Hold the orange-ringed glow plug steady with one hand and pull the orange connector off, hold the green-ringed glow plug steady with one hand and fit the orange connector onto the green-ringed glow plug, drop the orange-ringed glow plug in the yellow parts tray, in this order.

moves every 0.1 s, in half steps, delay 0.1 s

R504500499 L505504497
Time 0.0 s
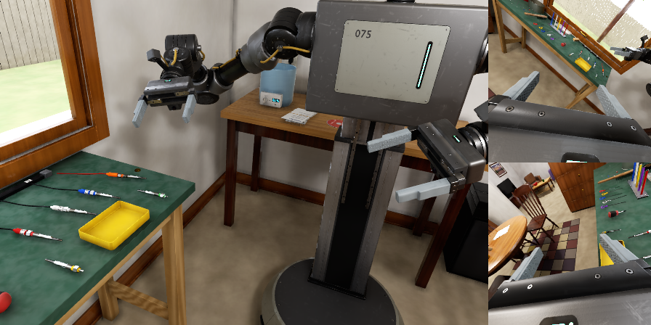C528 R456570425495539408403520514110e475578533 L561564370407536498489478597110e686568351

R503496495 L501506496
R503488495e507492506 L501496494e432476473
R503474495e511480504 L501482494e432462473
R503460495e513466507 L503466495e434446474
R505450497e509456506 L505456497e432436472
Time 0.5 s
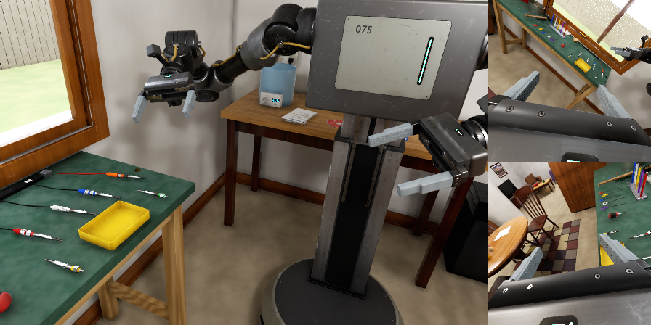C528 R456567425495539408403521514110e476576533 L560561370407537499489477597110e686565351

R505440497e503448507 L505446495e429426467
R503442495e503450507 L503448495e428428464
R503448495e505454505 L501454494e427432468
R503454495e511460506 L501462494e428440471
R503454495e513462507 L503462495e430440473
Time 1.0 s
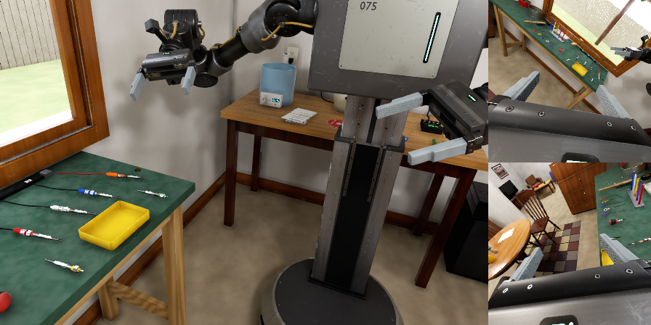C528 R456553425495539408403520514110e475563533 L560547370407537498489477597110e686552350

R503452495e511458506 L505458495e428438471
R503452495e511460506 L505460495e428440471
R505452495e509458506 L503458495e427438470
R505454495e511460506 L501460494e427440470
R503454495e511460506 L503460495e427438470
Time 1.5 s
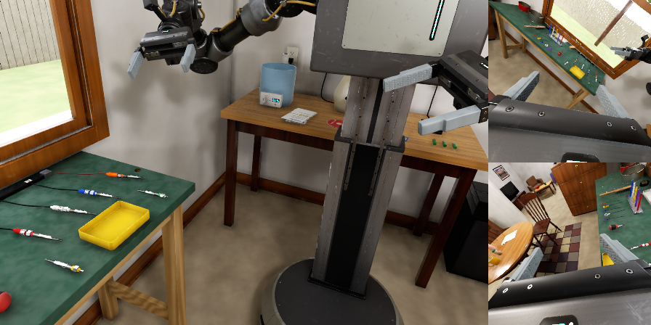C528 R456541425495539408403520514110e475551533 L561535370407537498489477597110e687540351

R503454495e511460506 L503460495e427440470
R503456495e513462507 L503462495e426444472
R505464495e519468508 L503472495e427452477
R503478495e519480508 L503484495e427466477
Le426478472
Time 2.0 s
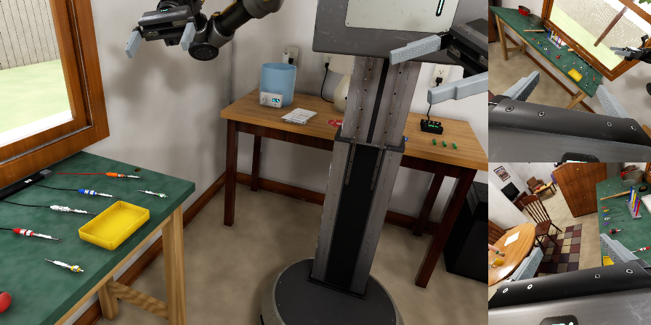C528 R457531425495539408403520514110e475540533 L560525370407537498489477597110e687529351

hold
hold
R503498495
hold
hold
R503502495
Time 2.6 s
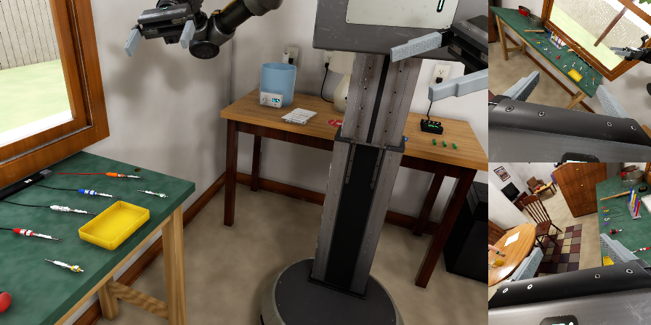C528 R456530425495539408403521514110e476538533 L560525370407537498489477597110e687527352

R494506489501504496500
R479516481500512492500e509506506
R463530474499520485500e509504506
R447550470502528482500e507504506
R434572472503538476500e507506504
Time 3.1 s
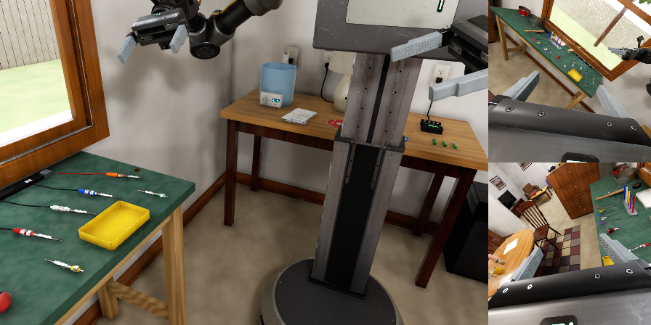C528 R451534422489539408406527522110e476539533 L560524370407537498489477597110e687527352

R423600478508546473500e507506504
R416630493512554472500e507504504
R416658513520560472500e505502503
R422682543526566473500e505502503
R431696573533570478500e503500505
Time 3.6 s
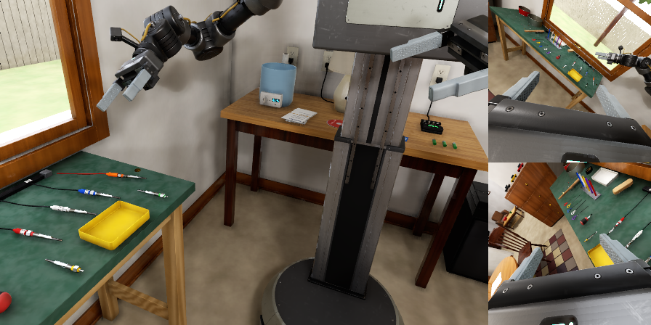C528 R431564421464553423433542561110e476540532 L560524370407537498489477597110e687527352

R448698603538570483500e501498506
R465690630541568488500e497494504
R482666643542562493500e497492504
R496640646541554498500e494492501
R504610638538546502500e492492498
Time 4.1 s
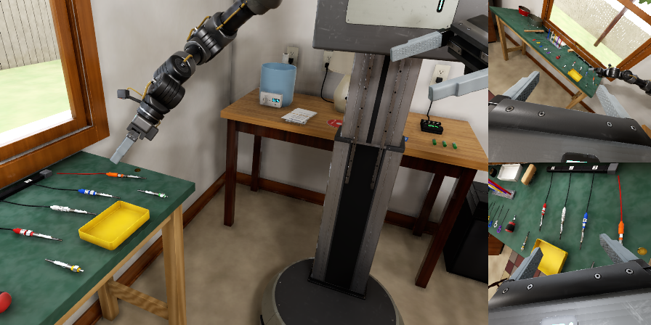C528 R420608449441576472482522596110e478541533 L560524370407537498489477597110e687527351

R508582620534536505500e495496497
R505552591525526505500e496500497
R507532557516516503500e501504496
R505514524507508504500e503506496
R503504505
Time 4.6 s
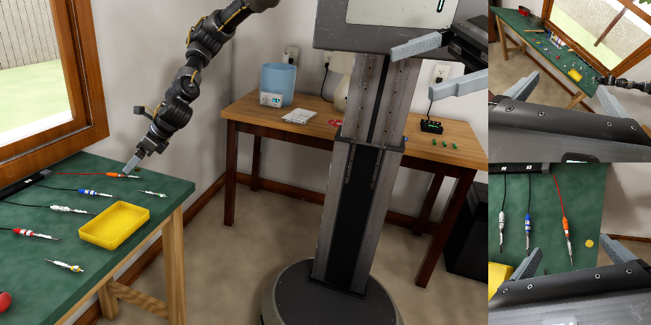C528 R421624473437578503506501600110e477539534 L560524370407537498489477597110e687527351

hold
hold
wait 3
R504502493
hold
R504502493
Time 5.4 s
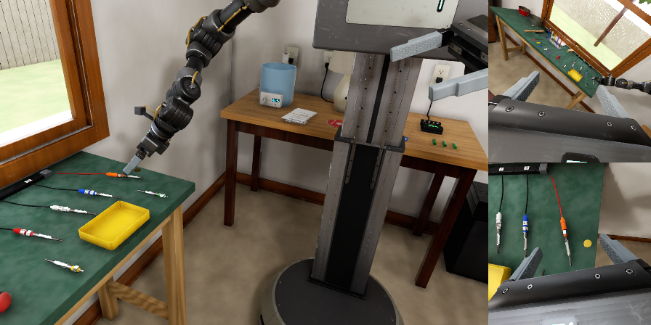C528 R422624473437577504507500600110e476539533 L560524370407537498489477597110e687527352

hold
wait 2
R501504496502500500460
R497508495502500500460
R491514492500500502460
R488520491500498502500
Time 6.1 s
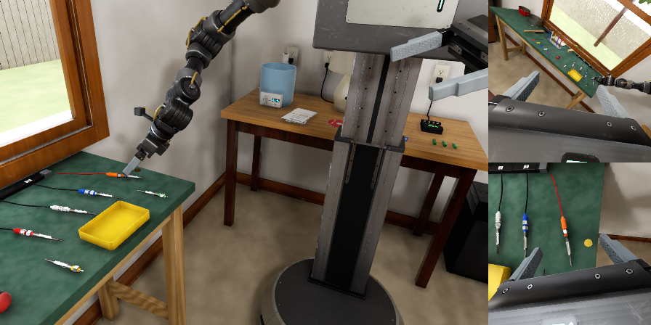C528 R421625473437577505507500600110e477540533 L560524370407537498489477597110e687527352

R486524491500498502460
R484526490500498502460
R484526490500500502463
R486524491500500500472
R487520493
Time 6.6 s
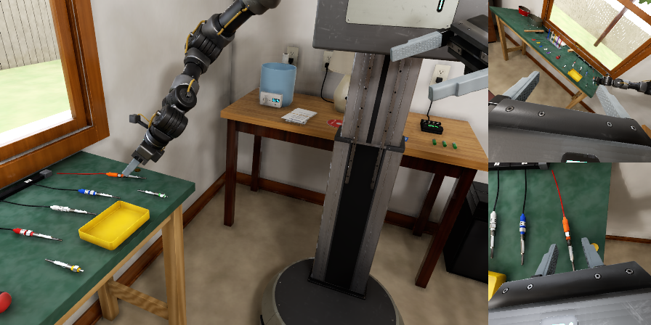C528 R417630472436577504507500600038e476543529 L560524370407537498489477597110e687527352

R489518496
R490514498
R495508497
R498504498
hold
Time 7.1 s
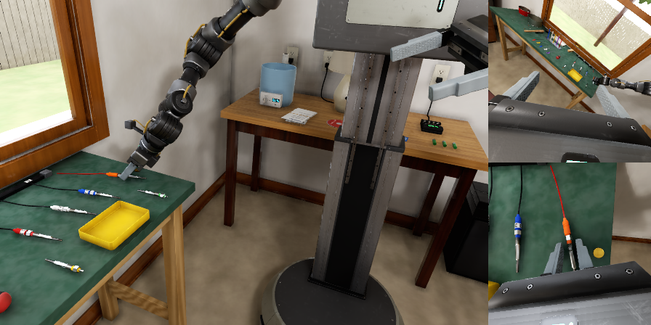C528 R414634471437577504507500600025e477545526 L560524370407537498489477597110e687527352

hold
R501498496502500502475
hold
hold
hold
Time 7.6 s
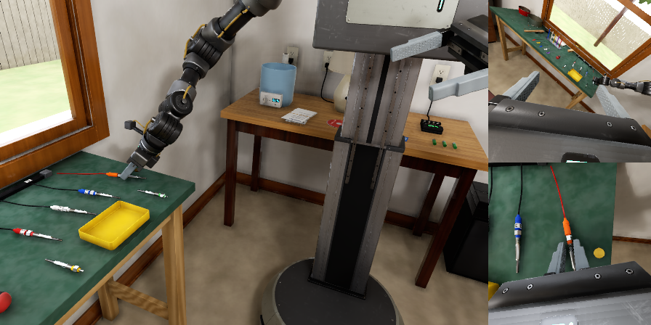C528 R414635471437577504507500600010e476545526 L560524370407537498489477597110e687527352

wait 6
R502500500
hold
hold
hold
R501496496
R501490496500498502500
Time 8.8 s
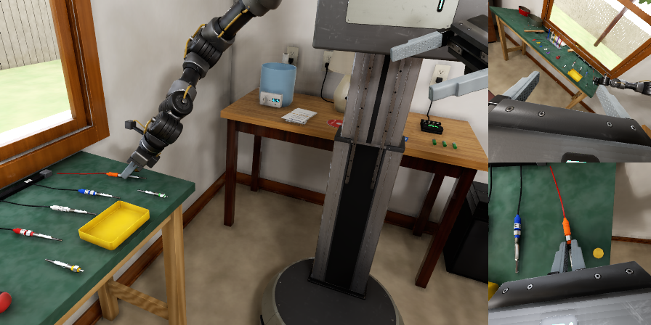C528 R414635471437577504507500600008e476545526 L560524370407537498489477597110e687527352

R503476495500496502500
R506462493502494500500
R511450486504488501500
R519446477504480501500
R527444469506470501500
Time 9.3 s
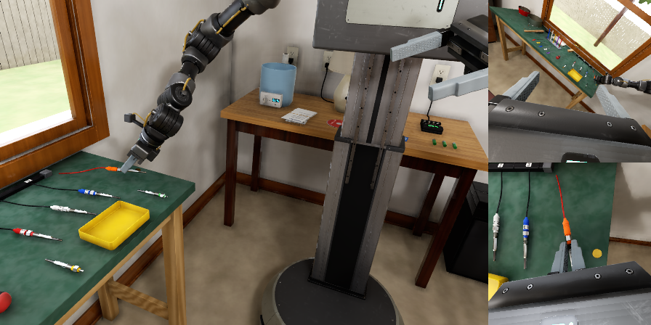C528 R415628470437577502503499600008e475541529 L560524370407537498489477597110e687527352

R533444462506464501500e478456516
R535446458506460501500
R538448457506460501500
R540452455508460502500
R542458454507460504500
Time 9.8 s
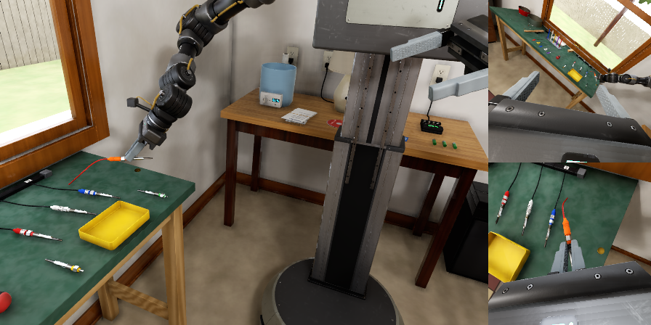C528 R423614462438577487474495596008e469529533 L560524370407537498489477597110e687527352

R545466450505460503500
R550474447505460503500
R555482444505460503500
R555486440505460505500
R557488441505458505500
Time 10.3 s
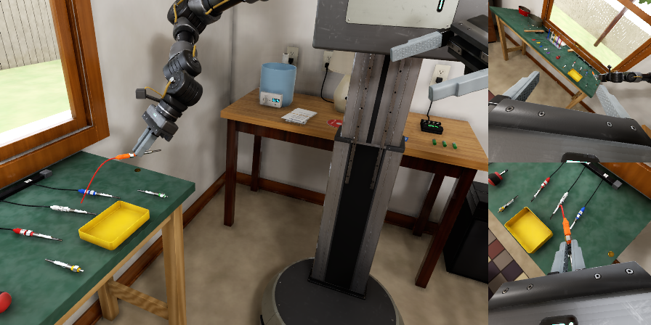C528 R433605450443577471443488581008e463522531 L560524370407537498489477597110e687527352

R557488442505460505500e489490492 L503508495
R557488442503460505500 L501510494
R557488442503460505500 L499514496500502500460
R559488443503460505500 L493524496496508497460
R559490443503460505500 L484536499493514494460
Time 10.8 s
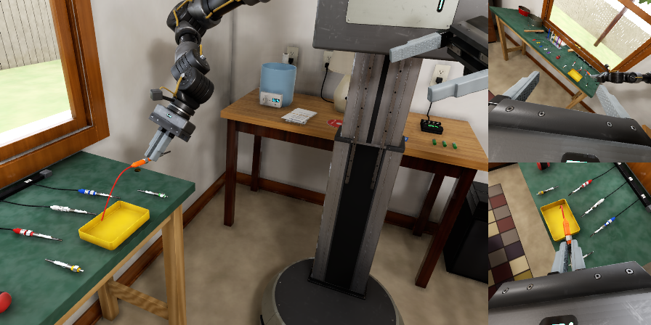C528 R446600436453577456419483556008e463526527 L560525370407537499490478597110e687528352

R559492445503460507500 L474552499488520491460
R559494445503460507500 L467564501482524488460
R561498445503460507500 L461572500480528488460
R561500445503460507500 L459574502478530489500
R562500446503460507500 L459576500478530489500
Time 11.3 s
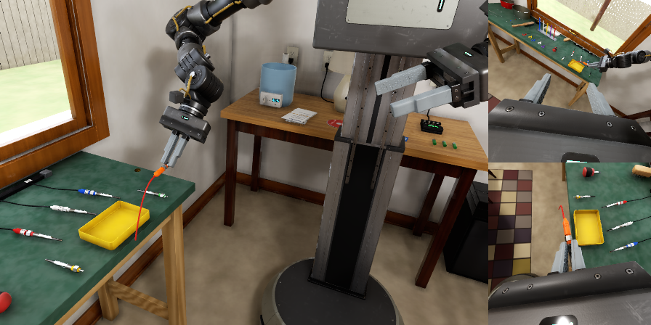C528 R460597423466576444406477525008e463532522 L553537371411544509506490599068e679532351

R562500446501460506500 L461576500475528491500
R564500446501460504500 L459576500475528491500
R562500446501460506500 L459576502475530493500
R562500448501460506500 L459574502477530495500
R562502448501460506500 L459576500476530497500
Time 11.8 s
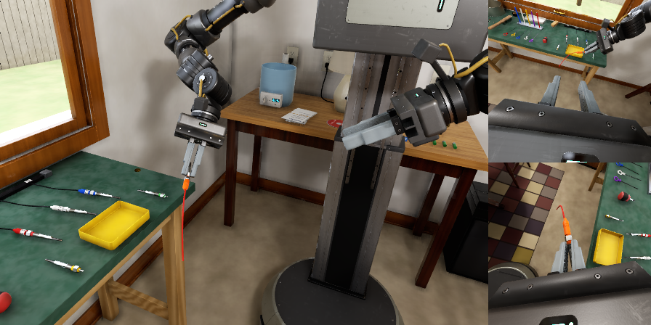C528 R475596410482575436405471492008e464539512 L542554372419554521531510595036e665535350

R564500448499460506500 L459574500474528497500
R562500448499462506500 L460572498474528499500
R564500448499460506500 L459572500473528501500
R564500448499460506500 L459572500475528501500
R562500450499460504500 L459568502477524501500
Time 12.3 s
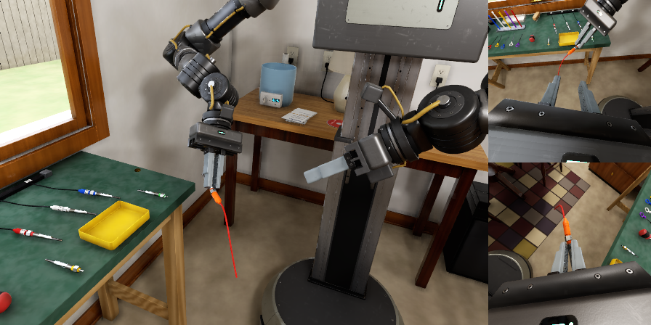C528 R488596398498574433413465464008e465546500 L532570372425561527552527581036e651537351

R559500451497462504500 L460562504481520502500
R552500458497466504500 L461556508487514501500
R546500467499474504500 L465548511494508501500
R531498478500482502500 L469536512498504502500
R519500488500490502500 L478528510
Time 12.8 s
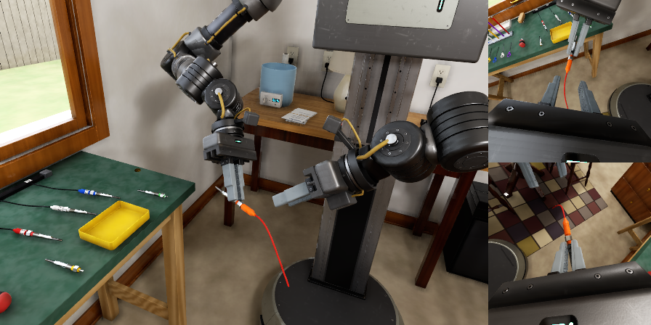C528 R502595386518573434432461438008e466550486 L521586374430564531565539565036e638538354

R509502494500496500500 L485518505
L493512505
L498506502
hold
hold
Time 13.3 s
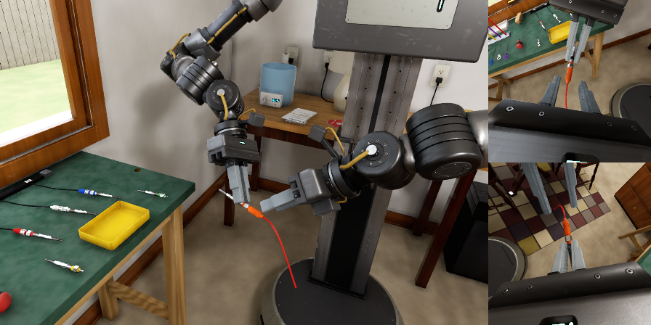C528 R504595385520573435435460435008e466551484 L517590376430564531565540565036e633539356

hold
hold
hold
R504506499 L504504499
hold
hold
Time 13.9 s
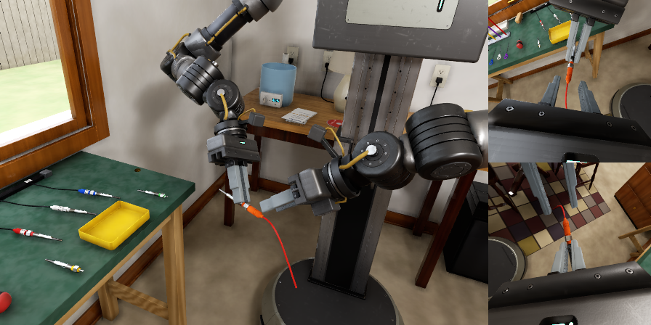C528 R504595385520573434435460435008e466551484 L517590376430564531565540565036e633539356

L502504498
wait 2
L500504500
L496508501498500500500
L487516505
L480522508498500498488
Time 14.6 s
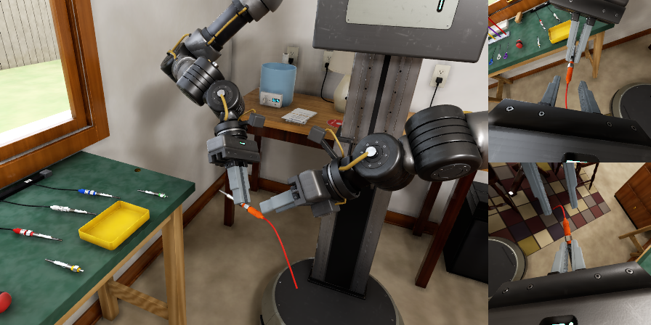C528 R504595385520573435435460435008e466551484 L516591376430564531565540565036e633540356

L478524510e421478516
L478522508e422472512
L483520505e428474513
L489516506e433480517
L493510503e439480516
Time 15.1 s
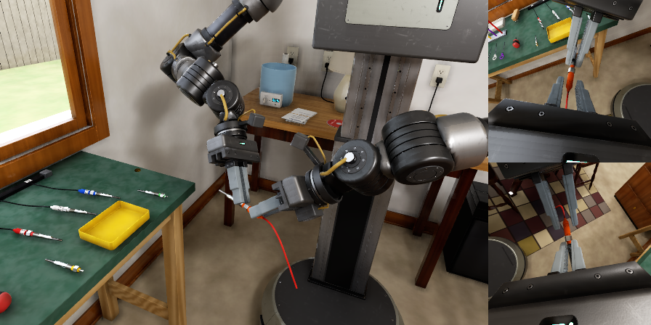C528 R504595385520573434435460435008e466551484 L511596378431566530566540564024e626538357

L498508502e444480513
hold
hold
hold
L502502498500500500476
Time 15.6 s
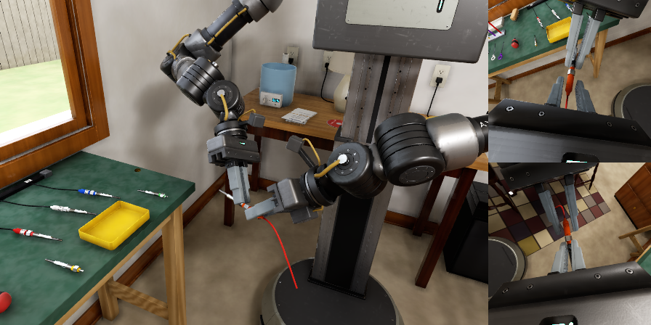C528 R504595385520573434435460435008e466551484 L509597379431566530566540564024e624536357

hold
hold
hold
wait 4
R504504499500500500510
R504504499500500500508
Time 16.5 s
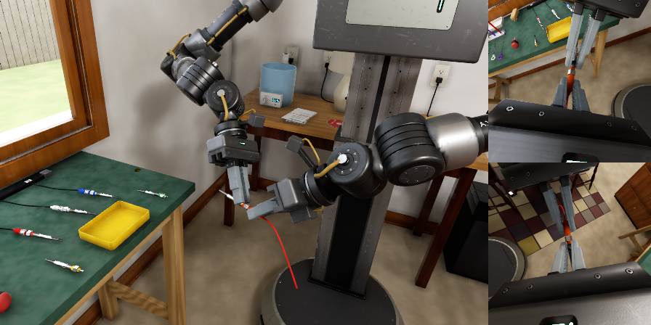C528 R504595385520573434435460435008e466551484 L509597379431566530566540564011e624536357

hold
hold
hold
R502506498
R500510498
R498516498
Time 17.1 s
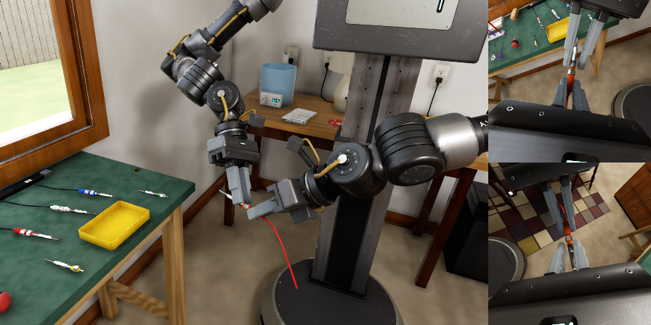C528 R504596385520573434435460436016e467551484 L509597379431566530566540564011e624536357

R496516497
R498512498
R500508498
hold
hold
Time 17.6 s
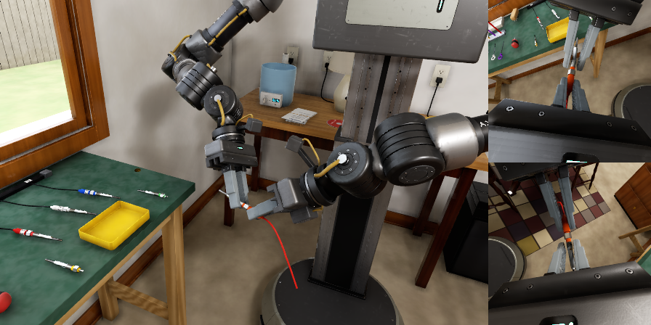C528 R503598385520573434435460436016e467552485 L509597379431566530566540564011e624536357

hold
R502504498502500500484
hold
hold
R504502499
hold
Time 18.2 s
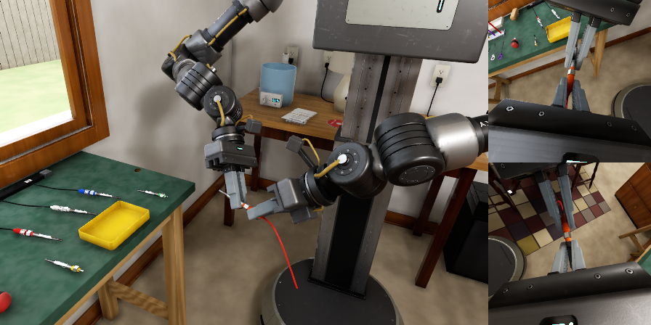C528 R503598384520573435435460435008e467552484 L509597379431566530566540564011e624536357

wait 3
L505502497
L508502493
L513502488
L518502483
L521504476
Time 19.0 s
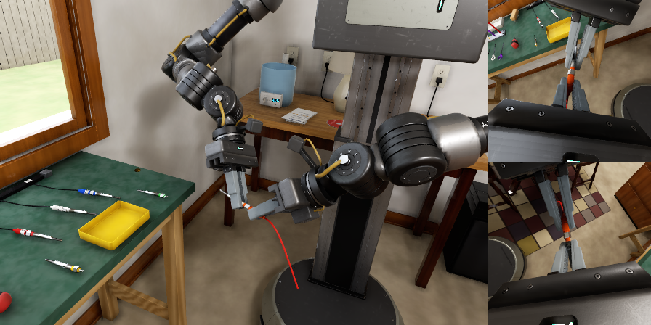C528 R503598384520573434435460435008e467552484 L510597378431565531566540564011e624536357

L524504472e471480500
L529504467e474474497
L529504467e475472495
R500502502500500500500 L519502486
L512504492
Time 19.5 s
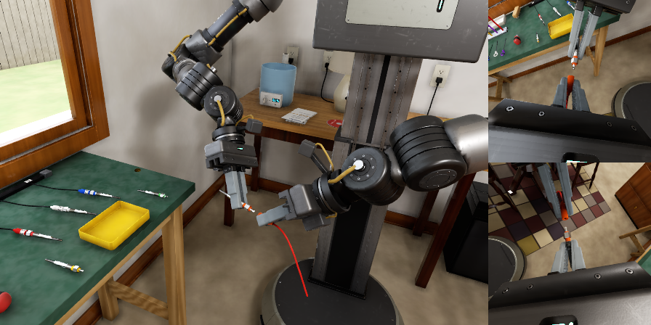C528 R503598385520573435435460435008e467551485 L514597373431565530566540564011e628533354

hold
hold
R504504499
hold
hold
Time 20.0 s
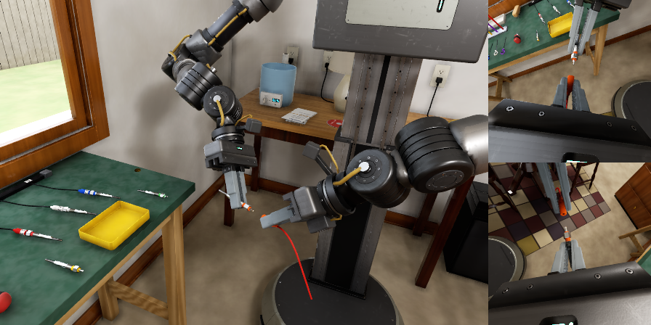C528 R503598385520573434435460435008e467552485 L515597372431566530566540564011e629533353

hold
R500502502
R494504507
R485504515500506498500
R474506525502512498500
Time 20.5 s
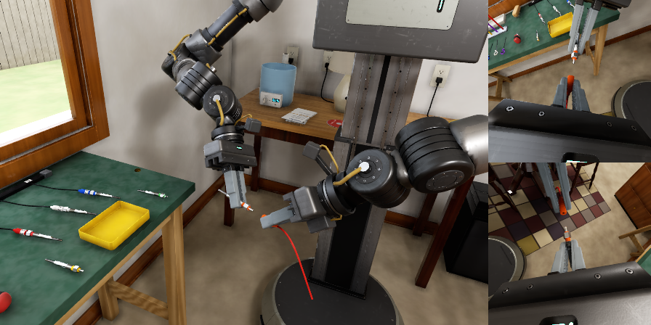C528 R502598385520573434435460435008e467551486 L515597372431566530566540564011e629533353

R460506535502520498500
R451508541503526496500
R446508542503534495500e482456586
R444510543503540495500
R444510543503542495500
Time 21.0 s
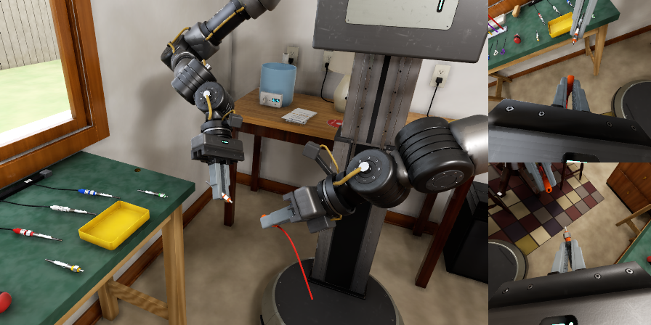C528 R492599394511573433424463447008e464547497 L515597372431566530566540564011e629533353

R444510543503540495500 L502502498502498500500
R444510543503542495500 L502502498507492497500
R444512543501542494500 L502502498514486493500
R444512543501542494500 L502504498525476489500
R443510545501542494500 L502504498536468485500
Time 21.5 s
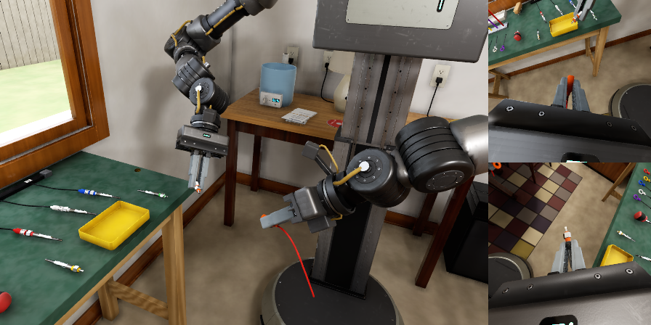C528 R477601405491575434408468477008e465542510 L515597372431566530563535569011e629534354

R443510545501542494500 L502504500544460483500
R445510546499540494500 L502502500547456481500
R443512545499540494500 L502502500547454479500
R445512546499542494500 L502502498549454480500
R443512545499542496500 L502502500549454480500
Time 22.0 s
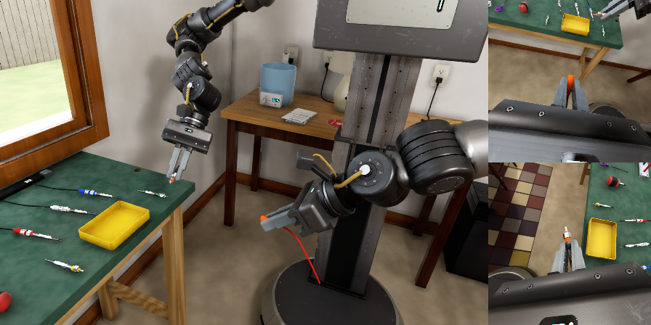C528 R462603417474576441404474510008e464536519 L515597372431566530538498592011e630538357

R445510546499542496500 L502504498549454480500
R447512548499540496500e490460529 L502502498547454479500
R447512548497542495500 L502502498550454478500
R449516551497542495500 L504502501549454480500
R449514549497542495500 L502502500549454480500
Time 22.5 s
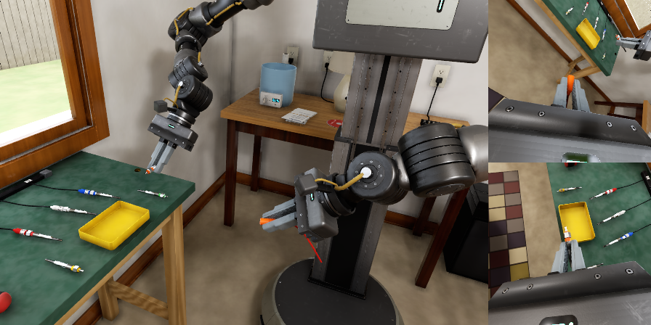C528 R448605429458577452412480543008e465532525 L515597372431566530496455589011e630544360

R449516551496540497500 L502504500549454480500
R449514549496540497500 L500502498549454480500
R449516549496540497500 L502504498549454480500
R449514549495542497500 L502502498549454480500
R451516549495540497500 L502502498547456479500
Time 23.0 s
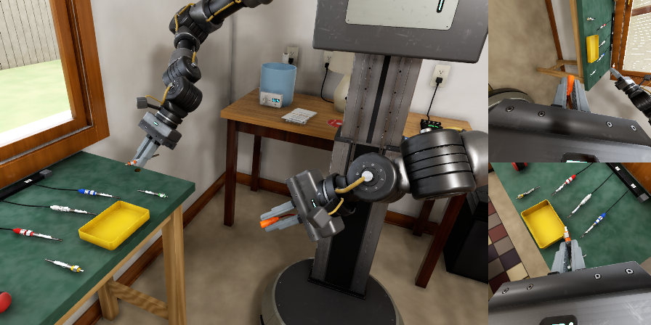C528 R434608442447578466432485572008e465529528 L515597372430565530456428554011e629549365

R450514551495540497500e508496512 L502502500549454480500
R450514551494540499500 L502502500549454480500
R450514553494542499500 L502504500550454478500
R453516549496542499500 L502502498547456479500
R451516547494540499500 L502502500549454480500
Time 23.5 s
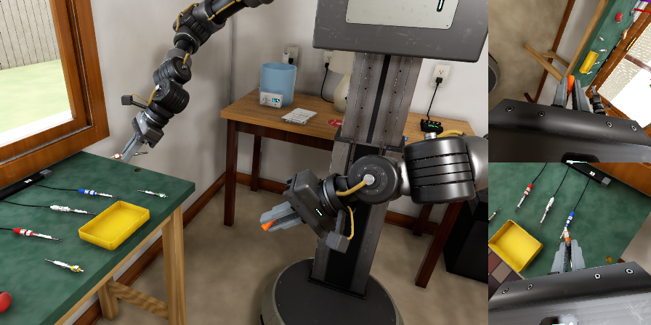C528 R421611456440578481461491592008e468530531 L515597372431565530431427500011e628552369

R456522544494540499500 L502502498549454480500
R458530544494540501500 L502502498547456479500
R463540539496540501500 L502502500541462482500
R468548534496538501500 L502502500533470487500
R476556526496534501500 L502502500522480490500
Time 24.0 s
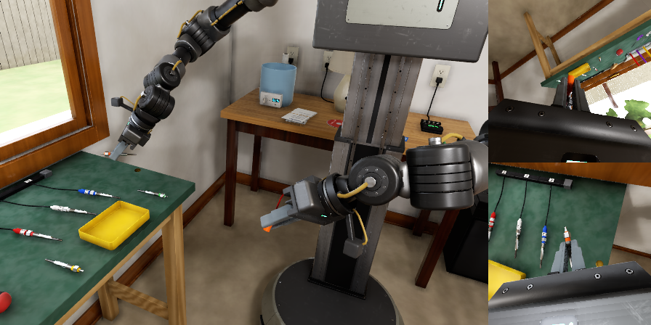C528 R409617467437578499495497600008e472537530 L515597372431566530430450448011e625555374

R481558521496526501500 L502504498513488495500
R489556512498516502500
R494550507498510502500 L502502498502498500500
R500536500
R502524498
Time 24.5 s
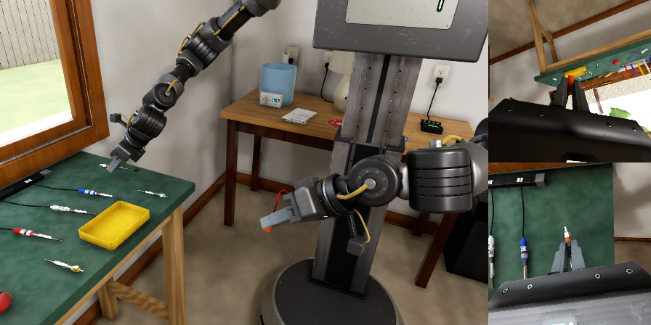C528 R404631472438578509515500599008e475545523 L515597372431566530434460436011e625556375

R503514496
R502508498
hold
hold
hold
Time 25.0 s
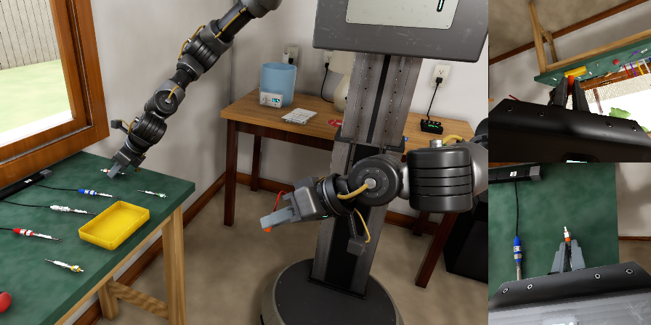C528 R404635472438578510516501599008e475547521 L515597372431566530434460436011e625556375

hold
hold
R500498498
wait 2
R500498498502500500511
hold
R502498498
hold
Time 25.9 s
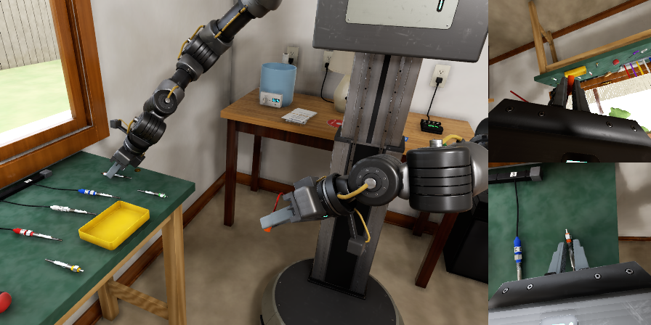C528 R404635472438578510516500599019e475547521 L515597372431566530434460436011e625556375

R502496498
R502492498
R507484497
R511472494e502502502
R523460488500500502521
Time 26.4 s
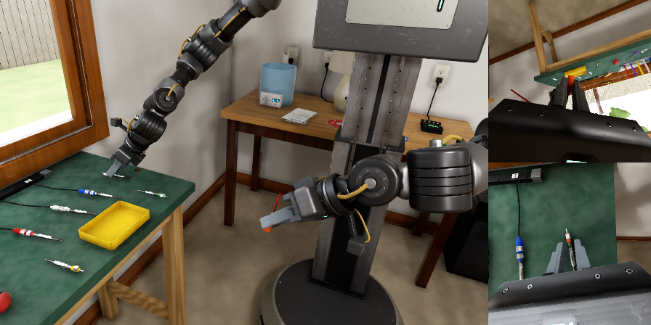C528 R405632472438578510516500599019e475546522 L515597372431566530434460436011e625556375

R539450480500502502500
R557446471502506502500
R572446460502508502500
R582454452502508502500
R589462445502510502500
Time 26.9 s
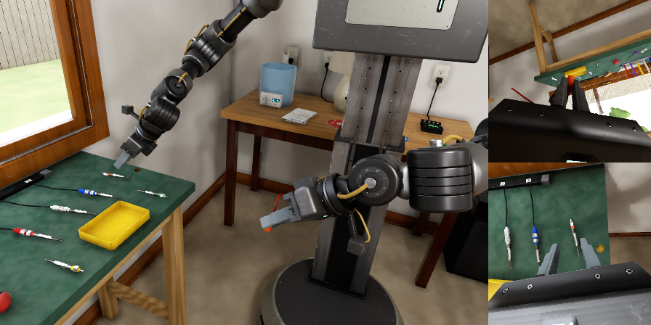C528 R417620466438577512520500598040e478547526 L515597372431566530434460436011e625556375

R592478444502510502500
R594498442502510502500
R592516442502510502500
R592532442502510502500
R585538446502510502500
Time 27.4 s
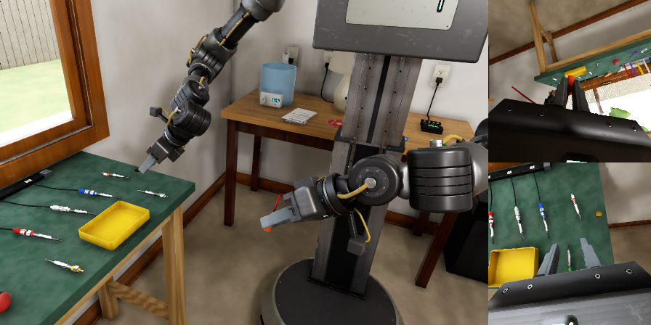C528 R439617453437576518528500596040e479553517 L515597372431566530434460436011e625556375

R575536454500508502500
R558528467500506500500
R537518481
R520512490
hold
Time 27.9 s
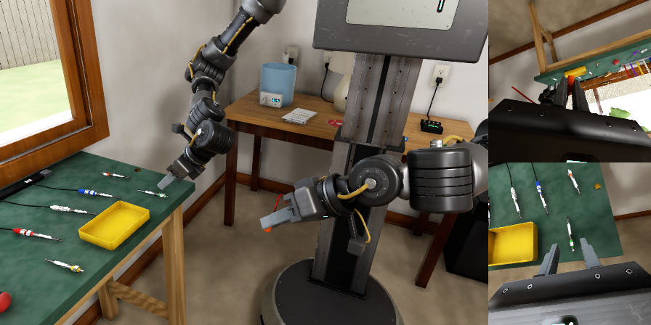C528 R452623445437575521533500595040e479559504 L515597372431566530434460436011e625556375

hold
hold
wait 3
R505504497
R507506497
hold
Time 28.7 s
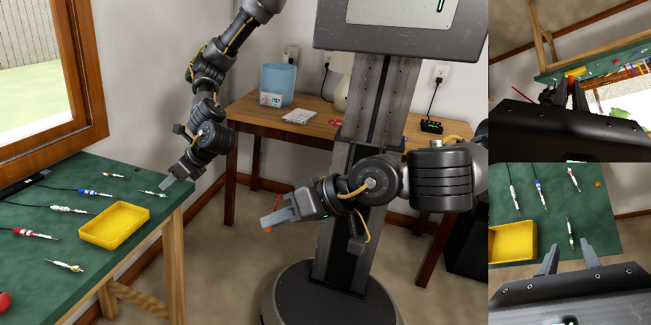C528 R453624445438575521532500595040e479559504 L515597372431566530434460436011e625556375

hold
hold
R500506498500502500495
R496514501
R485526505500500500500
R478534510500498500489
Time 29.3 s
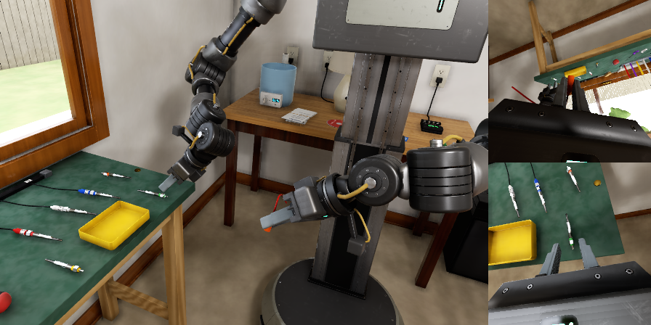C528 R452625445438575522533500594035e479560503 L515597372431566530434460436011e625556375

R473538511
R476538509
R480532508
R487524505
R494514501
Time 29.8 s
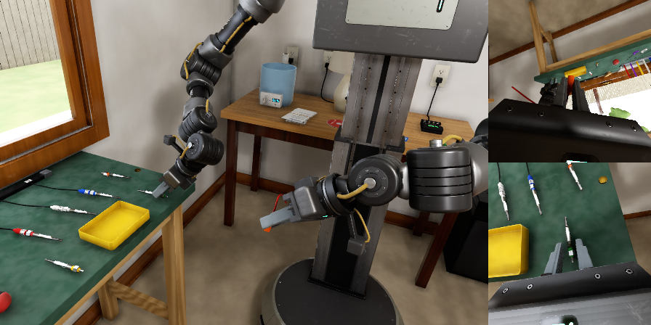C528 R445633448437575521532500595024e476557503 L515597372431566530434460436011e625556375

R498508498
R500506498
hold
hold
R504502499502500500476
hold
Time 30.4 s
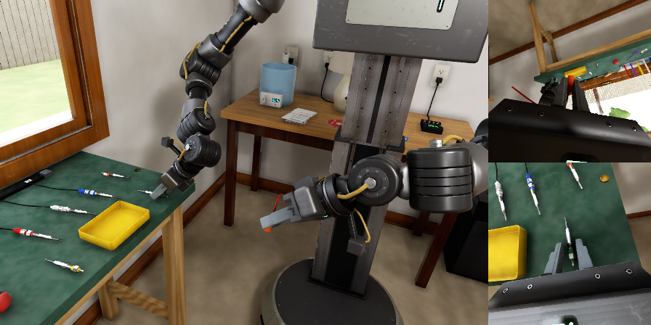C528 R444635448438575521532500595024e476557503 L515597372431566530434460436011e625556375

hold
hold
hold
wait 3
R503498496
R503492496
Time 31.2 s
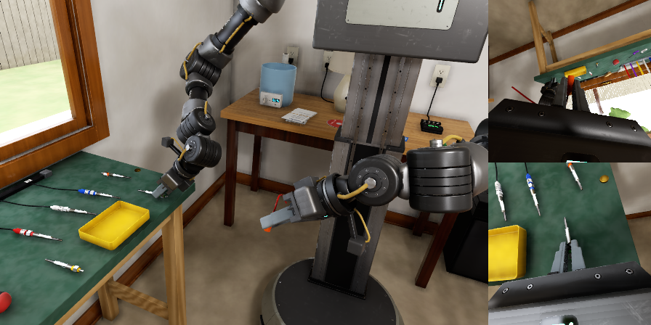C528 R444635448437575522532500595008e476557502 L515597372431566530434460436011e625556375

R505480495496500499500
R510470490492500498500
R517460479486500497500
R525456468480500496500
R534456456471500492500
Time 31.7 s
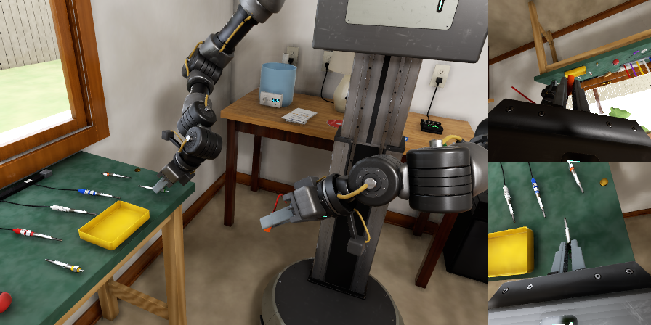C528 R446629447439577518532504595008e477557506 L515597372431566530434460436011e625556375

R540462447465500491500
R547474440464498488500
R553482431464496488500
R556492426464494486500
R557496422462494486500
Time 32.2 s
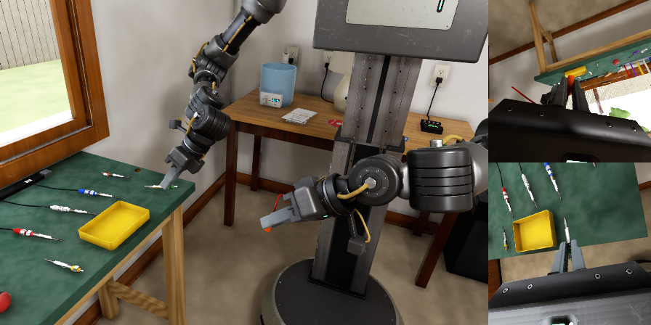C528 R455620435446584495533527590008e481558510 L515597372431566530434460436011e625556375

R562500421462492484500
R563500421465490482500
R565502422465490480500
R567502426468490479500
R566502428470490477500
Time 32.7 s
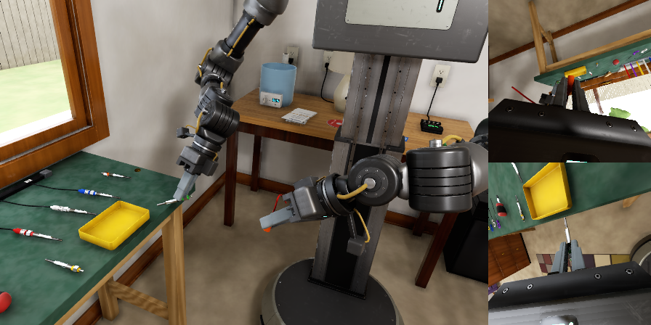C528 R467617417460585466533548581008e488563510 L515597372431566530434460436011e625556375

R564500428472490476500
R562498429475490472500
R559496431478490471500e507512467
R561498433480490467500
R561498433483492466500
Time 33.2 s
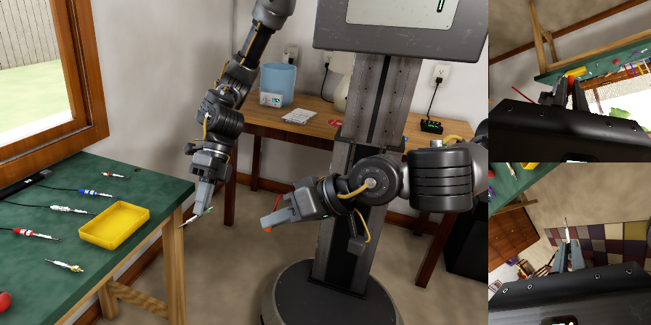C528 R482616400482581445539557572008e502572503 L515597372431566530434460436011e625556375

R561496435485492464500
R558496437487492465500
R556496436487494463500
R556496438489496463500
R554496440489498465500
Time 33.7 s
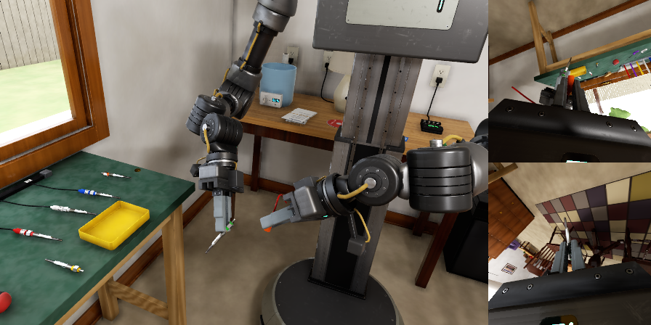C528 R495614386507575435550554568008e503575490 L515597372431566530434460436011e625556375

R553494442491498465500
R550494447494500472500
R546494455494500478500e498498471
R538496465497500485500e498498479
R528496473498500491500
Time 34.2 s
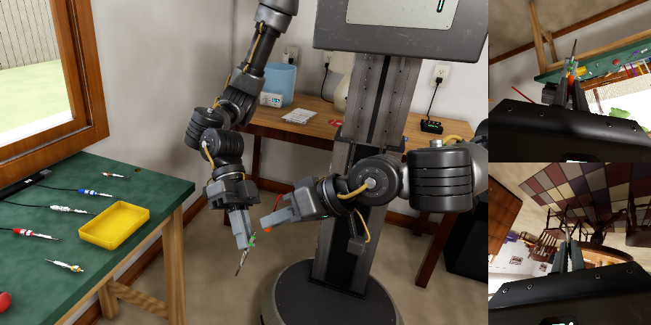C528 R507612372528565429563542565008e506577478 L515597372431566530434460436011e625556375

R518498483
R510502490
hold
hold
hold
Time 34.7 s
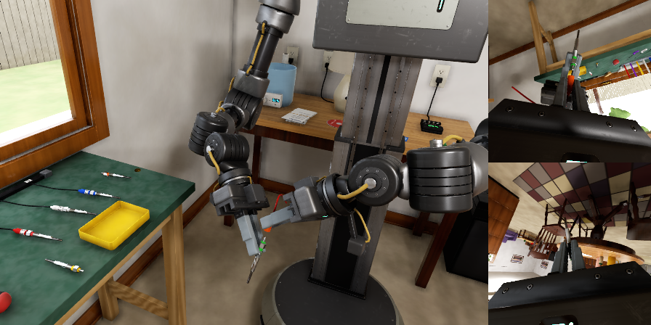C528 R512611367532562429566540564008e508577475 L515597372431566530434460436011e625556375

hold
hold
R502504500
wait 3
L502504498
L502506498
L501510496
L501512494
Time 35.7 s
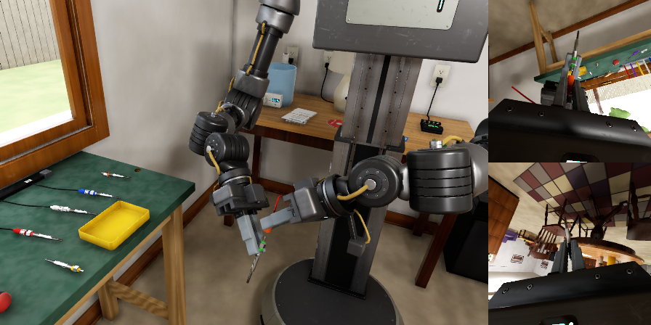C528 R512611367532562429566540564008e508577475 L515598372431566530434460436011e625556375

L499514494
L499512496
L498512498
L500510498
L500508498
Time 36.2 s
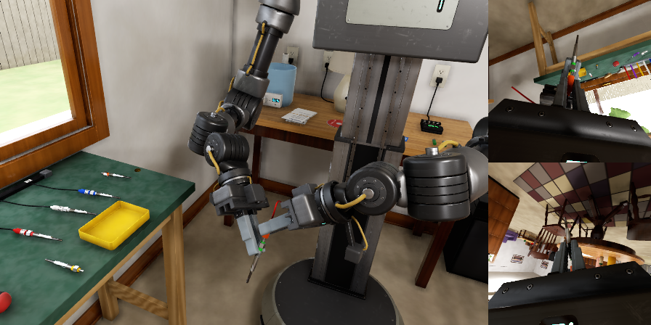C528 R512611367532562429566540564008e508577475 L515600371431566530434460436011e624555375

hold
L500506498
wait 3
L500506498
L501508496
L499514496
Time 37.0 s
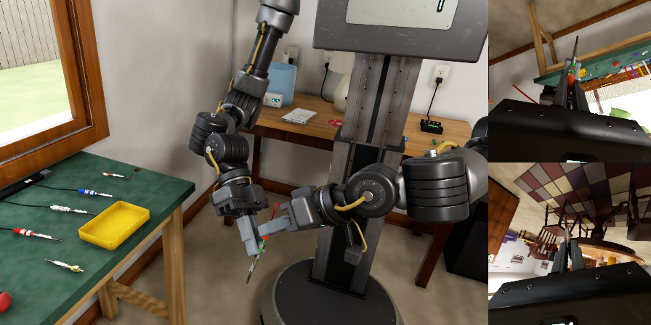C528 R512611367531563429566540564008e508577475 L514601371431566530434460436011e623555375

L497520493
L495522493
L496524491
L496526491
L498526491
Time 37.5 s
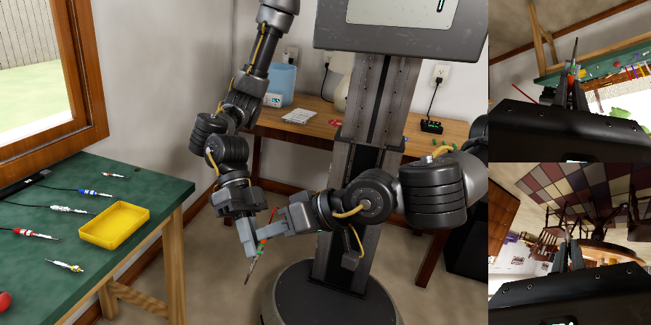C528 R511613367530564429566539564008e508577475 L514603371431565531434460436011e622554374

L497520493
hold
L499518494
hold
L499518494
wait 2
L499514494
L501512496
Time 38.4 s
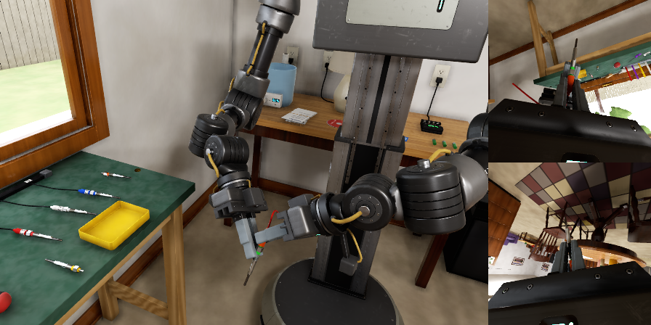C528 R511613367530564429566539564008e509577474 L513604370431565532434460437011e621554374

L503506496
L504502499
L504496501
L506494501
L504494501
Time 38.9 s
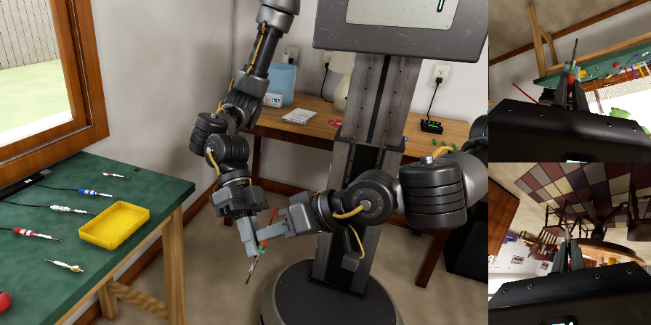C528 R512612367531563429566540564008e508577475 L514603370431565530434460436011e622555375

L504496501
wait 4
L504498501
hold
hold
L502498500
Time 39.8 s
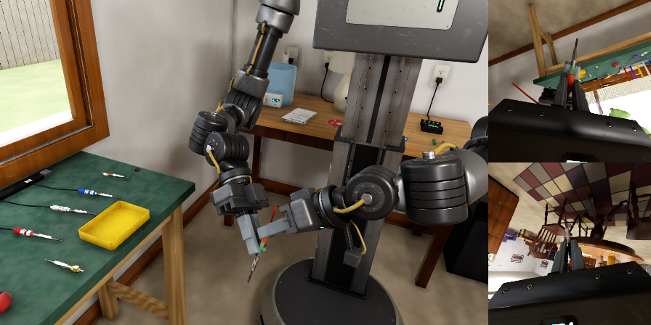C528 R512611367532562428566540564008e508577475 L514602371431566530434460436011e623555375

hold
hold
L504498501502500500519
hold
hold
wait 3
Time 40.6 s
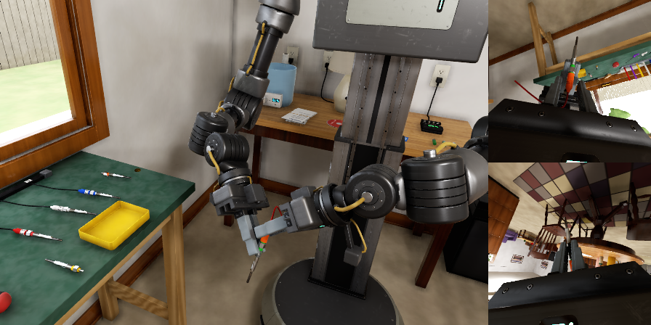C528 R512611367532562429566540564008e508577475 L514601371431566530434460436030e623555375

L504502499500500500506
L507498497e463490511
L516490493
R500504500 L525478489
R492502507500500502500 L538468483
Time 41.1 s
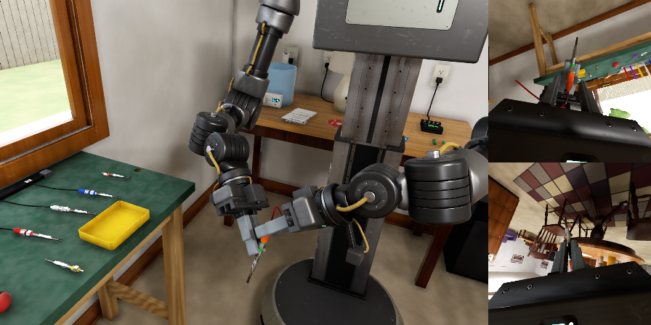C528 R512611367532562429566540564008e508577475 L515600370431566530434460436036e624556375

R485502515501500504500 L547460479
R471500529502500511500 L549458480
R456498542505498517500 L543462480
R444494554507496526500 L532472486e489480483
R434490560508496532500 L520486490e483476482
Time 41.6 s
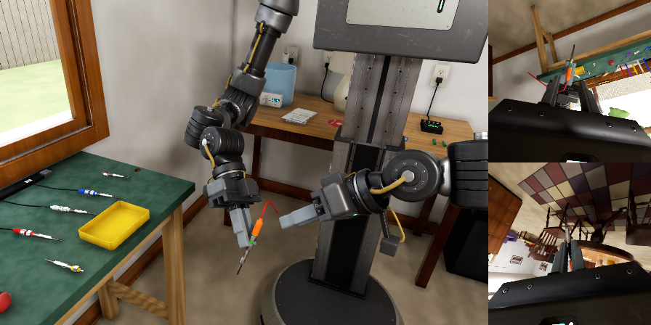C528 R507610373528565430563543565008e504576480 L526591366431566530434460436036e632556371

R429488565509498537500 L511494496e476480489
R429486565511500537500 Le466484497
R429486567512500539500
R427484566514500540500
R424486568515502538500e446458564
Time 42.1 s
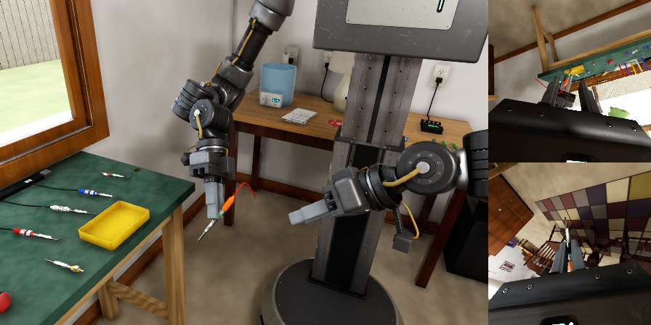C528 R491607387510575435549553569008e494571492 L528588365431566530434460436036e636554368

R422484569517504536500e450456563
R424484572517506536500e450452563
R424482572519506535500e446448560
R423484574522506533500e446446554
R425486576526508532500e449444549
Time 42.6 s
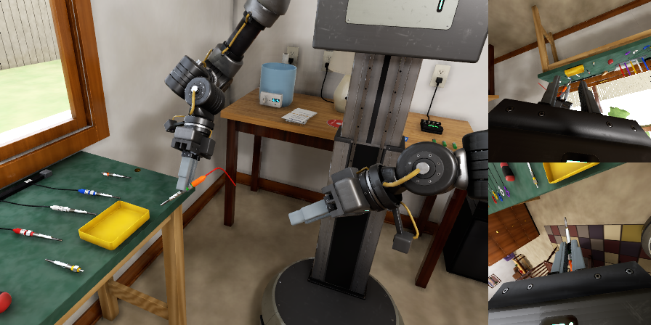C528 R469602407480582446531557576008e484563503 L528588365431566530434460436036e636554368

R426494581528508530500e455444550
R428504581531508527500e463450551
R429514583532506525500e476454554
R431520586534506523500e484460556
R433522586537506520500e485462554
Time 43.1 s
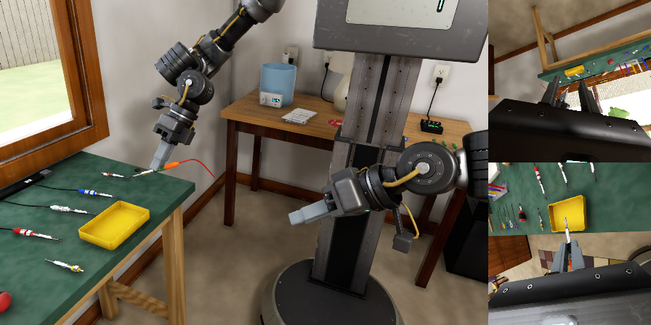C528 R449602427457584466522546586008e475554510 L528588365431566530434460436036e636554368

R435524585537506518500e482456547
R440528579539504516500e474452544
R448538571539502516500e464444533 L502504498
R455550558538500514500e450436516
R467566542534500511500e438434493
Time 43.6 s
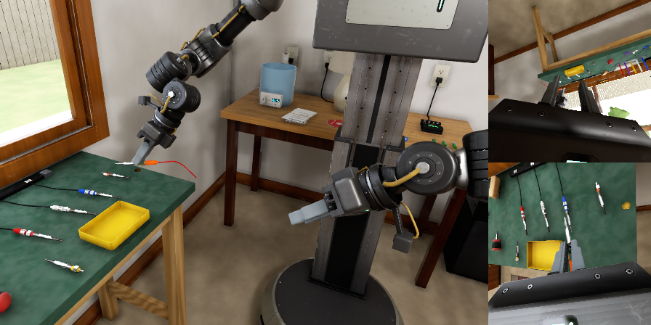C528 R432610447442582493519521596008e474549516 L528588365431566530434460436036e636554368

R474574527529498510500
R478578518521498508500
R481570510513498505500
R487560505
R492544500
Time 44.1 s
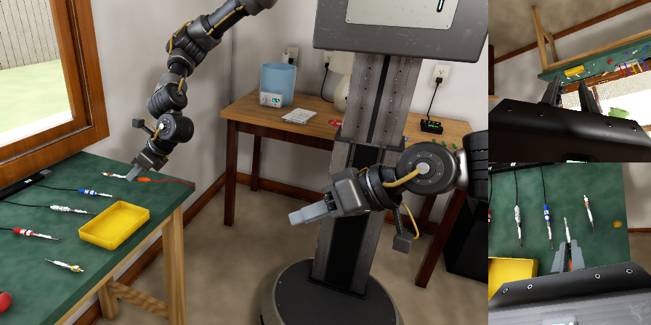C528 R424627454436576510517501599008e465542510 L528588365431566530434460436036e636554368

R496530499
R500518498
R502512498
hold
hold
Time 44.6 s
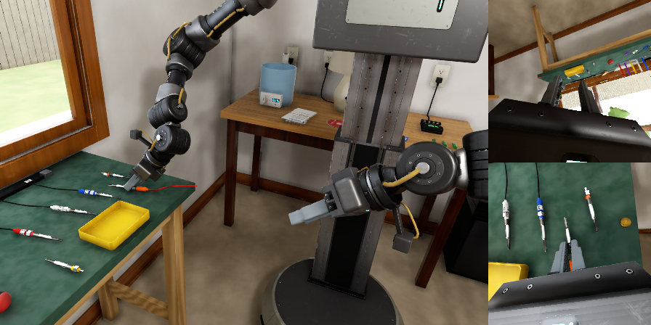C528 R422634455436576511517500599008e464543506 L528588365431566530434460436036e636554368

hold
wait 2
R504498499 L502504498
L500506498
hold
R505500497502500500500
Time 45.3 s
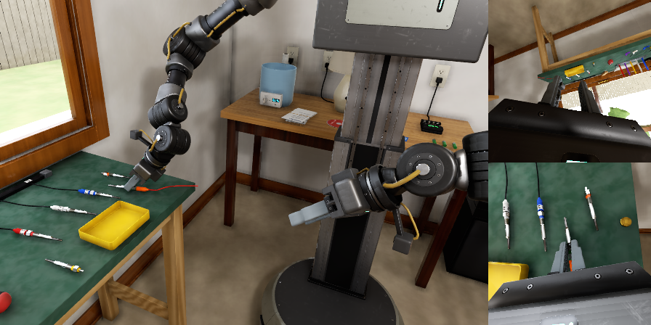C528 R422634455436576510517501599008e464543506 L528589365431566530434460436036e636554368

hold
hold
hold
R504502499500500500511
hold
hold
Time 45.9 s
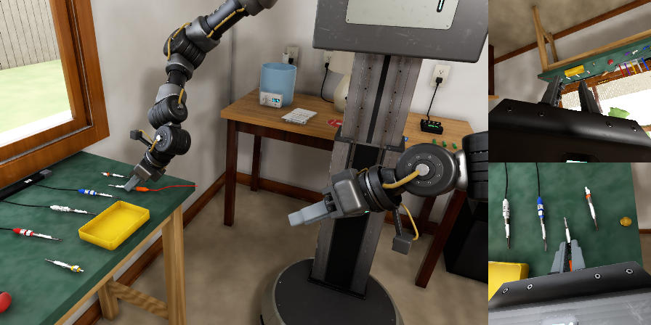C528 R422634454436576511517500599009e464543506 L528589365431566530434460436036e635554368

R502500498
R502498498
R504496499
R506488501
R505476503
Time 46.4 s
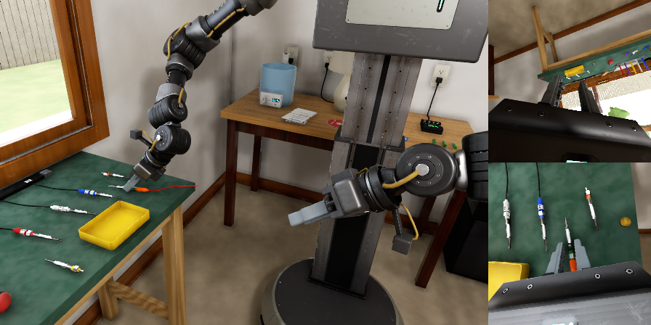C528 R423634454436576511517500599019e464543506 L528589365431566530434460436036e635554368

R500464510502500502521
R494456519
R484460536501500504500
R471470551501500506500
R463484558501500506500
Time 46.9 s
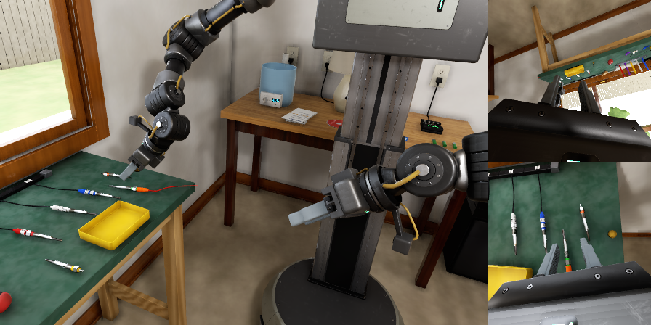C528 R420625460434574511516500599040e463538512 L528589365431566530434460436036e635554368

R467496552501500506500
R475504540
R486508526502498502500
R494506511
hold
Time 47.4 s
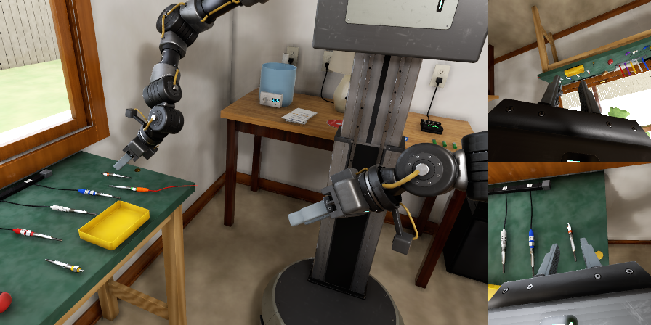C528 R413624470431572511516500599040e458528516 L528589365431566530434460436036e635554368

hold
hold
R500506500500500500495
R496512501
R485522505
R474530507502498500489
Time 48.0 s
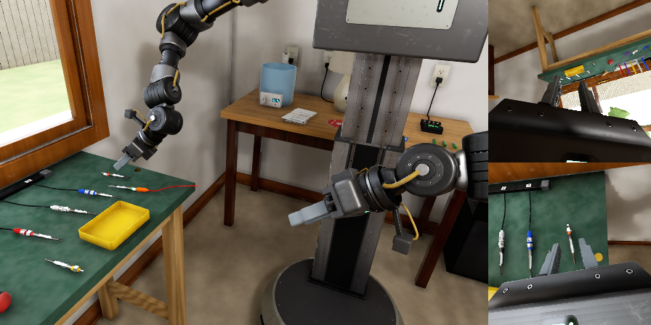C528 R412625471431572510515500599035e458528516 L528589365431566530434460436036e635554368

R470534508
R470532506
R476528505
R483520503500498502500
R494512501
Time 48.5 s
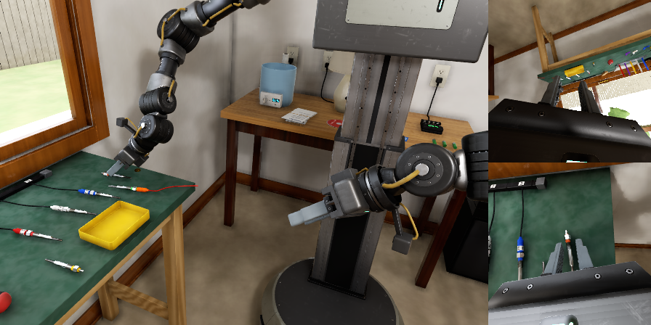C528 R404633473431572510515500599024e459532513 L528589365431566530434460436036e635554368

R498506500
hold
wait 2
R502500498500500500476
hold
hold
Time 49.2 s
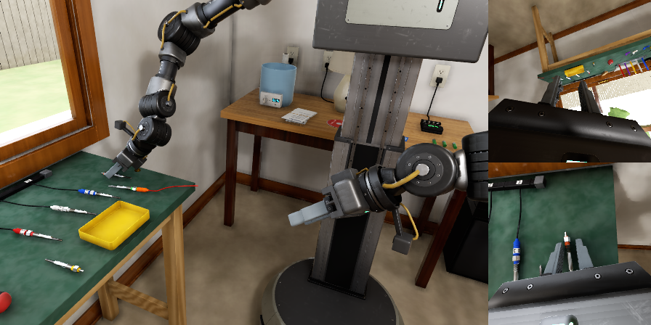C528 R403635473431572510514500599024e460533513 L528589365431566530434460436036e635554368

hold
hold
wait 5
R502498498
hold
hold
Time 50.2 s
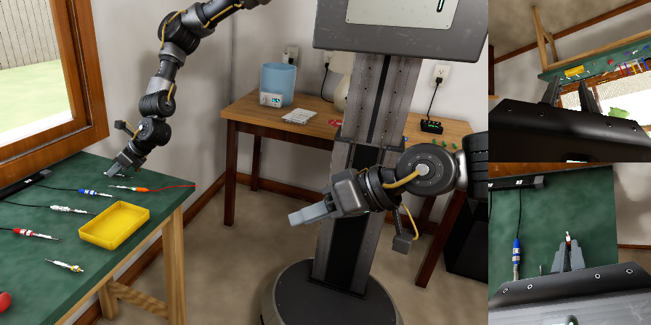C528 R403634473431572510514500599008e460533513 L528589365431566530434460436036e635554368

hold
R503496496
R503490496
R504476489500498500500
R508464479500494500500
R517454459500484500500
R523450437500476500500
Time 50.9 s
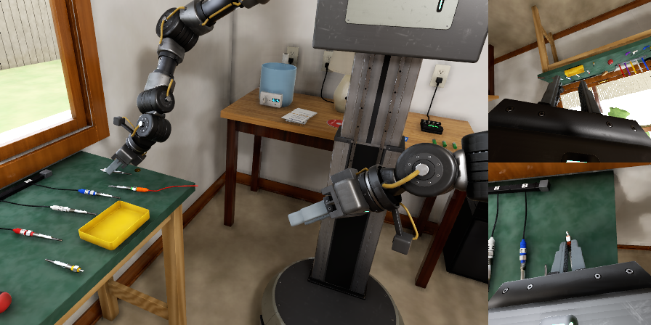C528 R403630471431572508512500599008e458530513 L528589365431566530434460436036e635554368

R530452414500470500500
R534460399500466500500
R539474390500462500500
R541486384500460500500
R543494380500460500500
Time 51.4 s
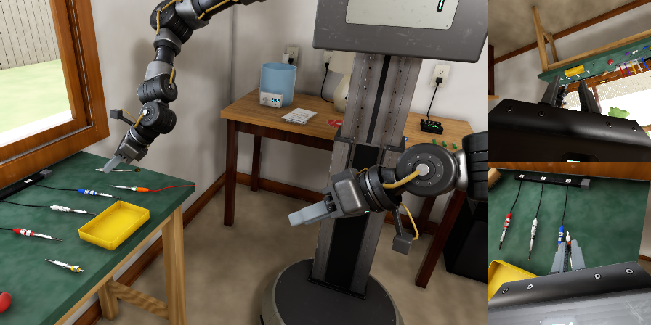C528 R410620451431572491487500599008e455525511 L528589365431566530434460436036e635554368

R546500379500460502500
R545506381500460502500
R545512385498460500500
R540520396498464500500
R535530413500470500500
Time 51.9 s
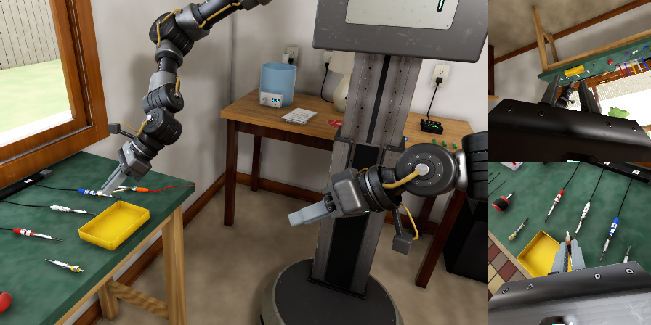C528 R420620422438572468454500589008e456534500 L528589365431566530434460436036e635554368

R528542436500478500500
R519546459500486500500
R512544482500492502500
R506534493
R504522499
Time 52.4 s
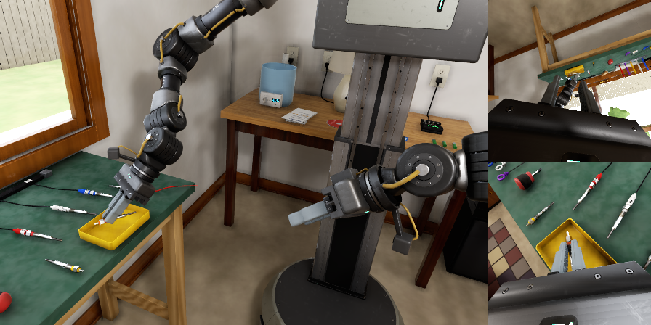C528 R425629408444572458440500580008e461543492 L528589365431566530434460436036e635554368

R502512498
R502504498500500500500
hold
hold
hold
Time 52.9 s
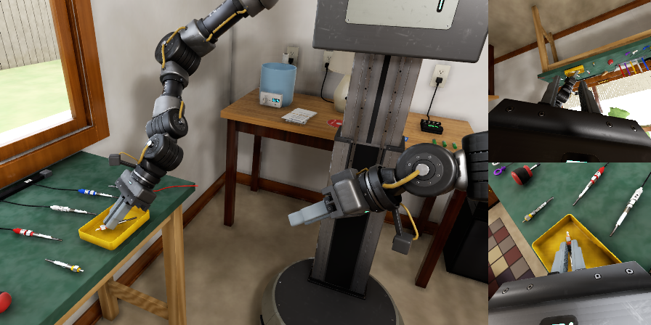C528 R425632408444572458440500580008e462545491 L528589365431566530434460436036e635554368

R502500498500500500516
hold
hold
hold
R504500499
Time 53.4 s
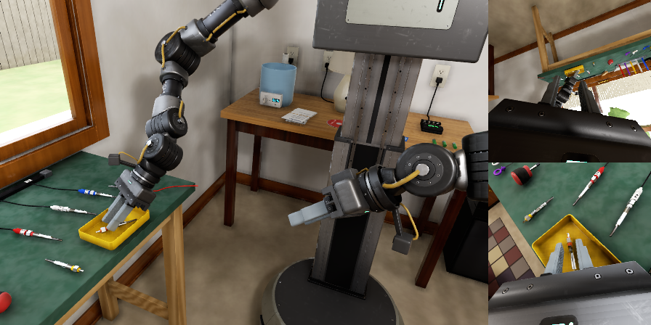C528 R425632408445572458440500580024e462544491 L528589365431566530434460436036e635554368

R504496499
R506486501
R506472501
R509458504500500502536
R515444507
R522432513
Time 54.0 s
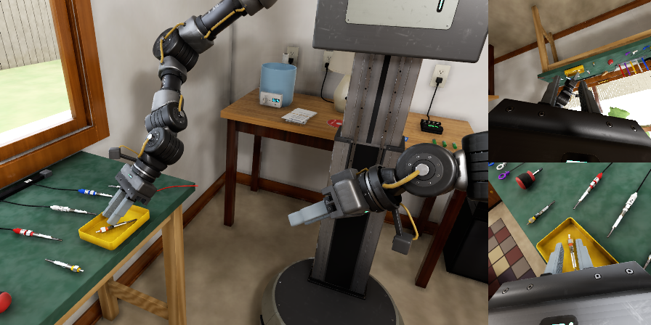C528 R426627408444572458440500580024e460541493 L528589365431566530434460436036e635554368

R527422516
R531416519
R534416522
R533424519
R529436516
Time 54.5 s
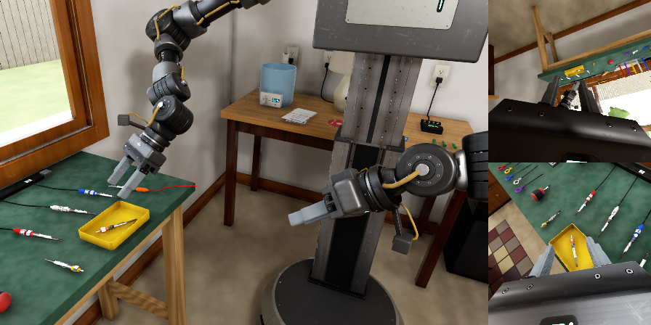C528 R432607413444571458440500580060e454529500 L528589365431566530434460436036e635554368

R522454511
R515474505
R510490502
hold
hold
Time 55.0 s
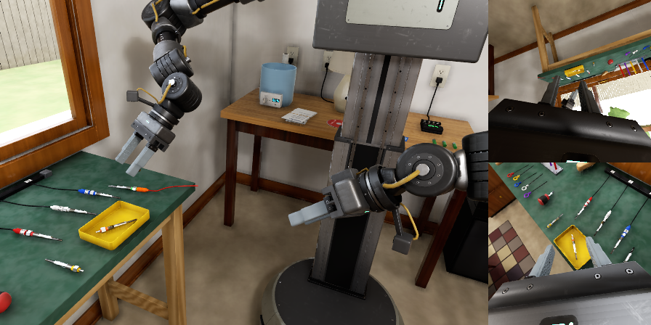C528 R436596416444571458440500580060e451522503 L528589365431566530434460436036e635554368

R505502497
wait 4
R505504497
R505506497
hold
hold
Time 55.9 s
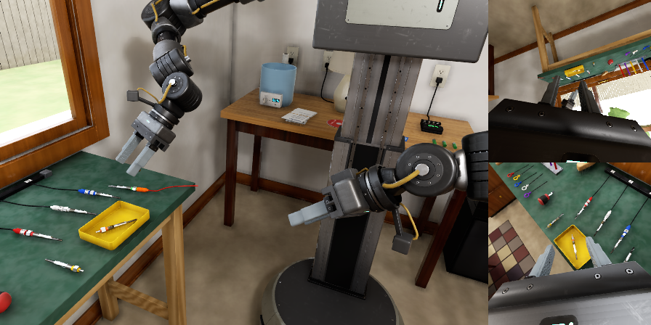C528 R436596416444571458440500580060e451523503 L528589365431566530434460436036e635554368

hold
hold
hold
hold
hold
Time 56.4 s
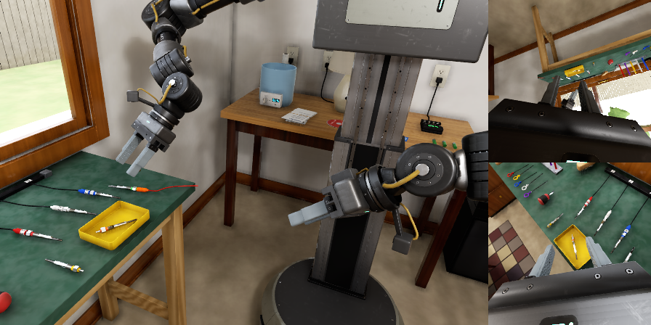C528 R436596416444571458440500580060e451523503 L528589365431566530434460436036e635554368

hold
hold
hold
hold
hold
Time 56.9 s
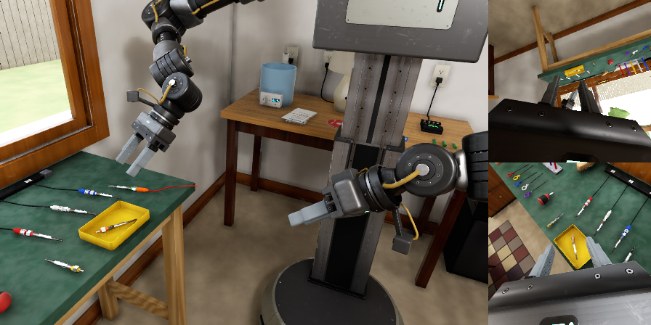C528 R436596416444571458440500580060e451523503 L528589365431566530434460436036e635554368

done
